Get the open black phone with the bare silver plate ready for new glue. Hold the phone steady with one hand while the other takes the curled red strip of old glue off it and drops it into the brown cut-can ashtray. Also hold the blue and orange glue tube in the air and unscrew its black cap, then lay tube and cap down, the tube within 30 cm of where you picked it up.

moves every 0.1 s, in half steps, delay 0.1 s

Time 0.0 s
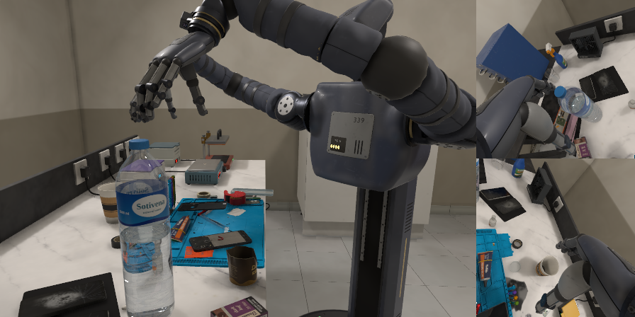C513 R440526503500600500424500435096t515488623i521606624m504606625r487607622l472604602e497504584 L473514400500600500576500565096t515512623i521394624m504394625r487393622l472396602e560497385

hold
Rm500498500
Ri498500500m500481499r500489501l500498501
Ri496500500m500456485r500458494l502476507
Ri495500500m502446462r502437467l506446496
Rm502461457r503451448l507440468
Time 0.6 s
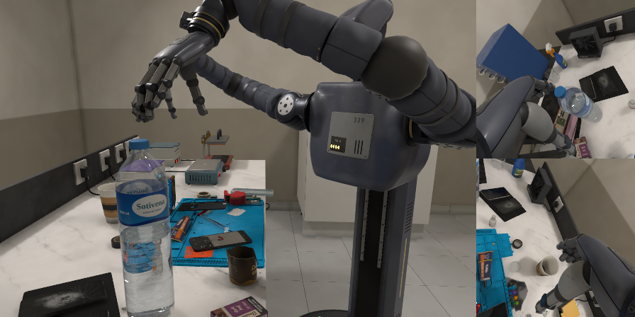C513 R440526503500600500424500435080t515488623i517606624m504560608r488560612l474575609e497504584 L473514400500600500576500565096t515512623i521394624m504394625r487393622l472396602e560497385

Ri498500500m502484470r502479458l505463455
Rl501490466
Rm500499494
Rm500500496r500500498l500502495
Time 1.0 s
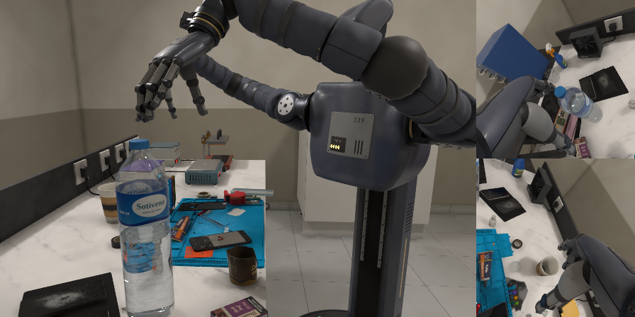C513 R440526503500600500424500435072t515488623i515605624m506544577r490539570l478538563e497504584 L473514400500600500576500565096t515512623i521394624m504394625r487393622l472396602e560497385

Rm500500497r500500498l500501497 Lm500502500
Rr500500498l501500498 Li498500500m500519499r500511501l500502501
Rr500500498 Li496500500m500544485r500542494l502524507
Li495500500m501554462r502563467l506554496
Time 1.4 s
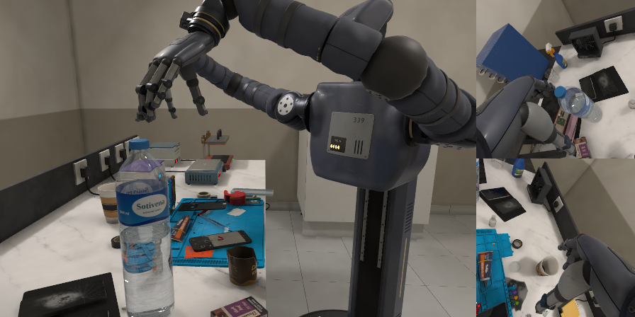C513 R440526503500600500424500435072t515488623i515606624m506544574r490539568l479539560e497504584 L473514400500600500576500565096t515512623i520394624m504407625r487402622l472398604e560497385

Lm502539457r503549448l507560468
Rr500501499 Li498500500m502516470l505537455
Lm501504488l501510466
Lm500501494
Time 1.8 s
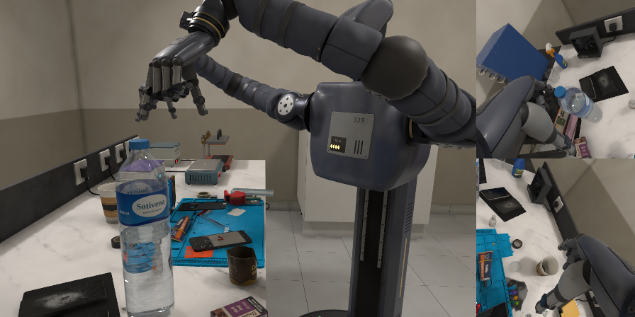C513 R440526503500600500424500435072t515488623i515606624m506544574r490540567l479539560e497504584 L473514400500600500576500565072t515512623i515395624m506456579r490460571l479462566e560497385

Rt500501500i500499500 Lt500499500i500501500m500500496r500499495l500499494
Rt500509502i500492502 L495498516t500491501i500509501
Rt500512501i500488501 L486498541t500486501i500512501
Rt500514501i500485501 L482506570t500486499i500515495
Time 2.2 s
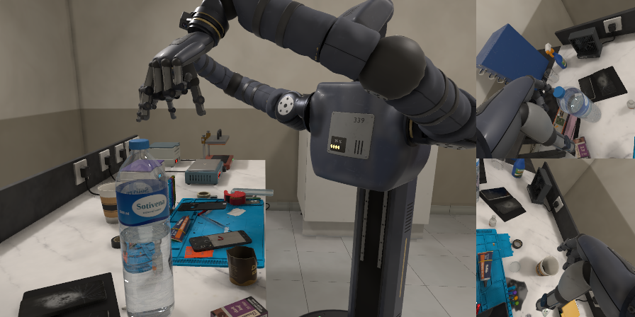C513 R440526503500600500424500435064t515493624i515600625m506544574r490540567l479539560e497504584 L472514402500600500576500565063t515506624i515401625m506456575r490460566l479461560e559497386

R500500502t500511500i500488500 L484522590t500488493i500514489e482480540
Rt500511500i500488500 L493540595500502500500t500487485i500513483e491468535
Rt500512500i500488500 L504554590t501490485i501511488e499466528
R509510489500494500500t500511500i500488500 L513568581500504500500t501489489i501510494e500476520
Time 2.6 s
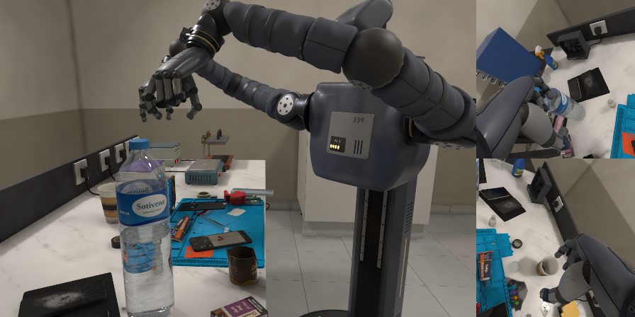C513 R440526503500600500424500435039t515509625i515583625m506544574r490540567l479539560e497504584 L469520421500600500576500564033t516487614i516421610m506456575r490459566l479461560e555493394

R518528472500486498500t500510500i500488500 L517576573t500493497i500500501e495496512
R526546457498478496500t500509500i500490500 L520582566502504500500t500493497i501504498m500500498r500500499l500499499e487518507
R533556447497470494500t500509500i500495500 L522586562502504500500t500498499i500505499m500500499r500501500l500499500e482534504
R537560442497466494500t500503499i500494499r500500499 L525588556500504500500t501498499e480544502
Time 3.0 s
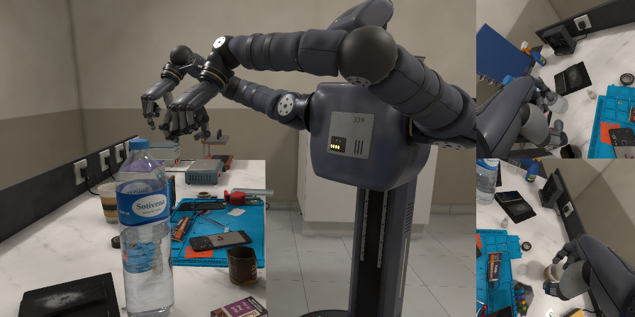C513 R444533496502600499433501426020t515521625i516569626m506544574r490540567l479539560e495506583 L473536436500600500578500562021t516478606i517428607m506456574r490460566l478461559e554492397

R535558445497464494500t501517495i502480494m500500498r500500497l500501498 L527590554500506500500i500502501m500500501e480544504
R533556449497464494500t500504499i500496499m501500500r500500499l500500499 L529592550t500498500
R532554451495464494500t501516496i502488496m500500498r500500498l500500498 L528592548500504500500t500492498i501509497m500500499r500499498l501500499e478558506
R530552453495464492500t499495502i498511503m500500501r500500501l500500501 L528594544500504500500t500498500i500501500m500501500r500499500l500501500e476576506
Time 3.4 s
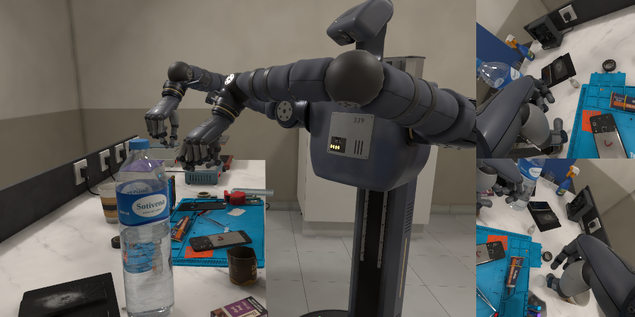C513 R452545485507600499454503411003t516532622i516557623m507544573r490540565l479539559e491506580 L479556447500600500580500560017t517476606i517431608m506456574r490460566l478460560e550501398

R528552453497464492500 L528596542500506500500t501495499i501505498m500500499r500499499l500500499e480590504
R528554455497466494500 L527596536t500503501i499496501m500500501r500500501l500500501e484602505
R528554455495466494500t500496501e482488482 L529598533500504500500e491614509
R528554455495464494500i500501500e468492455 L525594530500504500500e499616510
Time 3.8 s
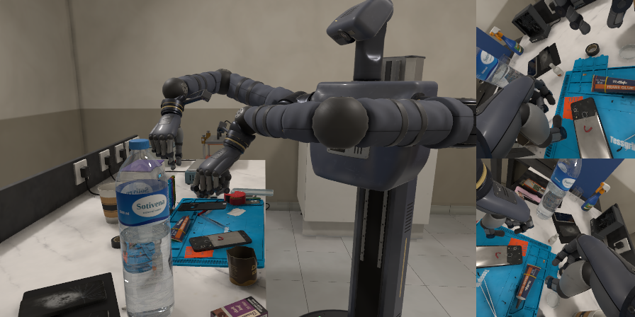C513 R458557475512599500479503402011t515528624i515566625m506544574r490540566l479539559e486501573 L485576456500600500582500557012t517473606i518434607m506457574r490460566l479461560e545519400

R528556455497464494500e463494447 L520586522e507608511
R528558455497464494500e460496441 L513568515e511588511
R528564455495464494500 L509552507e513570509
R528568455495464494500 L504530504e511544505
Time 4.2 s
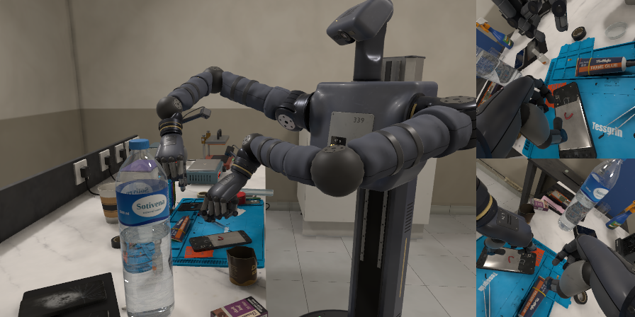C513 R465569466516599502506501400013t515527624i515566625m506544574r490540566l479539559e479499562 L489593461500600500583500556016t517475606i517432607m506457574r490460566l479461560e546542402

R528574457497466494500
R525574462497470494500 L500502500
R519570470497474494500
R514558481498484496500
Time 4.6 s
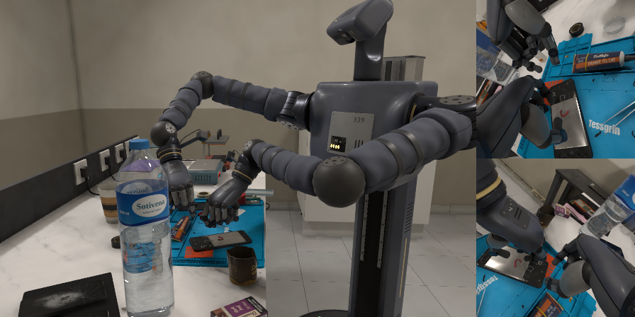C513 R471587457520598505532498405013t515527624i515566625m506544574r490540566l479539559e469506545 L489596461500600500583500556016t517475606i517432607m506457574r490460566l479461560e547547403

R507544491498494500500e490516475
R502526496e497500486
R502510500
hold
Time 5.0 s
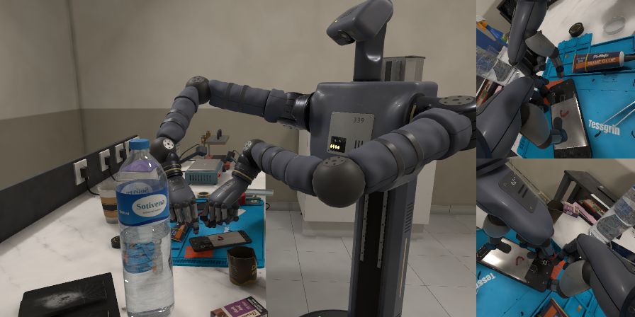C513 R472593455520598505535497406013t515527624i515566625m506544574r490540566l479539559e468508541 L489596461500600500583500556016t517475606i517432607m506457574r490460566l479461560e547548403

hold
R500502500 L500502500
R500516502e497500488 L500516500
R498530502e496494480 L498532502500498500500e507528507
R498532502e496494476 L498534502e509538509
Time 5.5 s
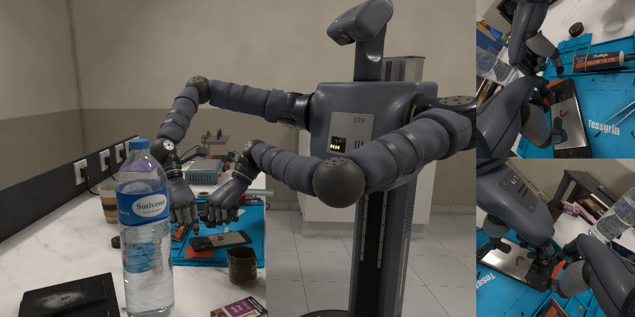C513 R472595456520598505535497406013t515527624i515566625m506544574r490540566l479539559e467507539 L489598461500600499583501556016t517475606i517432607m506457574r490460566l479461560e548550404

R500526502e496494480 L500528502502498500500e509534509
R500516502500500500500e499496484 L500518500e509526507
R500512500e499496488 L500514500e507522507
R500508500 L500508500e504514504
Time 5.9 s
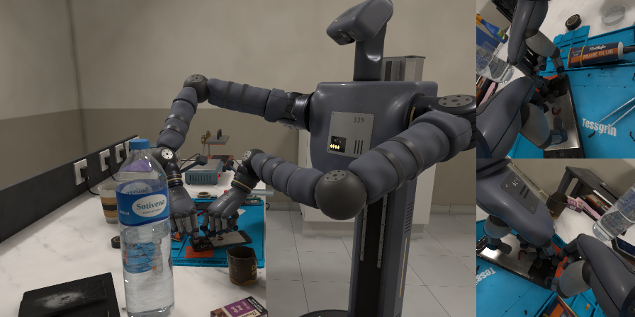C513 R471600456520598505535497406013t515527624i515566625m506544574r490540566l479539559e467506536 L488603461500600500582500557016t517475606i517432607m506457574r490460566l479461560e549555405

hold
hold
R500504500 L500502500
R500506500 L500504500
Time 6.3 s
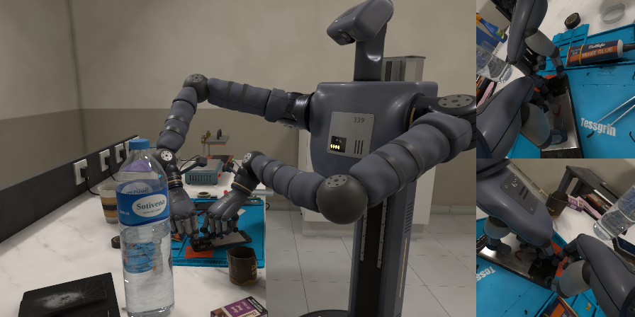C513 R471601456520598505535497406013t515527624i515566625m506544574r490540566l479539559e467506535 L488604461500600500582500557016t517475606i517432607m506457574r490460566l479461560e550557405

Re499498494
hold
hold
hold
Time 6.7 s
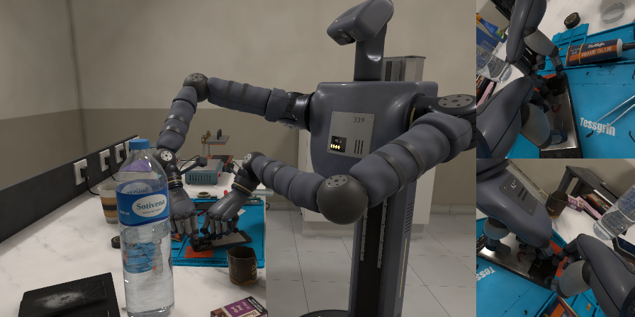C513 R471601456520598505535497406013t515527624i515566625m506544574r490540566l479539559e467505534 L489605461500600500582500557016t517475606i517432607m506457574r490460566l479461560e550557405

L500498500t500502500i500498500
L500496500
Rt499501500 L500490500
L500484500
L498476500
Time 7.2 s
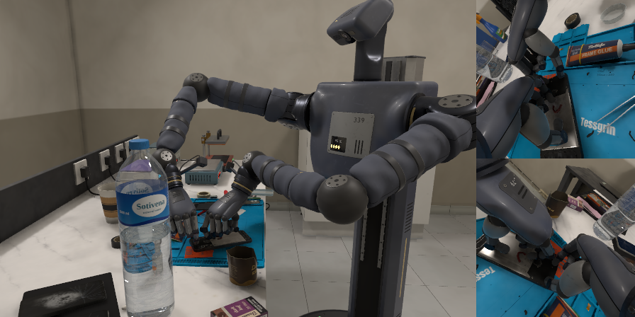C513 R471601456520598505535497406013t515527624i515566625m506544574r490540566l479539559e467505534 L489603461500600500582500557018t517477606i517430607m506457574r490460566l479461560e550556405

L498472498
Ri499501501 L500480498
hold
hold
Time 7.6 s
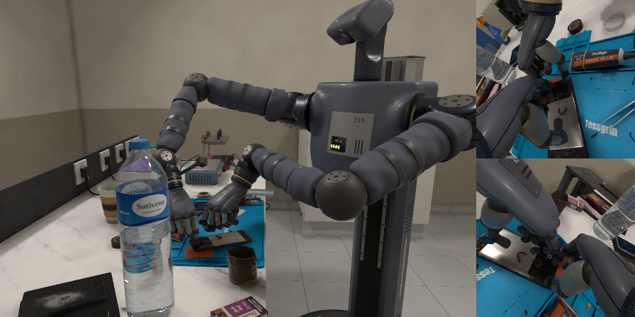C513 R471601456520598505535497406013t515527624i515566625m506544574r490540566l479539559e467505534 L489599461500600500582500557019t517477606i517430607m506457574r490460566l479461560e549555405

hold
R500500502t500499500i500503500
R500490502i500504500e503496510
R502476500e503496516
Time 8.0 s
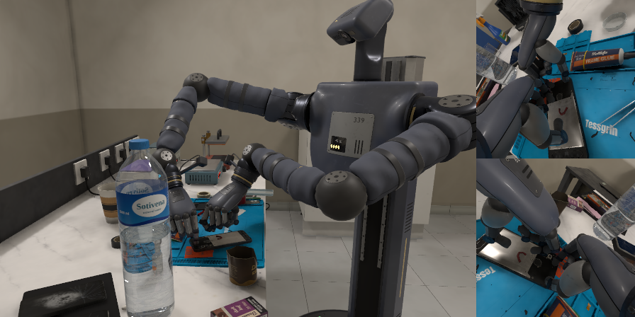C513 R471600456520598505535497406013t515527624i515568626m506544574r490540566l479539559e467505535 L488599461500600500582500557019t517477606i517430607m506457574r490460566l479461560e549555405

R502466500i500501500
R500474500i500499500
hold
hold
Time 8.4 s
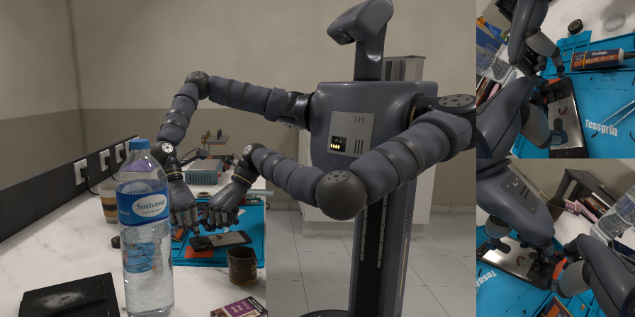C513 R471595456520598505535497406014t515527624i515568626m506544574r490540566l479539559e468504537 L489599461500600500582500557019t517477606i517430607m506457574r490460566l479461560e549555405

hold
R502498502500510498500i500499500 L500498502t500499500
R502496502499520494500 L498496502t500498500i500502500m500500499r500500499l500500499
R500496504499526492500 L498494502m500499500r499500500
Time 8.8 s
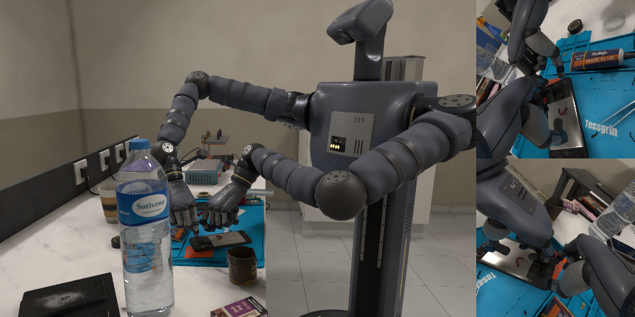C513 R472595456522597503528497404014t515527624i515567626m506544574r490540566l479539559e468504539 L488599461500600500582500557018t517476606i517430607m506457574r490460566l479461560e549555405

R499496506499532492500e507508532 L498496500500502500500t500498500i500502500m500500499
R501496506499534490500 L498496500t500501500i500500501m500500501
R500496504499534490500 L498496500498502500500t500500501
R500496504501532492500e509498527 L498496502r501500500
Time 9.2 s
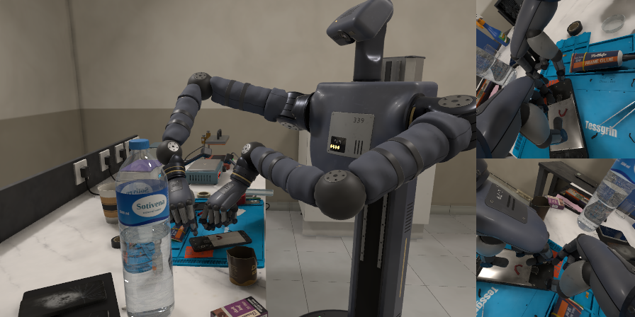C513 R472594457529596496504495400013t515527624i515567626m506544574r490540566l479539559e470504545 L488598462500600500583500556016t517475606i517431608m506456574r489460566l478461559e549554405

R503496506501532492500 L500496502500502500500t500499500
R503498506499534490500 L498496502i500500499
R501500506499534490500e508496519
R501502506499532492500 L498500500500502500500
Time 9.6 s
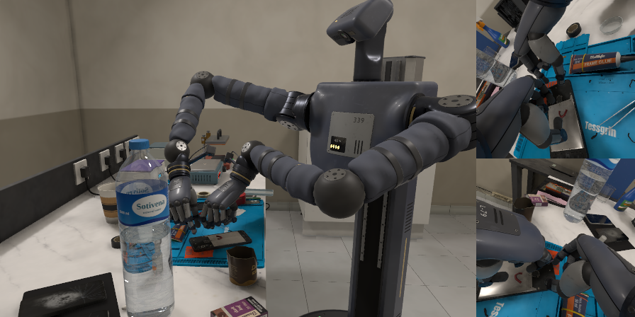C513 R472594458533594490482496402013t515527624i515567626m506544574r490540566l479539559e471503549 L488597462500600500583500556016t517474606i517431608m506456575r490460566l478461559e549554405

R501502506499532492500e507490509
R502504504499528492500 L500502500
R502506502499522494500 L500502500
hold
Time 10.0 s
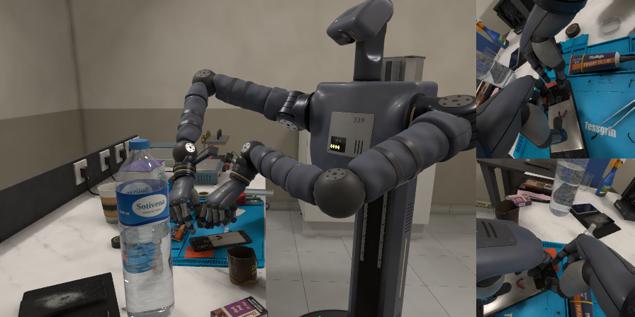C513 R472594458536591481459497409013t515527624i515567626m506544574r490540566l479539559e472501551 L487597462500600500584500555016t517474606i517431607m506456575r490460566l478461559e549554405

hold
R500500500502500500500
hold
R500500500500500500500
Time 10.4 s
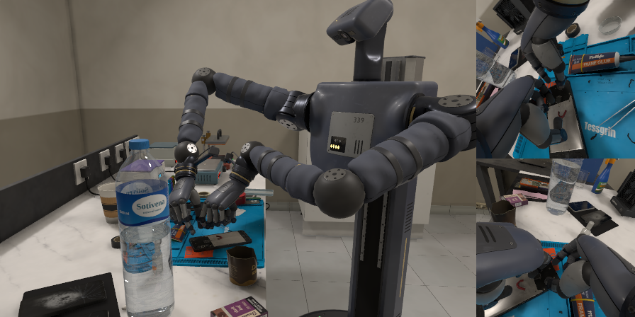C513 R472595458536591481458498409013t515527624i515567626m506544574r490540566l479539559e472500550 L487598462500600500584500555016t517474606i517431607m506456575r490460566l478461559e549554406

hold
hold
R500514500 L500514500500494500500
R500526500 L500528500500488500500
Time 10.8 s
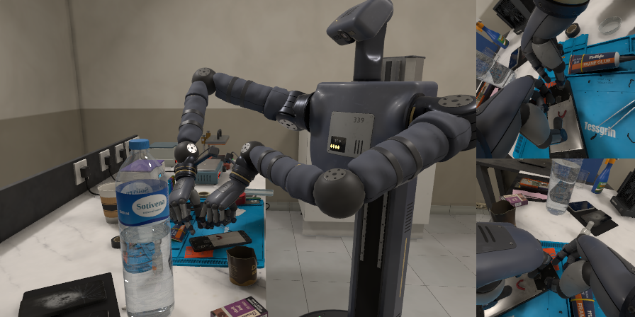C513 R472596458536591481458497409013t515527624i515567626m506544574r490540566l479539559e472501550 L487598462500600500583500556016t517474606i517431607m506456575r490460566l478461559e549554406

R500528500 L500530500500488500500
R500520500 L500524500500490500500
R502514500 L500516500500492500500
R502510500 L502512500500494500500
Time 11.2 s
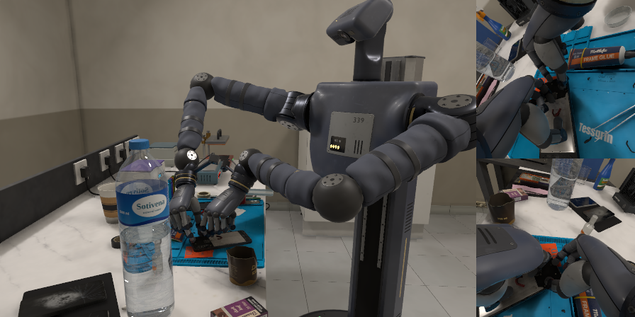C513 R472600458536591481458497409013t515527624i515567626m506544574r490540566l479539559e471505549 L487604462500600500578500562016t517474606i517431607m506456575r491460566l478461559e549557408

R500506500
R500504500t500501500 L500502500
hold
Ri500499499
Lt500496500i500504500
L500500500500508500500t500495500
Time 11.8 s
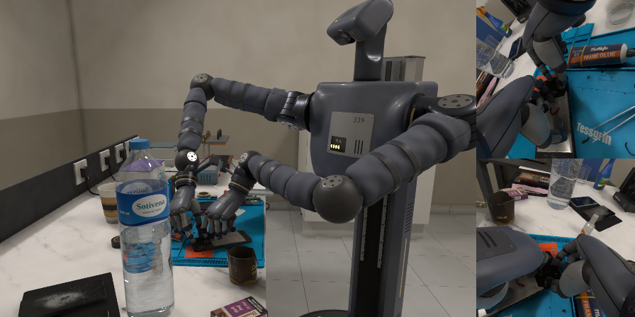C513 R472601458536591481458497409013t515527624i515567625m506544574r490540566l479539559e471506549 L487605462500600500577500563016t517474606i517431607m506456575r491460566l478461559e549558409

L502502498500516500500i500505500e502490482
L502502498500520500500i500505500
L502502498500518500500i500505500
L500502498500512500500t500499500i500505500
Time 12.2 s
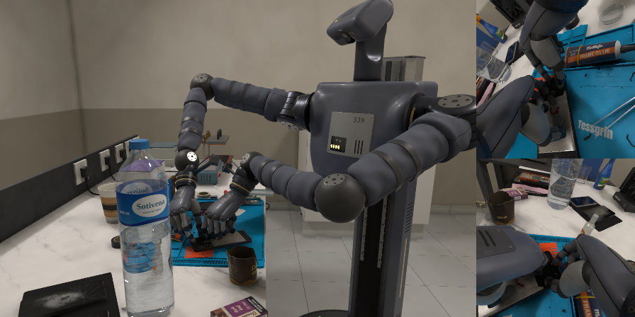C513 R472601458536591481458498409013t515527624i515566625m506544574r490540566l479539559e471505549 L488605462500600500583500556008t517470606i518437608m506456575r491460566l478461559e550557406

L500504498t500497500i500505500e508514497
L500504500t501496500i501505500e508522503
L500504500i501505500e509520505
Rt499502500 Lt500497500i500504501e506514503
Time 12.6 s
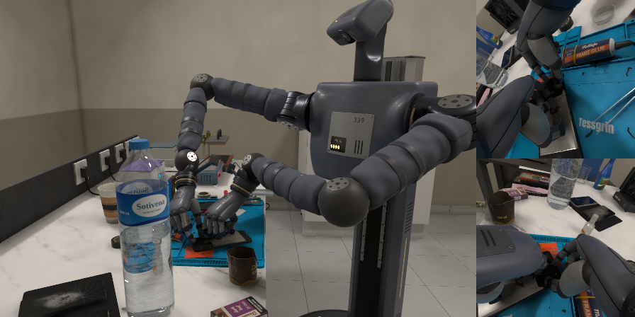C513 R472601458536591481458498409013t515527624i515566625m506544574r490540566l479539559e471505549 L488605462500600500586500551001t518466606i519444607m506456575r490460566l478461559e551560405

Lt500497500i500504500
Lt500497500i500499500
Lt500500499i500501499m500500499
Lt500498498i501504498m500500497r500500497l501500498
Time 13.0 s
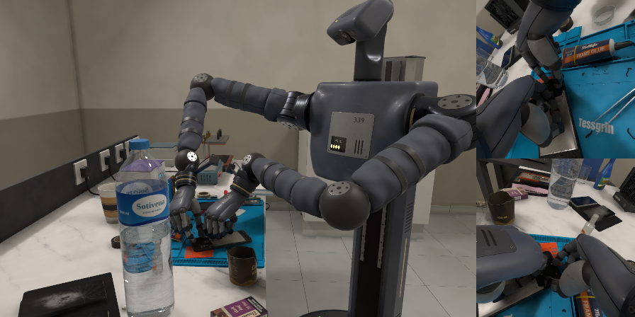C513 R472601458536591481458498409012t515527624i515566625m506544574r490540566l479539559e471505549 L487605462500600500586500551000t518464607i519445608m506456575r491460566l478461559e552560406

Lt500499498
Lt500497499m500500497r500500497l501500497
Lm500500497r500500497
Rt498501500 Lm500500497l500500498
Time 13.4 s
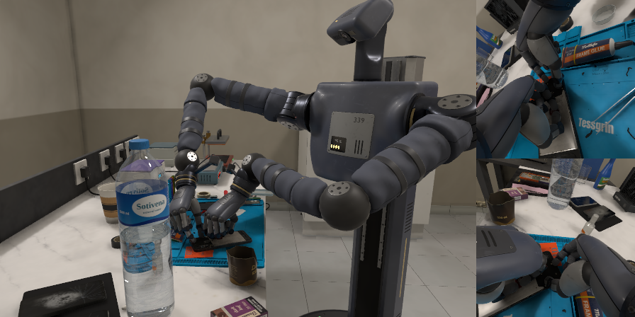C513 R472601458536591481458498409012t515527624i515566625m506544574r490540566l479539559e471505549 L487605462500600500586500551000t517465606i519447607m506456571r491460563l479461556e552560406

Li500503499m500500497r499500497l500500498
hold
L500496500m500500497r500499498l500499498
L500484498
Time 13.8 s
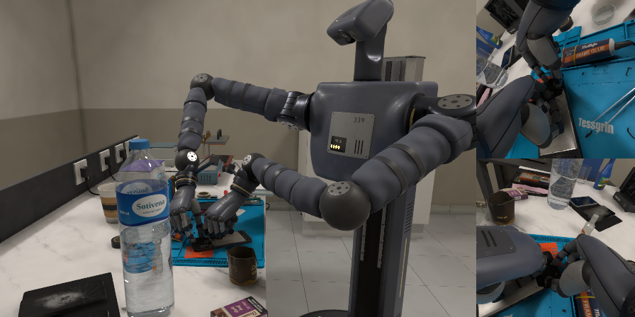C513 R472601458536591481458498409012t515527625i515566625m506544574r490540566l479539559e471505549 L487605462500600500586500551000t517464606i519447607m506456568r490460560l479461554e552560406

L502468496t501496498m500499498r500499499
L503454492r499499499
L508438475500506500500e499464466
L514428455500514500500i501503499e504436437
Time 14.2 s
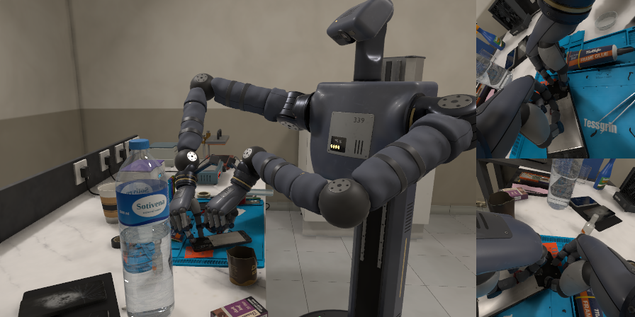C513 R472601458536591481458498409012t515527625i515566625m506544574r490540566l479539559e471505549 L488599461500600500586500551000t517464606i519448607m507455565r490459558l479460553e551558405

L522432430500522500500r500499500e528448413
L530446413502528498500t501496498
L533462403502534498500i500504498r500499499l500499499
Rt498500499 L535476396500536500500
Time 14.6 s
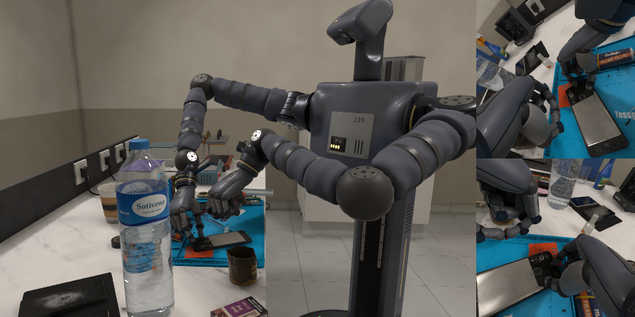C513 R472601458536591481458498409012t515528625i515566625m506544574r490540566l479539559e471505549 L493586448500600500592500538000t517464606i520448608m507455565r490458558l479459553e557549388

L535492396500536500500
L535504398500534500500
L528514415500528500500e591492439
Rt498501500 L522522436500520500500
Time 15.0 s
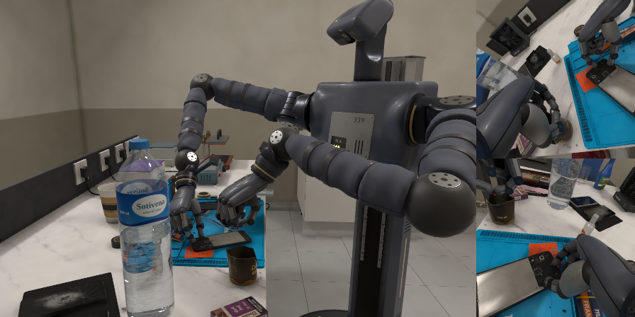C513 R472601458536591481458498409013t515527624i515566625m506544574r490540566l479539559e471506549 L500583426500600500599500513000t517464606i519448608m507455565r490458557l478458552e577546368

L512524461500512500500
L506524479500508500500
L503516492
hold
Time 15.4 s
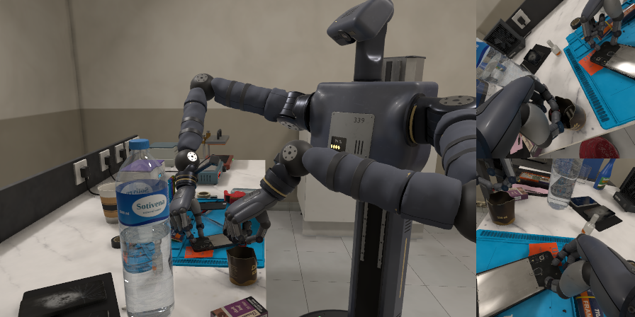C513 R472601458536591481458498409012t515527624i515566625m506544574r490540566l479539559e471506549 L504587416499600500600501501000t517464606i519448608m507455565r490458557l478458552e589547363

hold
L498500500
Rt499499501i500502501 Lt501496499i501503499
L492500503t500499500i500501500
L488500505t500501500i500499500
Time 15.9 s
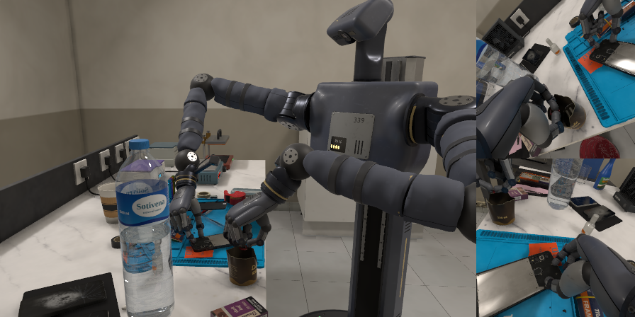C513 R472601458536591481458498409013t515527624i515566625m506544574r490540566l479539559e471506549 L504588416499600500600501501000t517464607i519448608m507455565r490458557l478458552e589547363

L490500503t500503500i499497500
Rt498499500 L496500500t500504500i499496500
Rt498498500 Lt500510500i499487500m500500502r500500502l501502502
Lt499512501i498484500r500500504l500501503
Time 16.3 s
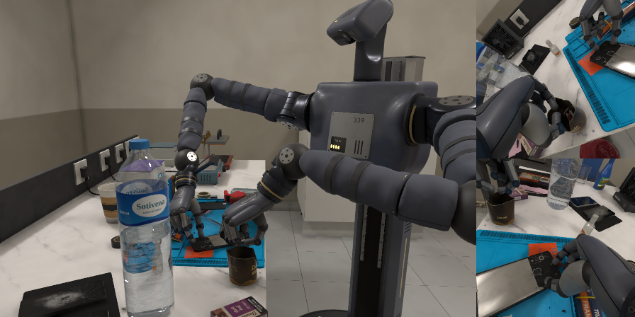C513 R472601458536591481458498409014t515527625i516568626m506544574r490540566l479539559e471505549 L502588417499600500600501501003t517467607i519444608m507455565r490458557l478459552e587547363

Lt500508501m500502505r500500504l500500504
Rt498498500 Lt500503500m500501507r500500504l500501503
L500496500t500500499r500500502l500500502
L500490500r500500502l500500502
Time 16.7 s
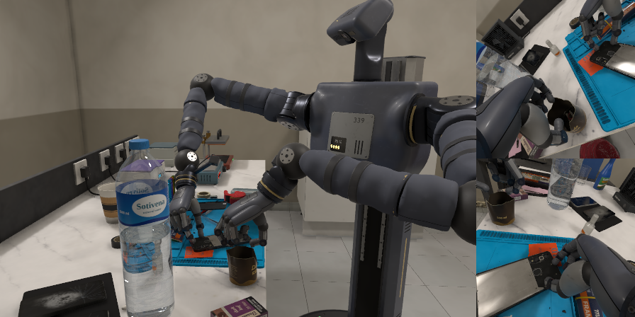C513 R472601458536591481458497409014t515527625i516568626m506544574r490540566l479539559e471505549 L502588417499600500600501501019t517477607i517430608m507457571r490458562l478460556e587547363

R500492502t498498500 L500486500m500500501
R500480502 L500484500m500500501
R502462500t500499500 L500484500r500501501l501500501
R502452500t501501500 L500486500
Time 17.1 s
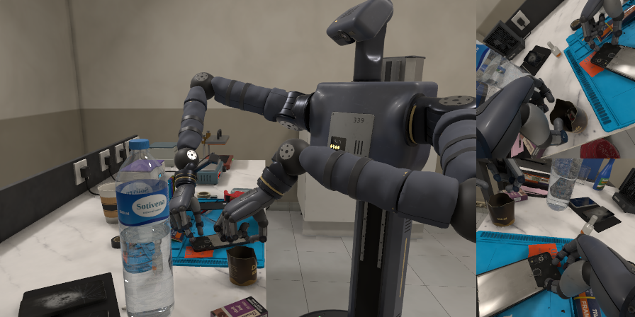C513 R472598459536591481458498409016t513525624i516568626m506544574r490540566l479539559e472502550 L502585417500600500600500501019t517477607i517430608m506456574r490458564l478460558e587546363

R502466500 L500492500r500501501l501501501
R500488500t501501500 Lr500501501
hold
Lr500501501
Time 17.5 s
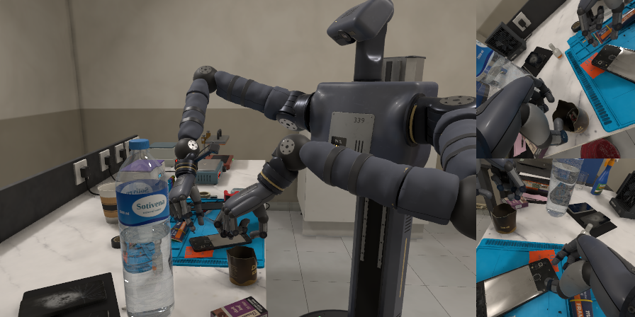C513 R472592458536591481458497409015t514526624i516568626m506544574r490540566l479539559e473499551 L502584417499600500600501501019t517477607i517429608m506456574r490459565l479461559e587545363

L498500498t499504500i499496500
L487498485t499509502i499491501
L475498472t499508502
L480500478
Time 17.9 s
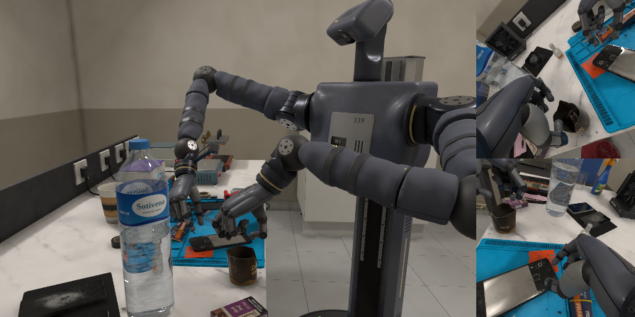C513 R472592458536591481458497409015t515526624i516568626m506544574r490540566l479539559e473499551 L501584415499600500600501501025t516481607i516425608m506456574r490460566l479461559e587545363

hold
hold
hold
hold
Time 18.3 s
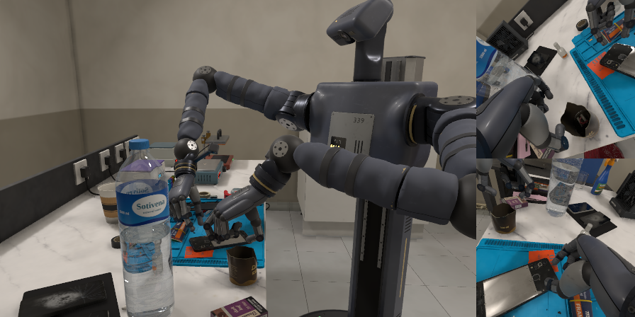C513 R472592458536591481458497409015t515526624i516568626m506544574r490540566l479539559e473499551 L498584413500600500600500501032t516485608i516421609m506456574r490460566l479461559e586545363

hold
Rt500496501i500506501m500500504
Rt500485502i500515502m499503520 L500500500
Rt501476501i502525501m498523542
Rt501469498i507529498m498548544
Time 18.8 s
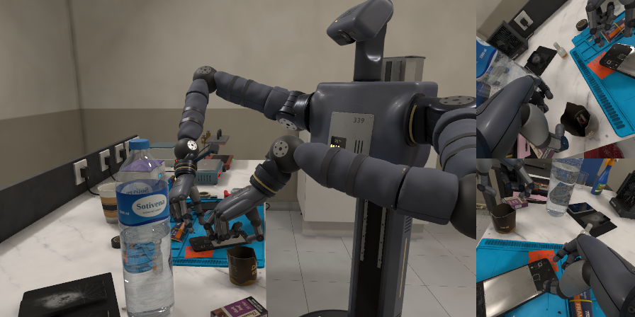C513 R472592458536591481458497409031t514516626i516579628m506544589r490540566l479539559e473499551 L498584413499600500600501501032t516485608i516421609m506456574r490460566l479461559e586545363

Rt501477497i507519497m501556527
Rt500486497i506511497
Rm502519500
hold
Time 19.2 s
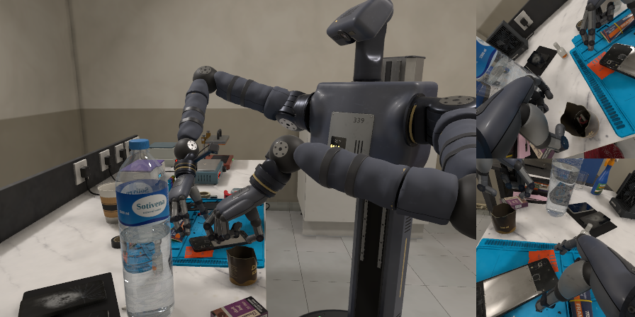C513 R472592458536591481458497409096t515489623i523601626m506602626r490540566l479539559e473499551 L498584413499600500600501501032t516485608i516421609m506456574r490460566l479461559e586545363

R502498500500498500500t500504501i500499499m500496499 L500496500t500497498i500504499
R500490500498490502500t500512502i500491500m500488500 L500476502503502506500t501489498i501512499
R498482502499480506500t500513501m500489500 L501452506505504514500t500499500i500502500
R497476508497470508500t500512500i500494498m500488500 L499430514508504521500t500498499i500503499e517484488
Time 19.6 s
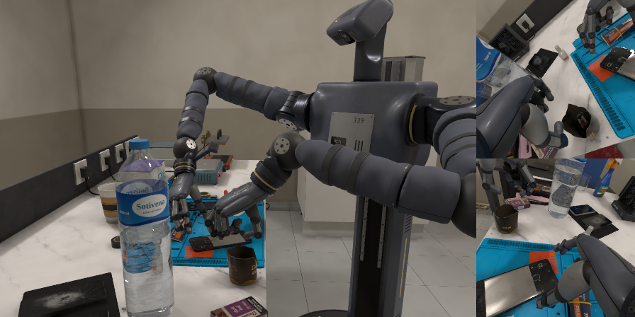C513 R472591459535592483465496406081t515498625i523593626m506595626r490540566l479539559e474501553 L498579413495600502600505500022t516479607i517428608m506456574r490460566l479461559e588544362

R495474511497466508500t500510500i500493499m500488500 L496420522509506527500t501498499i501504499e513482491
R493480515497466508500t500512500i500489500m500488500 L491420533511506529500e506488495
R493482515495464509500t500512500i500488500m500489500 L488426539511508531500
R493484515495464509500t500503500i500499500m500499500 L486432543511508531500t500497500i499500500
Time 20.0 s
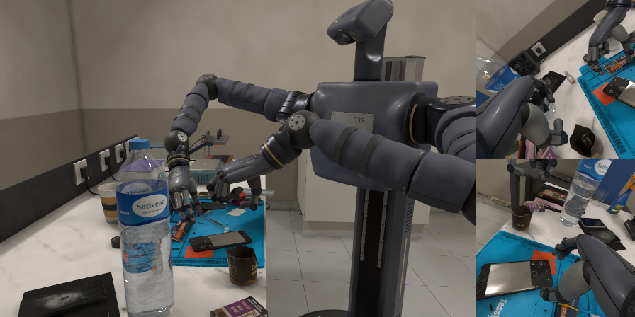C513 R471586461533594488487492401057t515511625i523583626m506582626r490540566l479539559e474506558 L496564419477597508597523497018t517477606i517432608m506456574r490460566l479461559e589541361

R493486515497464508500t499500500i500498500m500497500 L484436548511508531500i500502499m500500499r500500499
R493488517497464508500t500499500 L483440554513506531500i500501500m499500500r500499500
R492490517497466508500t500506499i500495499m500495499r500500499l500500499 L481444556513506531500i500502500r500499500
R492490517497466508500t500501500i500499500m500499500r500500501l501500500 L479446560511506531500t500497499i500504499m500500498r500500498l500500499
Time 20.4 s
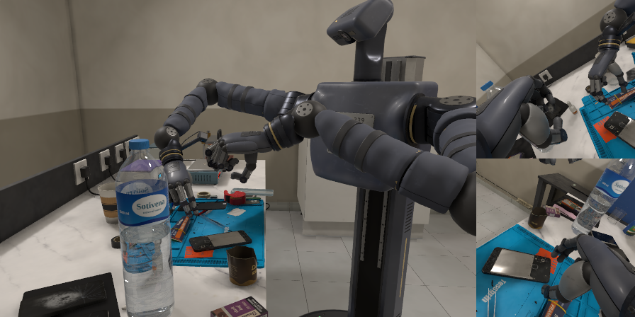C513 R469583465530595494514489402051t515513625i523580626m506578625r490540566l479539559e474510559 L492550430456588518589545495015t517475606i517433607m506456574r490460566l479461559e587543362

R493492517497464508500t500505500i500497500m500497500r500500499 L479450558509506527500t500499500i500499500m500500501r500501500l500500501
R493494517497464508500t500501500i500499500m500501500r500500501l500500501 L484462550508506521500m500500501r500500501l500500501
R493494517497466508500 L487474535501510516500r500500501
R493494517497466508500t500499500e494488482 L494488521475538516500e508458483
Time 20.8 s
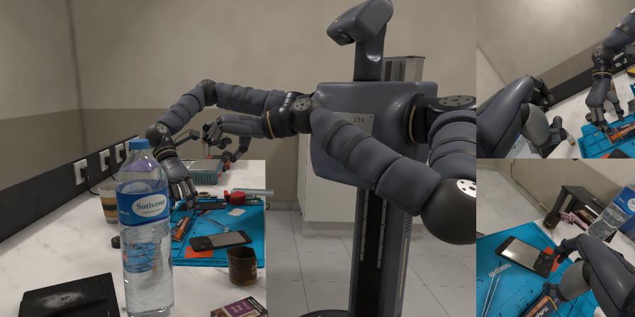C513 R467582469524597498540488409044t515517624i523577625m506577625r490540566l479539560e473510557 L487540441442578525579561494014t517473606i517433607m506457574r490460566l479461560e580548367

R493496517497466508500e494486480 L499496508452564522500e530402459
R495496512499474506500 L502498496458558520500e533394461
R497498508498484504500 L501498494471540515500
R497500506498488502500 L500498498479530510500
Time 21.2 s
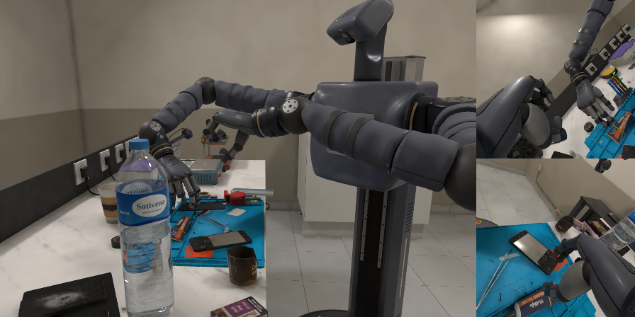C513 R466581472519598501559489420046t515517624i523577625m506578625r490540567l478539560e472508554 L487539443441577525561562451014t517473606i517432607m506457574r490460566l479461560e583534362

R497500506500488502500 L500498500481528510500
R499500506500488502500 L500498498479526510500e500426504
R499500506498490504500 L497500494479526510500e498474502
R499500506498488504500 L500500498475532510500e484538505
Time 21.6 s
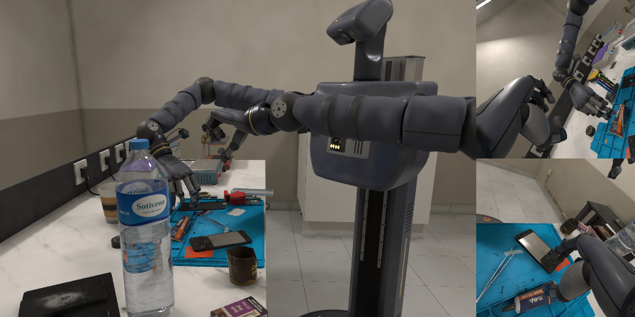C513 R465581473518598501566489425046t515517624i523577625m506578625r490540567l478539560e472508553 L486539443441576525544557431014t517473606i517432607m506457574r490460566l479461560e585517361

R497500508498484504500 L500500502471538511500
R495500509498482504500 L502500502467544513500
R495500511498480504500 L502500502465548515500
R495500514499476506500 L502500502456560520500
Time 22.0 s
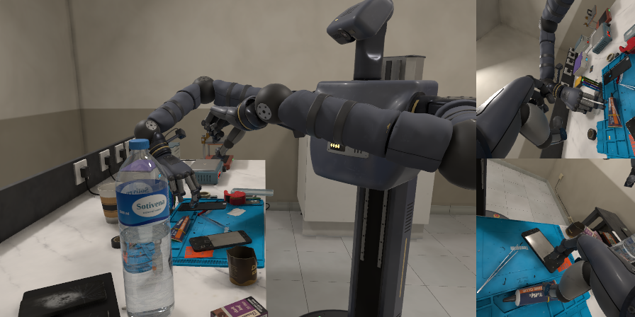C513 R464581475514599502576491435046t515517624i523577625m506578625r490540567l478539560e471508552 L486539443441577525512539409014t517473606i517432607m506457574r490460566l479461560e578528364

R494504519497470508500e499486486 L500500500442574525500
R492506521497464508500 L500500500436582528500e432464546
R492508521497464508500 L500500502434584528500
R492512521497464508500 L500500500434586528500e441438556
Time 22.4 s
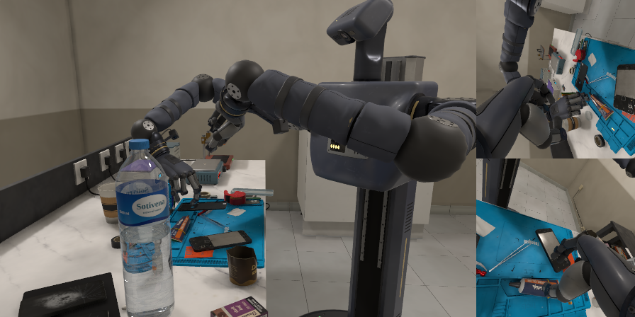C513 R463582479508600502588494453046t515517624i523577625m506578625r490540567l478539560e471506549 L486539443441576526461501408014t517473606i517432607m506457574r490460566l479461560e569526371

R494516519497466508500 L500500500434586528500
R495518514497468508500e497492484 L502498500434584528500
R495520512497472508500e496486480 L502500500434584528500
R497522508499482506500e497492484 L500500498434584530500
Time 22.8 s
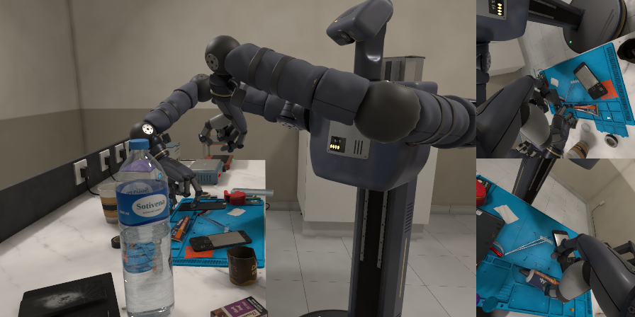C513 R461586483502600500597498476046t515517624i523577625m506578625r490540567l478539560e470506547 L486539443441576526422454458014t517473606i517432607m506457574r490460566l479461560e558513382

R498526504 L500500500436580528500e489440537
R500520504 L500500500457552518500
R500506502 L500500500482520506500
hold
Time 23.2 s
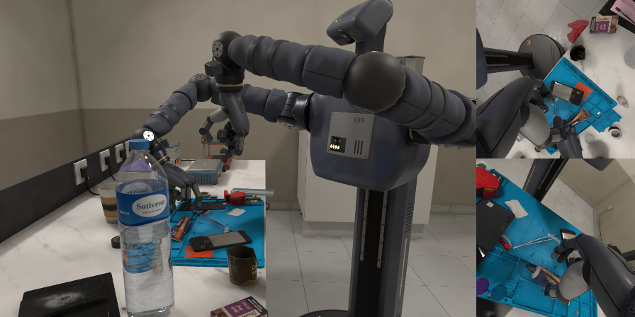C513 R460590484500600500598500481046t515517624i523577625m506578625r490540567l478539560e469506544 L486539443441577525425437517014t517473606i517432607m506457574r490460566l479461560e554502390

hold
hold
R500500500
R500510500
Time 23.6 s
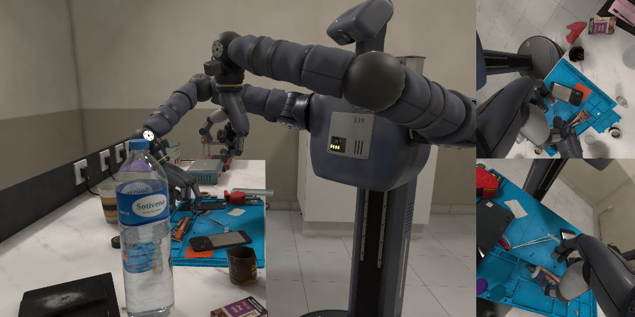C513 R460590484500600500598500481046t515517624i523577625m506578625r490540567l478539560e469506544 L486539443441577525424437517014t517473606i517432607m506457574r490460566l479461560e554502390

R502528496500502500500
R502540496500504500500
R502540498
R502534500e494502482
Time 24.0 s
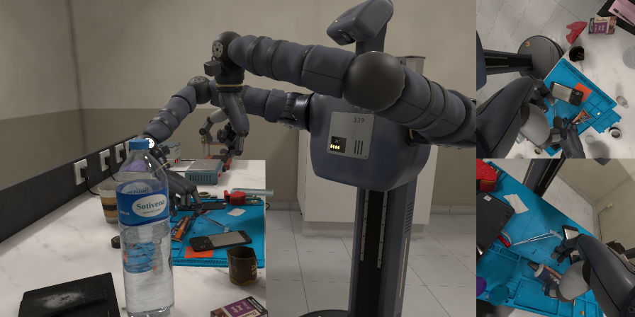C513 R461596483500600500598500479046t515517624i523577625m506578625r490540567l478539560e468508543 L486539443441577525424437516014t517473606i517432607m506457574r490460566l479461560e554502390

R500524500e496494480
R500514500e499492486
hold
hold
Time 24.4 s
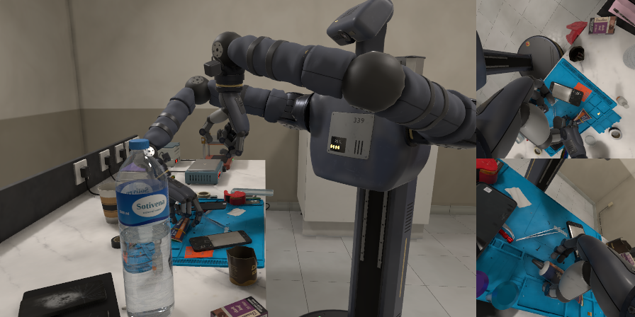C513 R461601483500600500598500479046t515517624i523577625m506578625r490540567l478539560e467508539 L486539443441577525424437516014t517473606i517432607m506457574r490460566l479461560e554502390

R500500500
hold
Rt500505500i500496500m500495500
hold
Rt500505500i500496500m500495500
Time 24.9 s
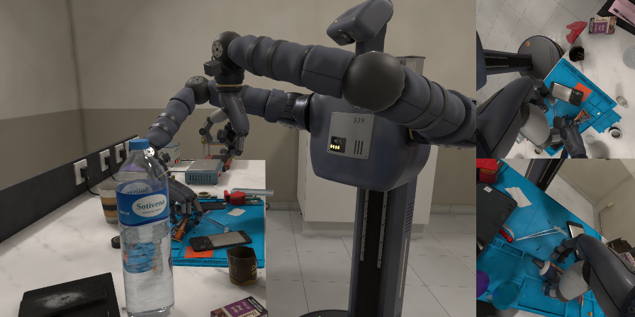C513 R461601483500600500598500479044t515518624i523576625m506576625r490540567l478539560e467508539 L486539443441577525424437516014t517473606i517432607m506457574r490460566l479461560e554502390

Rt500504500i500496500m500495500
Rt500504500i500496500m500495500
Rt500505500i500496500m500495500
Rt499500500i500496500m500495500
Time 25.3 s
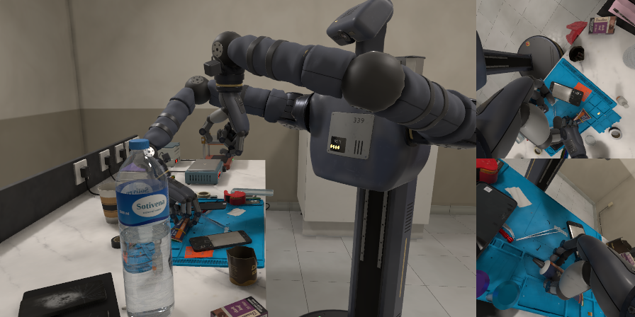C513 R461601483500600500598500479032t515523625i523570625m506569625r490540567l478539560e467508539 L486539443441577525424437516014t517473606i517432607m506457574r490460566l479461560e554502390

Ri500496500m500501500
Ri500496501m500501500
Ri500496500
Rt500505499i500500499m500498499r500500499
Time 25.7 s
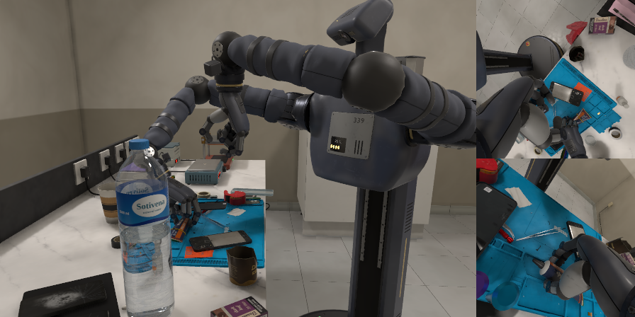C513 R461601483500600500598500480031t515522625i524566626m506569626r490540567l478539560e467508539 L486539443441577525424437516014t517473606i517432607m506457574r490460566l479461560e554502390

Rt501510498i500499499m500496499r500500498l501500498
Rt502514497i499497499m500494498r500500497
Ri499494498m500494498r500500497l501500497
Rt501511498m500493498r500500497
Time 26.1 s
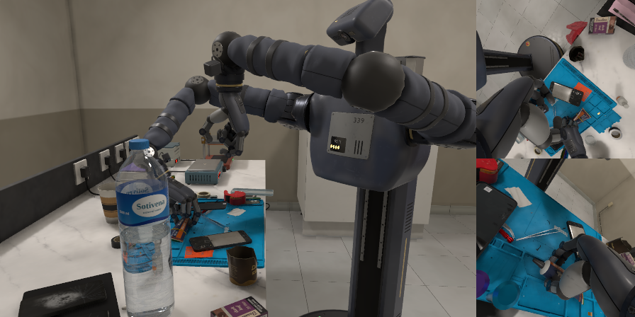C513 R461601483500600500598500479028t515525624i524567625m506569625r490540565l479539558e467508539 L486539443441577525424437516014t517473606i517432607m506457574r490460566l479461560e554502390

Rr500500497l501500497
Rr500500497
Ri499495499r500500497l500500498
Rr500500497l500500498
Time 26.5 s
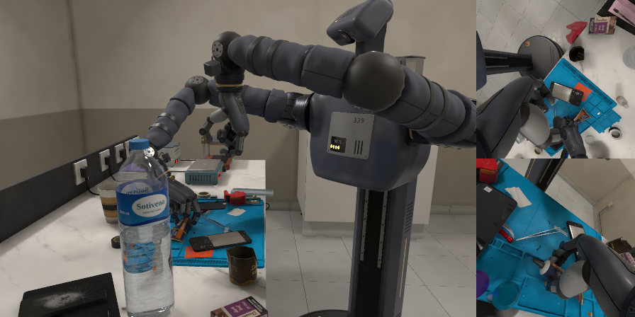C513 R461601483500600500598500479027t515525624i523566625m507568625r490540561l479539555e467508539 L486539443441577525424437516014t517473606i517432607m506457574r490460566l479461560e554502390

R500496500 L504502498496500502500t500499500i500501500l500500499
R500488500r500501498l500501498 L507506493489502509500t500496499i500503499m500500498r500500498l500500498e509486493
R502478498 L511510491479504514500t500499500i500501500m501500500r499500500l501500500
R502464498 L513512489473504516500m500500501r500500501
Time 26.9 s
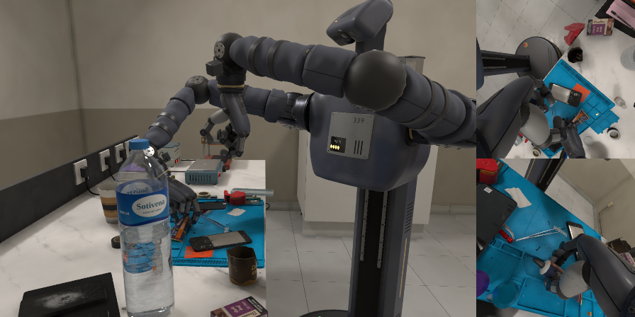C513 R461600483500600500598500480027t515525624i523566625m507568625r490540558l479540553e468507540 L487540442439576523426435519012t517472606i517433607m506457574r490460565l478461559e555501389

R503448492r499501499l500501499 L513512489471504517500l500500501
R504430482 L511512489472504519500
R507424471500504500500 L511512491472504519500
R511430463500512500500r500502499l500501499 L511514489470504519500
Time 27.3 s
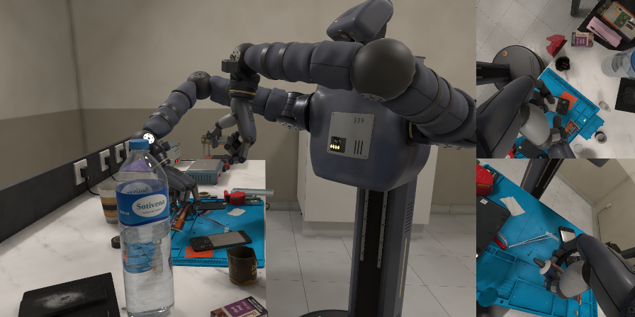C513 R461589481500600500598500479027t515525624i523566625m507568625r490541557l478541551e469503541 L489542440430571510436432535012t517472606i517433607m506457574r490460566l479461560e557497388

R512440457498522500500 L511514489470504519500
R514442451498530502500 L509514491471504517500
R513446447498536502500 L509512491471504517500
R515452444496538502500e512468497 L509512491469504517500e499478516
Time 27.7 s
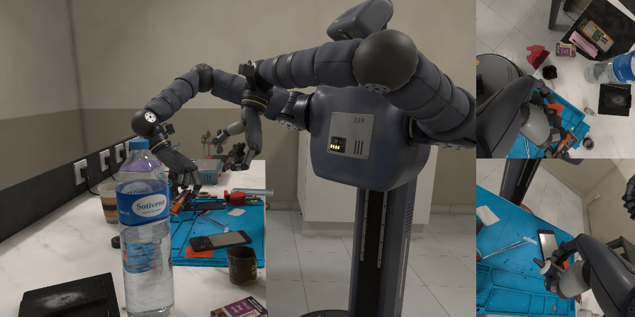C513 R463576472499600499594501465027t515525624i523566625m507568625r490543556l478542551e471497542 L491545437421562498446433552012t517472606i517433607m506457574r490460566l478461560e558494390

R515458444496538502500 L509514491470504519500e495486514
R515462444496538502500e508480499 L509514489472504519500e489506511
R515466444496538502500e504492502 L507514489471504517500e484522505
R513470445496538504500e502494500 L505514489471504517500e482528506
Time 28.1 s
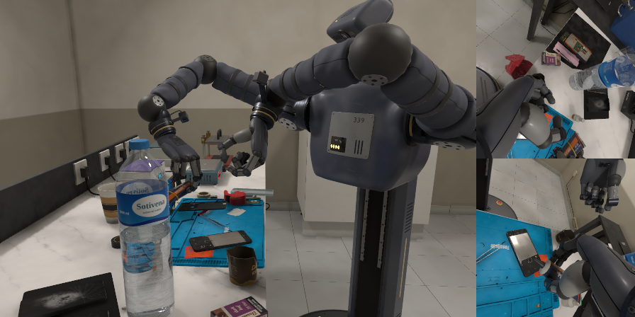C513 R467565458496600498578501438027t515525624i523566625m507568625r490543556l478542551e473491541 L492547434413547487458441569012t517472606i517433607m506457574r490460566l478461560e556493393

R513470445496538504500e503488494 L505514489470504519500e482530506
R515472442496538502500e503486488 L507514487470504519500e482534506
R517472440496538502500e504480482 L507516487470504519500e482536506
R516474438496538502500e508474473 L505516486472504519500e484536505
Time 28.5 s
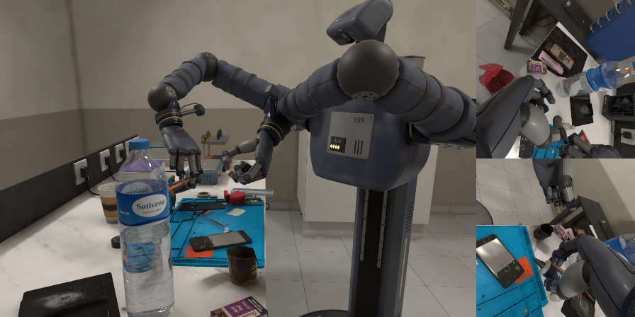C513 R469560448493600497561502420027t515525624i523566625m507568625r490543556l478542551e474488539 L493549432408534482467452581012t517472606i517433607m506457574r490460566l478461560e553499394

R516474436496538502500e509472467 L503516486472504519500e484536505
R518474434496538504500e510470459 L501516486470504519500e487530509
R518476434496536504500e512468453 L497514486470504519500
R517480442498530502500e512472455 L493514487472504519500e485496530
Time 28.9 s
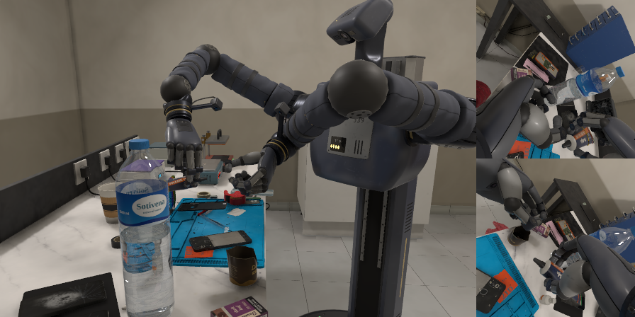C513 R473554432490599497533501406027t515525624i523566625m507568625r490543556l478542551e476481529 L493553428403514480476469592012t517472606i517433607m506457574r490460566l478461560e549506396

R512484455498522500500e510478461 L487512487473504516500e484484540
R507488469498514500500e510484473 L485508491475504514500e486486539
R504492482498508500500e507492483 L488502495483502510500e489490531
R503496492e501498494 L494500499492500505500
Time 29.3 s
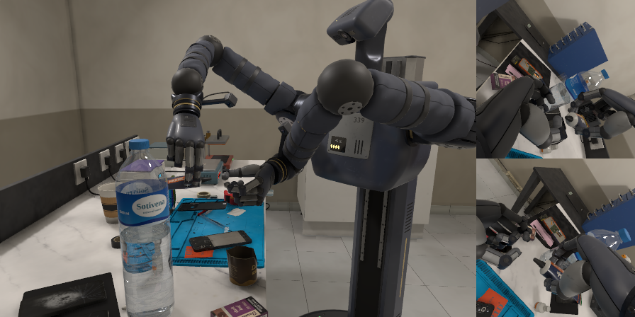C513 R475551424489599498520500402027t515525624i523566625m507568625r490543556l478542551e478478523 L491554426402500481481483597012t517472606i517433607m506457574r490460566l478461560e547504403

L498500498
hold
hold
L494498499489500495500
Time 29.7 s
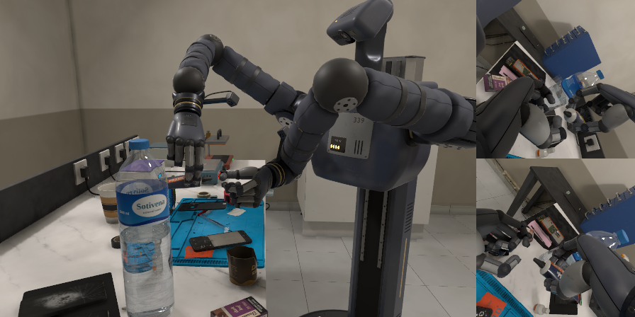C513 R476551423489599498518500402027t515525624i523566625m507568625r490543556l478542551e478477523 L490554426402497481482486597012t517472606i517433607m506457574r490460566l478461560e546503405

L488496495479500490500e497494512
L482494496473500488500e497494512
L481494494471500489500e497496512
L480496496475500490500e497498508
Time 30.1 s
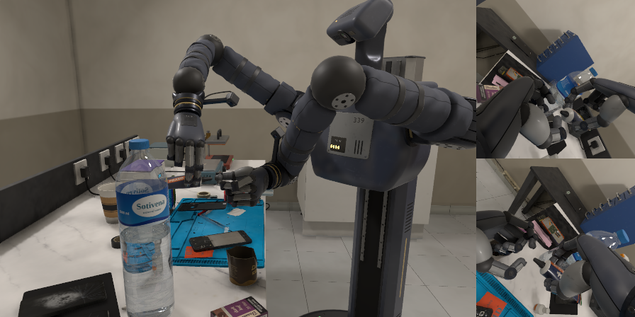C513 R476551423489599498518500402027t515525624i523566625m507568625r490543556l478542551e478477523 L487553425402501481481502598012t517472606i517433607m506457574r490460566l478461560e545502407

L480496496483500492500e498502502
L480498496491500495500e500508496
L482500496e499512492
L490500497
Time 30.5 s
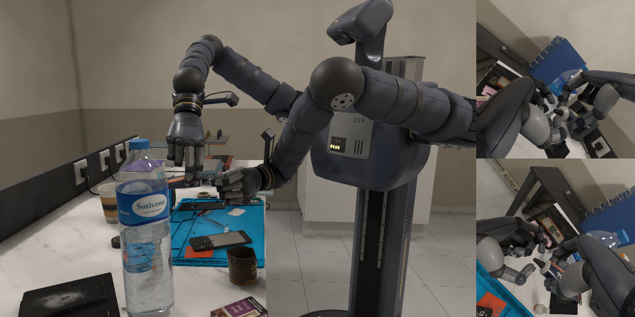C513 R476551423489599498518500402027t515525624i523566625m507568625r490543556l478542551e478477523 L482553424402504481482514597012t517472606i517433607m506457574r490460566l478461560e545503407

Rt499511497i500495499m499494498
L500500500
hold
Lt500496500i500504500
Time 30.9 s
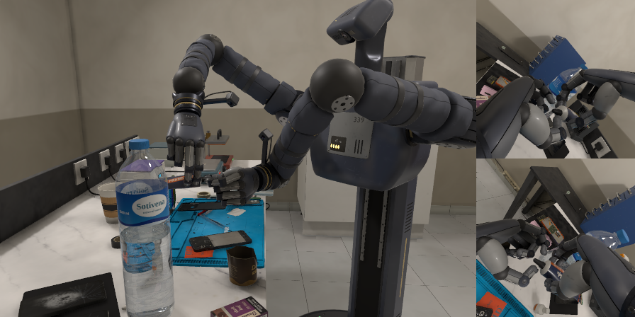C513 R476551423489599498518500402027t514525624i524566625m506568625r490543556l478542551e478477523 L481553424402504481482514597012t517472606i517433607m506457574r490460566l478461560e545504407

Lt500495500
Li501505500
Li501505500
Lt500504500i500505500
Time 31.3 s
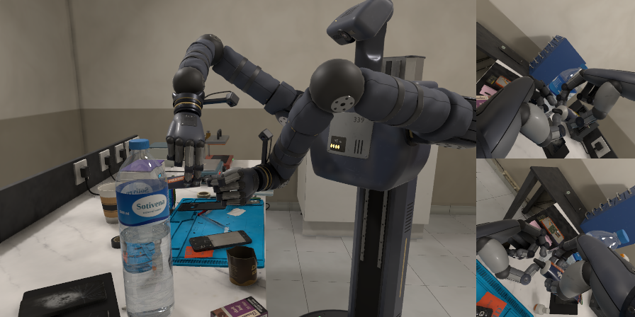C513 R476551423489599498518500402027t514525624i524566625m506568625r490543556l478542551e478477523 L481553424402504481482514597006t517468606i518438608m506457574r490460566l478461560e545504407

Rt501511498 Li500505500
Li500505500
Li501505500
Li501505500
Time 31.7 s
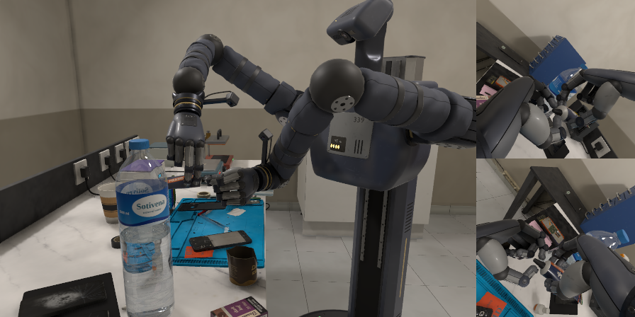C513 R476551423489599498518500402027t514525624i524566625m506568625r490543556l478542551e478477523 L481553424402504481482514597007t517472606i518443608m506457574r490460566l478461560e545504407

Li501505500
Lt501497499i500502498m500500499r500500499l500500499
Lt501494498i500503497m500500497r500500497l501500498
Lt501492497i501505496l501500497
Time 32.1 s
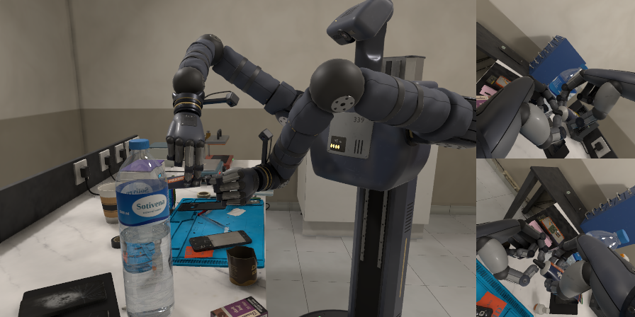C513 R476551423489599498518500402027t514524624i524565625m506568625r490543556l478542551e478477523 L481553424402504481482514597002t518469606i519447607m506457573r490460565l479461559e545504407

Lm500500497r500500497
Lt500495498i501508496m500500497r500500497l501500497
Lm500500497r500500497
Lm500500497r500500497l500500498
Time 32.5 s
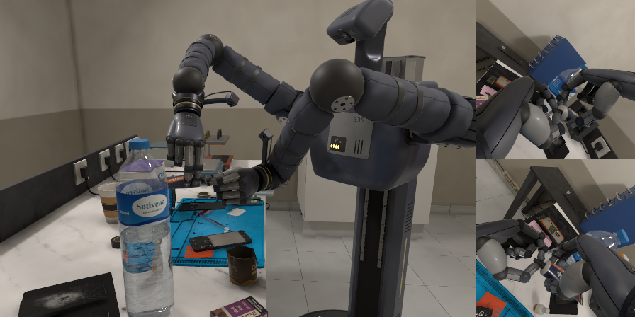C513 R476551423489599498518500402027t514525624i524566625m506568625r490543556l478542551e478477523 L481553424402504481482514597000t518467606i519446608m506457570r490460562l479461556e545504407

Lm500500497r500500497l500500498
hold
L500500500504500502500m500500497r500499498l500499498
L500500502518500504500e507526469
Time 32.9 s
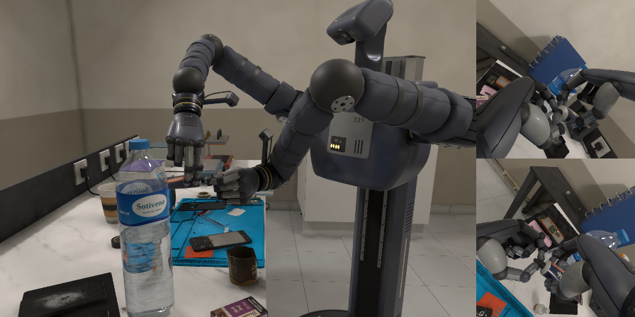C513 R476551423489599498518500402027t514525624i524566625m506568625r490543556l478542551e478477522 L482553424402504481482514597000t518466607i519446609m506457566r491460559l479461553e545504407

L500502502539498506500e515554440
Rt502511498 L500502500561498510500m500499498r499499499l500499499e527584417
L500502500576498515500e535600416
L500502502588496518500
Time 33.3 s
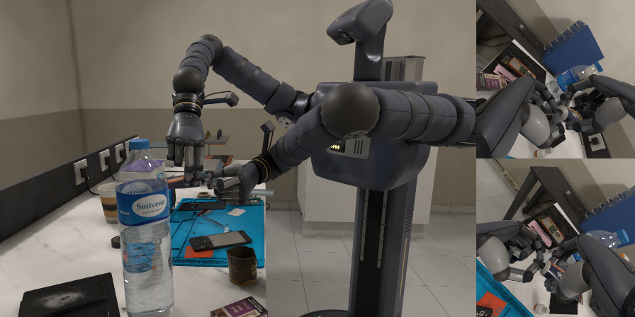C513 R476551423489599498518500402027t514524624i524566625m506568625r490543556l478542551e478477523 L482554424402504481481472594001t517466607i519446609m506456563r490459557l478459552e550520391

L498500502596496519500r500499499l500499499
L498500504594498519500
L500500502588498518500
L500498502586498516500
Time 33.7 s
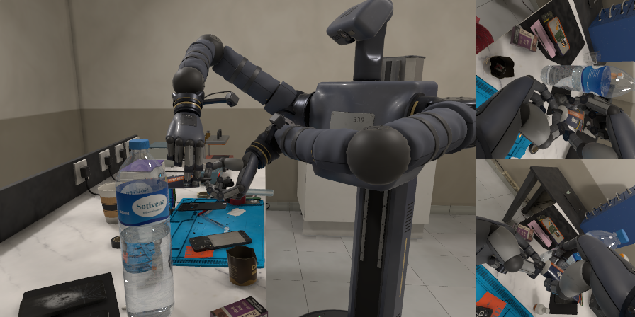C513 R476551423489599498518500402027t515525624i524566625m506568625r490543556l478542551e478477523 L481553425402504481485421560001t518466607i519446609m506456563r490458556l478458551e556530383

L500498502586498516500
L498498502586498516500
L498498502586498516500e556578477
L498498502586498516500
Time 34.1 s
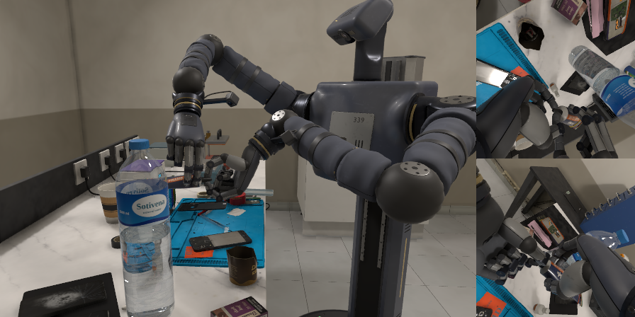C513 R476551423489599498518500402027t515525624i524566625m506568625r490543556l478542551e478477523 L481553425402504481496400501001t517466607i519446609m506456563r490458556l478458551e566544376

L500498502584498516500
L500498502584498516500
L498498502586498518500
L498498502586498518500
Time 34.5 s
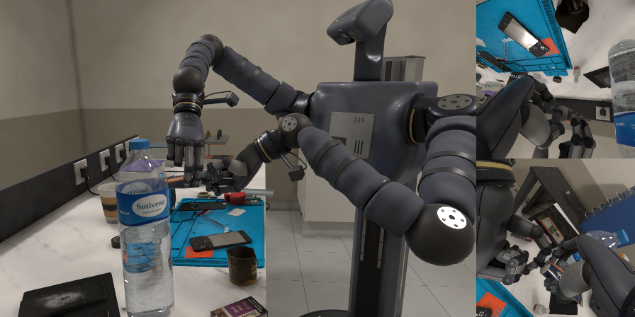C513 R476551423489599498518500402027t515525624i524566625m506568625r490543556l478542551e478477523 L481552425402504481510424435001t517466607i519446609m506456563r490458556l478458551e582564374

L500498502586498516500e559582529
L500498500586498516500
L498498502586496518500
L498498500586496518500
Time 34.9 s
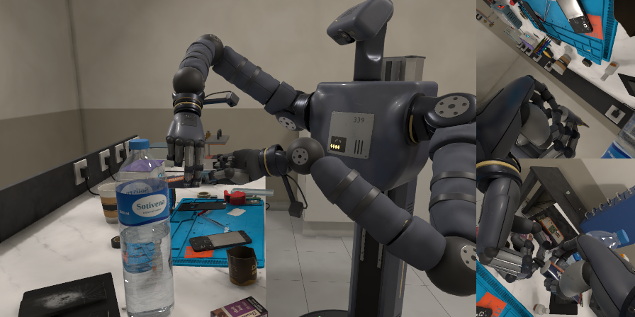C513 R476551423489599498518500402027t515525624i524566625m506568625r490543556l478542551e478477523 L482552425402504481518479404001t518466607i519446609m506456563r490458556l478458551e594581382

L498500500586498518500
L500500500586498518500e536560563
L500500500586496516500
L498498502586496516500
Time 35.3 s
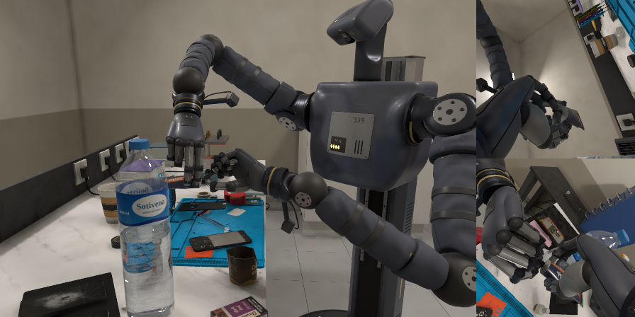C513 R476551423489599498518500402027t515525624i524566625m506568625r490543556l478542551e478477522 L482551424402504481519542411001t518466607i519446609m506456563r490458556l478458551e602593394

L498498502586498518500
L498502502586498518500
L498502498586496516500
L500502500586496516500
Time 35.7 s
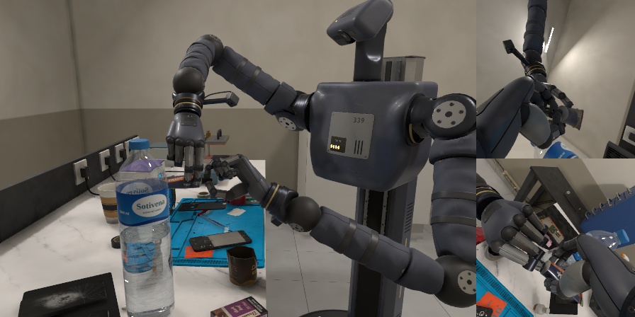C513 R476551423489599498518500402027t515525625i524566625m506568625r490543556l478542551e478477523 L482551423402504481512588454001t518466607i519446609m506456563r490458556l478458551e604596398

L500502504586496516500e488524561
L498502504586496516500
L498502502586496516500
L498502502586498516500
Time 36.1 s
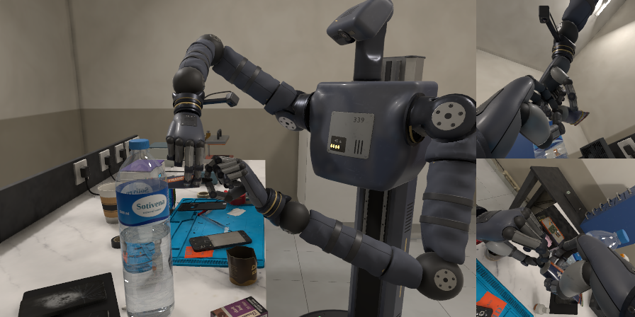C513 R476551423489599498518500402027t515525625i524566625m506568625r490543556l478542551e478477523 L482552423402504481500599516001t518466607i519446609m506456563r490458556l478458551e601602414

L498502502586498516500e476514585
L500500502586496516500e466500549
L500500504586496516500e456490522
L498500504586496516500t499497498i502509494m500499500r500499500e451486511
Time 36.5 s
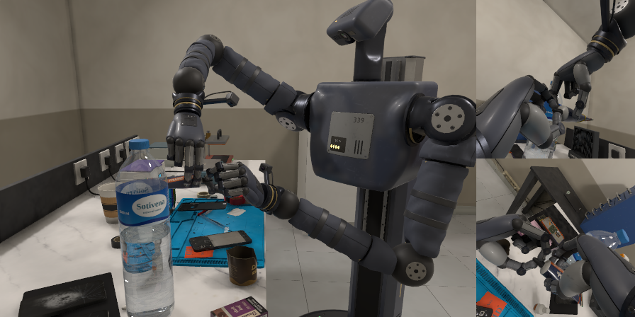C513 R476551423489599498518500402027t515525625i524566625m506568625r490543556l478542551e478477523 L482552423402503481490575566001t518466607i519446609m506456563r490458556l478458551e597603425

L500502504586496514500e448482507
L500500504565498510500e460486506
L500500504531500505500
hold
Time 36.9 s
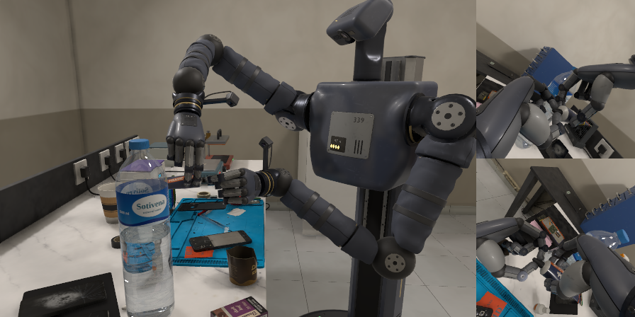C513 R476551423489599498518500402027t515525625i524566625m506567625r490543556l478542551e478477523 L482553424402503481483530594001t518466607i519446609m506455563r490457556l478458551e587600426

hold
hold
hold
Le492494481
Le481482451
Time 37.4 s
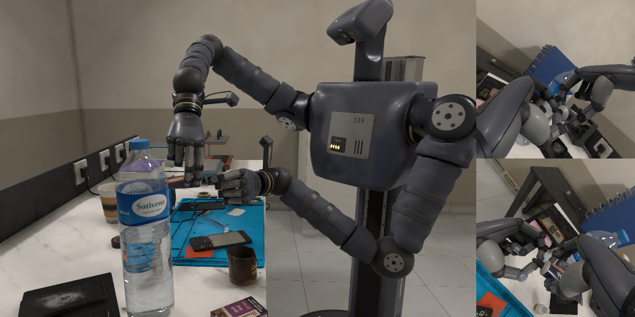C513 R476551423489599498519500402027t515524625i524565625m506567625r490543556l478542551e478477523 L482553424402503481483530594001t518466607i519446609m506455563r490457556l478458551e587599425

Le472472432
Le467466429
Le468462431
L500498500e466456435
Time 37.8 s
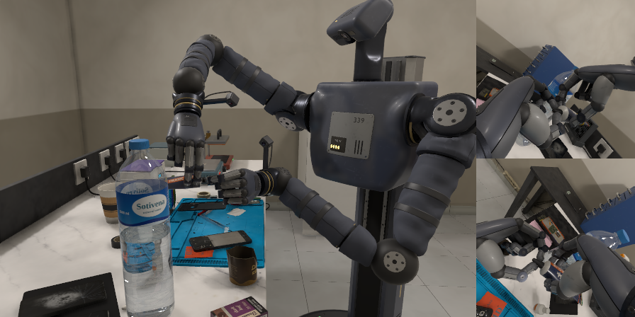C513 R476551423489599498519500402027t515524625i524565625m506567625r490543556l478542551e478477523 L482553424402503481483530594001t518466607i519446609m506455563r490457556l478458551e583595414

Le466452441
L500500500514500501500e471466469
L500500502537498505500e481490508
L502500504553498509500e478494520
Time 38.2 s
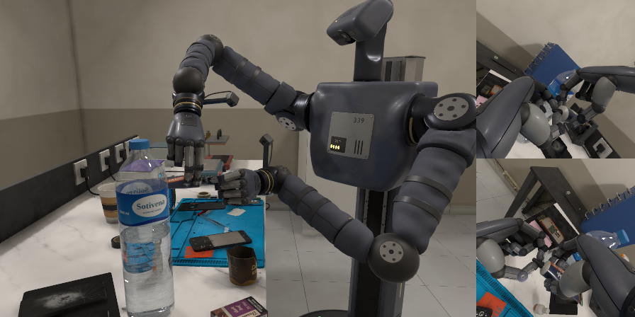C513 R476551423489599498518500402027t515524625i524565625m506567625r490543556l478542551e478477523 L482553424402504481483523596001t518466607i519446609m506455563r490457556l478458551e576586403

L502500504559498511500e471482509
L502500502559498511500e468474499
L500500502559498511500e471472495
L500500502559498509500e475472492
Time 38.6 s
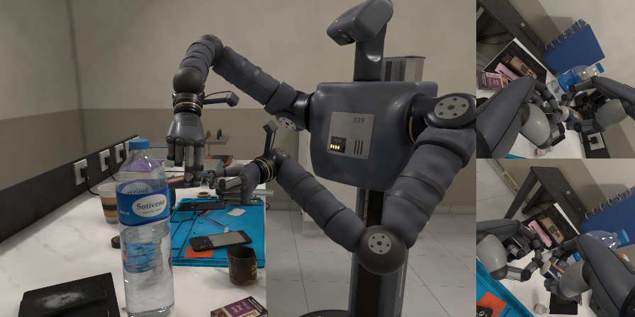C513 R476551423489599498518500402027t515524625i524565625m506567625r490543556l478542551e478477523 L483553424402503481481479596001t518466607i519446609m506455563r490457556l478458551e571583405

L500498502559498509500e479474490
L504498502555498509500e485482491
L510500503545498508500e493490493
L516500505537498507500i502510493e500500498
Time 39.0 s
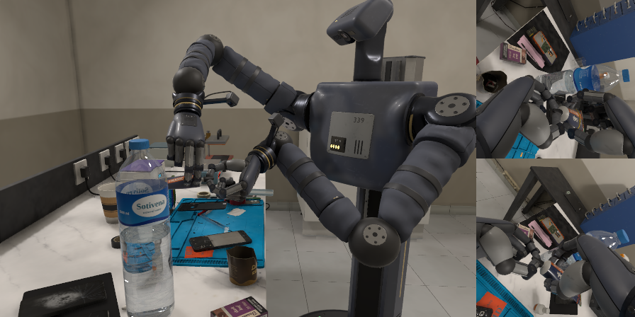C513 R476551423489599498518500402027t515524625i524565625m506567625r490543556l478542551e478477523 L483553425402504482483438577001t517466607i519446609m506455563r490457556l478458551e566578402

L524498504531498505500
L531498507526498504500
L535498509522500504500
L529498505514500503500
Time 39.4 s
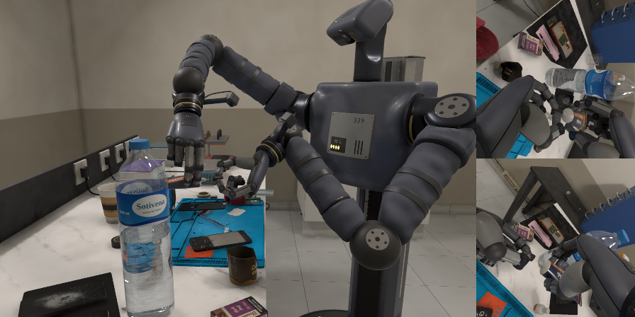C513 R476551423489599498518500402027t515524625i524565625m506567625r490543556l478542551e478477523 L489553426402504481484424564001t518466607i519446609m506455563r490457556l478458551e567580404

hold
L504500500
hold
hold
R496506520500492500500 L505496486482500498500
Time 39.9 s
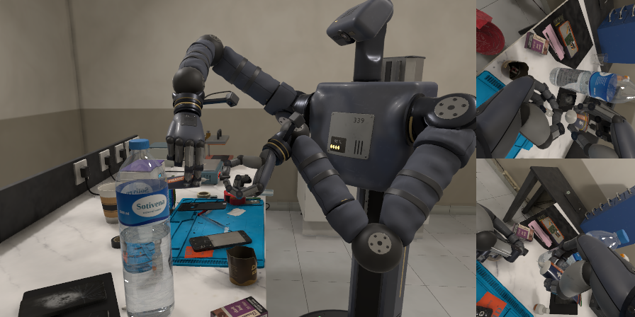C513 R476551423489599498518500402027t515524625i524565625m506567625r490543556l478542551e478477523 L491553427402504481485422560001t518466607i519446609m506455563r490457556l478458551e569582405

R490514541500482500500 L509494469461502494500e516498474
R485520556500474500500 L509496463443502489500e528508477
R485522560502470500500 L509498467433502488500e534516481
R487522557502468498500i499494498m501495498 L507498471426502487500e538518480
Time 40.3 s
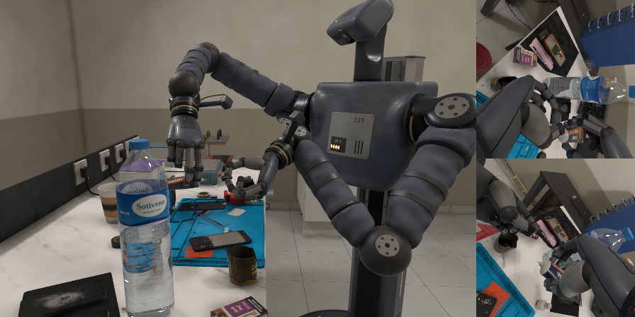C513 R474553430489599496529500404027t515524625i524565625m506567625r490543556l478542551e475484530 L493552421402504481483440578001t518466607i519446609m506455563r490457556l478458551e572582401

R489520553502468498500 L506500473426504487500e542520480
R489520551502468500500 L504502478426504487500e541508468
R486522549502466500500 L504504482426502487500
R486522547502466498500 L501502484426502487500
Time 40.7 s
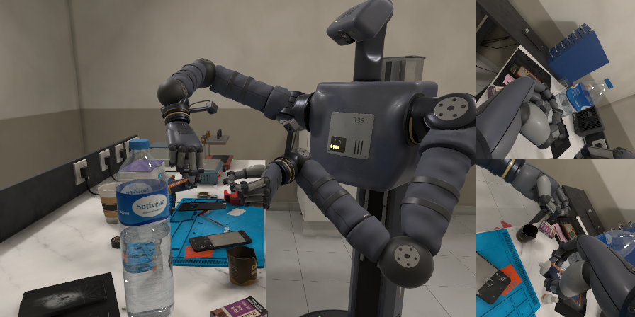C513 R471558442491599495551501414027t515524625i524565625m507567625r490543556l478542551e471495540 L494552416402505482481491598001t517466607i519446609m506455563r490457556l478458551e581585396

R488522545502468498500e498522518 L499506486426504487500
R488522545502468500500e501510514 L499506488426504487500
R490522545502468500500e501508512 L499506488426504487500
R490526545502468498500e499510508 L499506490426504487500
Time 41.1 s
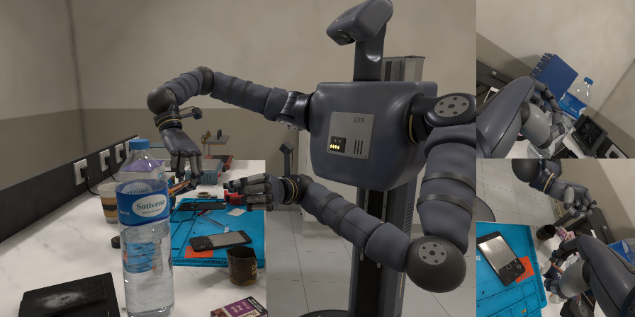C513 R468563452493600494570501429027t515524625i524565625m507567625r490543556l478542551e471500545 L494553413402505481485545588001t517466607i519446609m506455563r490457556l478458551e586578383

R488528545502468498500e498508502 L497508492426504487500
R488530545502468500500e498510502 L495508494428504486500
R488530545500468500500e498510502 L495510494428504486500
R488534545502468500500e498504498 L496510496426504487500
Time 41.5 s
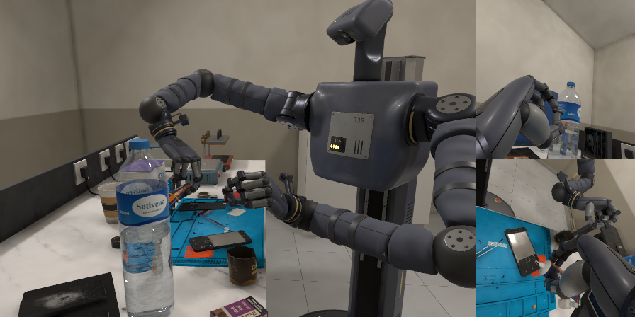C513 R466569462496600494585500448027t515524625i524565625m507567625r490543556l478542551e471502546 L493555411402504481494585552001t517466607i519446609m506455563r490457556l478458551e590568372

R488536545502468500500e497502494 L496510496426504487500
R490540545502468500500 L494510497428504484500
R490544543502472500500e497508494 L492512499428504482500e515438468
R490546541502482500500e498502496 L492512501430508476500e515428468
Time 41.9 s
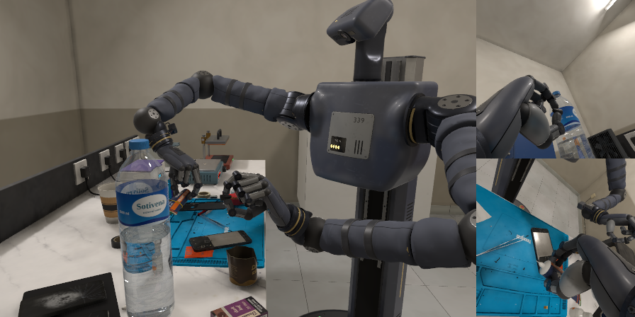C513 R463578473498600493596500472027t515524625i524565625m507567625r490543556l478542551e470504546 L492557410402505481507600493001t517466607i519446609m506455563r490457556l478458551e595553362

R489550537500490500500e498508502 L490512501433510470500e517422470
R493558535500494500500e498516502 L490512503436512464500e516418476
R495564531e496512496 L488514505440514459500e510410479
R494556521e495510490 L484516505446516455500e501404488
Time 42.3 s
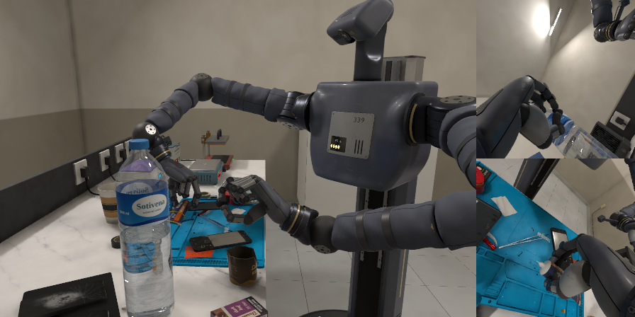C513 R461590481499600494598500479027t515524625i524565625m507567625r490543556l478542551e469506546 L490561411403519482526580446001t517466607i519446609m506455563r490457556l478458551e598536357

R495544511e495512490 L483520508455518448500e484396495
R501534506e495512494 L479528512478516438500e467390511
R500524504 L474532518500510430500e442384529
R500516502 L470536521509504425500e422382551
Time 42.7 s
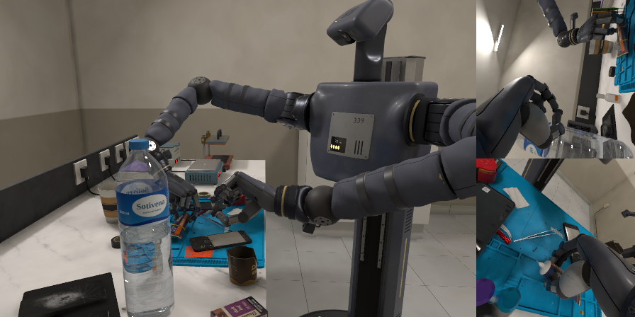C513 R461599483499600494598500479027t515524625i524565625m507567625r490543556l478542551e468509544 L486568413416552485544550425001t517466607i519446609m506455563r490457556l478458551e591513359

R498510500 L468540519511504425500e414390568
L468546519511502425500
R500500500 L468552519511502425500
L468560521510502429500e417522556
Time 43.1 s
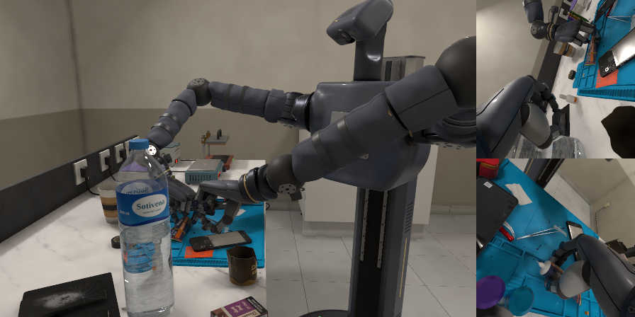C513 R461601483499600494598500479027t515524625i524565625m507567625r490543556l478542551e468509544 L480579417456589493563525427001t517466607i519446609m506455563r490457556l478458551e572497374

L470568521510502435500e422568543
L477574516505502449500e439586532
L483572516505502467500e456586524
L491566509501500486500e475574512
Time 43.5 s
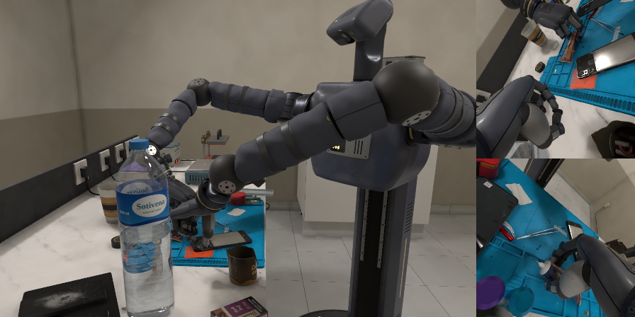C513 R461601483499600494598500479027t515524625i524565625m507567625r490543556l478542551e468509544 L476591421494600499568504426001t517466607i519446609m506455563r490457556l478458551e561509380

Rt502512497i499495499 L495558507500500496500e488562505
L498544504e496546500
L498530500e500532498
L500520498e502524498
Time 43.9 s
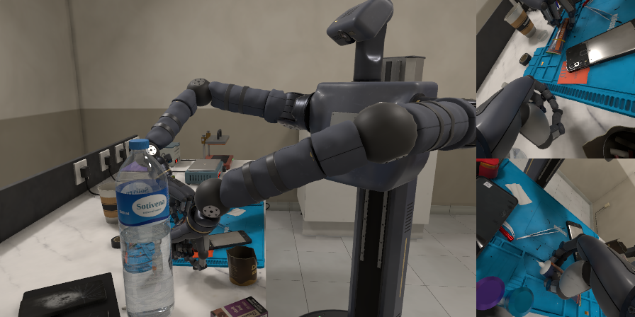C513 R461601483499600494598500479027t516525625i523566625m507567625r490543556l478542551e468509544 L475604423501600500567499426001t517466607i519446609m506455563r490457556l478458551e557522382

L502514500e502516498
Le502508498
hold
L500504500
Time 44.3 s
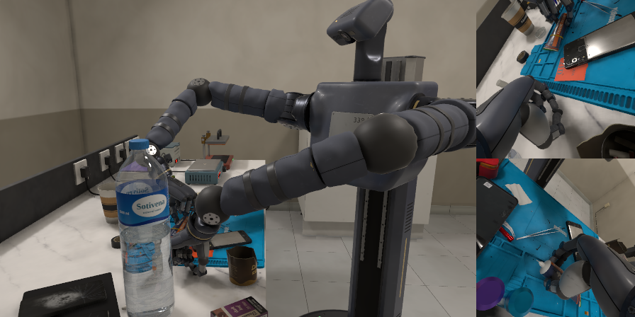C513 R461601483499600494598500479027t516525624i523566625m507567625r490543556l478542551e468509544 L475607423500600500568500426001t517467607i519446608m506455563r490457556l478458551e557526381

hold
Rt500509498i500496499m499496499 Lt500498499i501507495
Rt500503500i500499500m500499500 L502502500t500499500i500503499
Rt500499500i500501500m500501500 Lt500501500i500499500
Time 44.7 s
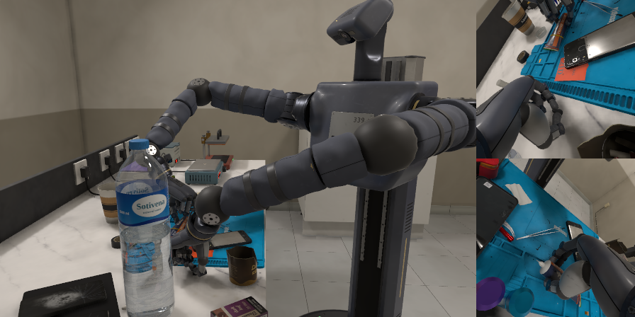C513 R461601483499600494598500479028t516524625i524566625m507567625r490543556l478542551e468509544 L474607423500600500568500426001t517467607i519446608m506455563r490457556l478458551e557526381

Rt500498500i500502500m500502500 Lt500502500i500498500
Rt500497500i500503500m500503500 Lt500504500i500496500
Rt500496500i500504500m500504500 Lt500505500i500495500
Rt500495500i500507500m500506500r500498504l500498504 L500498502t500508501i499488500m500501505r500501502l500502504
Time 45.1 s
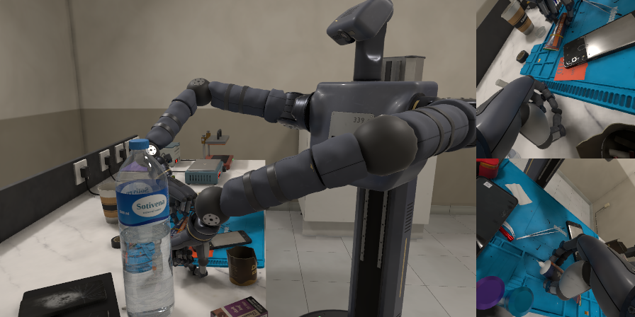C513 R461601483499600494598500479033t516521625i524569625m507570625r490543556l478542551e468509544 L475607423500600500568499426006t517470607i519443608m506455563r490457556l478458551e557526381

R502494500i500506500m500505500r500499504l500499503 L500492502t500503500m500502507r500502506l500501503
R502484500i500504500r500498507l501498506 L500486500t500501499i499494499m500502507r500501504l501502505
R500470500i500502500l501500503 L502472500t500499499i499499500m500500506l501500503
R500456500r500499505l500500503 L504456500i499500500m500500504r500500502l500500503
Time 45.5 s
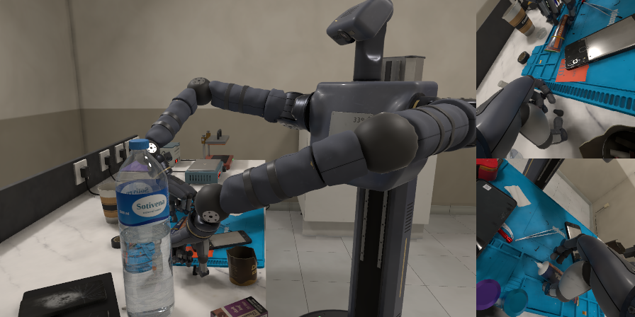C513 R461597483499600494598500479043t515517625i524576625m507576625r490540563l478540556e469508545 L475604423500600500568500426015t517474607i518433608m506457571r490459561l479460556e558524381

R500438500r500500502l500500502 L508436499m500500503l500500502e509452491
R502426500r500500502 L514426501r500500502e517440488
R502422500 L516420503r500500502l500500501e521440488
R500426500l500500501 L516424505r500500502l500500501e519456488
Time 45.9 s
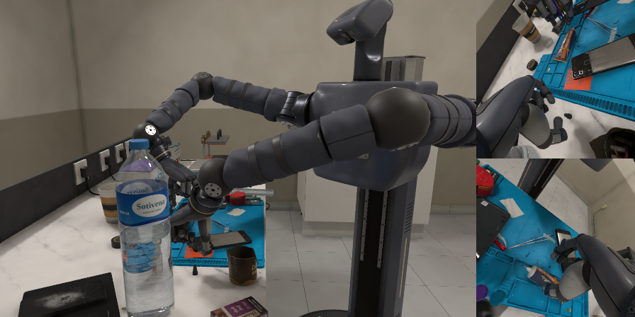C513 R461585483498600493598500479044t515517625i524576625m507576625r490540566l478540558e471504548 L477591423500600500568500426014t517474607i517433608m506457574r490459563l478460558e560516379

R500440500 L512440501r500500502e521474486
R500458500 L508460501e513486491
R500480500l501499501 L504480500r500501501l501501501
Lr500501501
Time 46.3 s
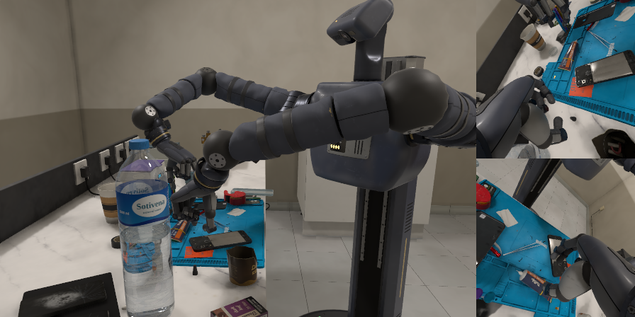C513 R461573483498600494598500479044t515517625i524576625m507576625r490540566l478540559e473500551 L479580424500600500568500426014t517474607i517432608m506457574r490459565l478460559e564509377

hold
hold
hold
hold
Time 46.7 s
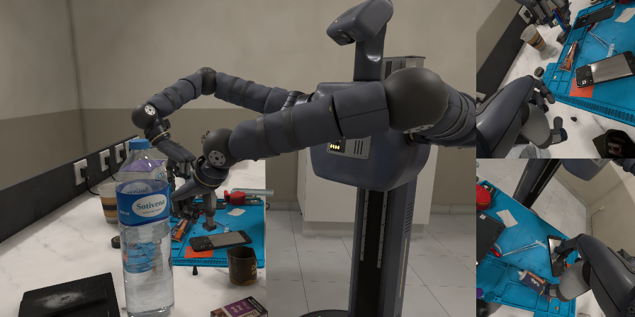C513 R461573483499600494598500479044t515517625i524576625m507576625r490540566l479539560e473500551 L479580423500600500568500426014t517474607i517432608m506457574r490460566l479461560e564509377

hold
hold
hold
hold
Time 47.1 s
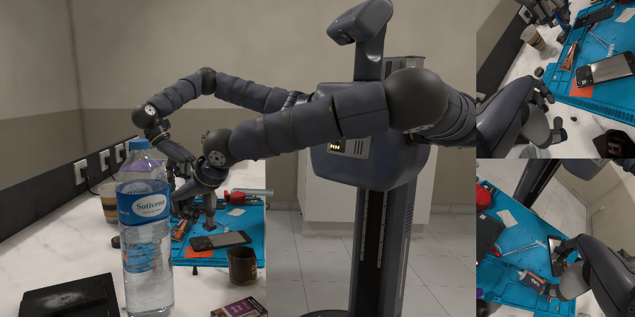C513 R461573483499600494598500479044t515517625i524576625m507576625r490540566l479539560e473500551 L479580424500600500568500426014t517474607i517432608m506457574r490460566l479461560e564509377

done
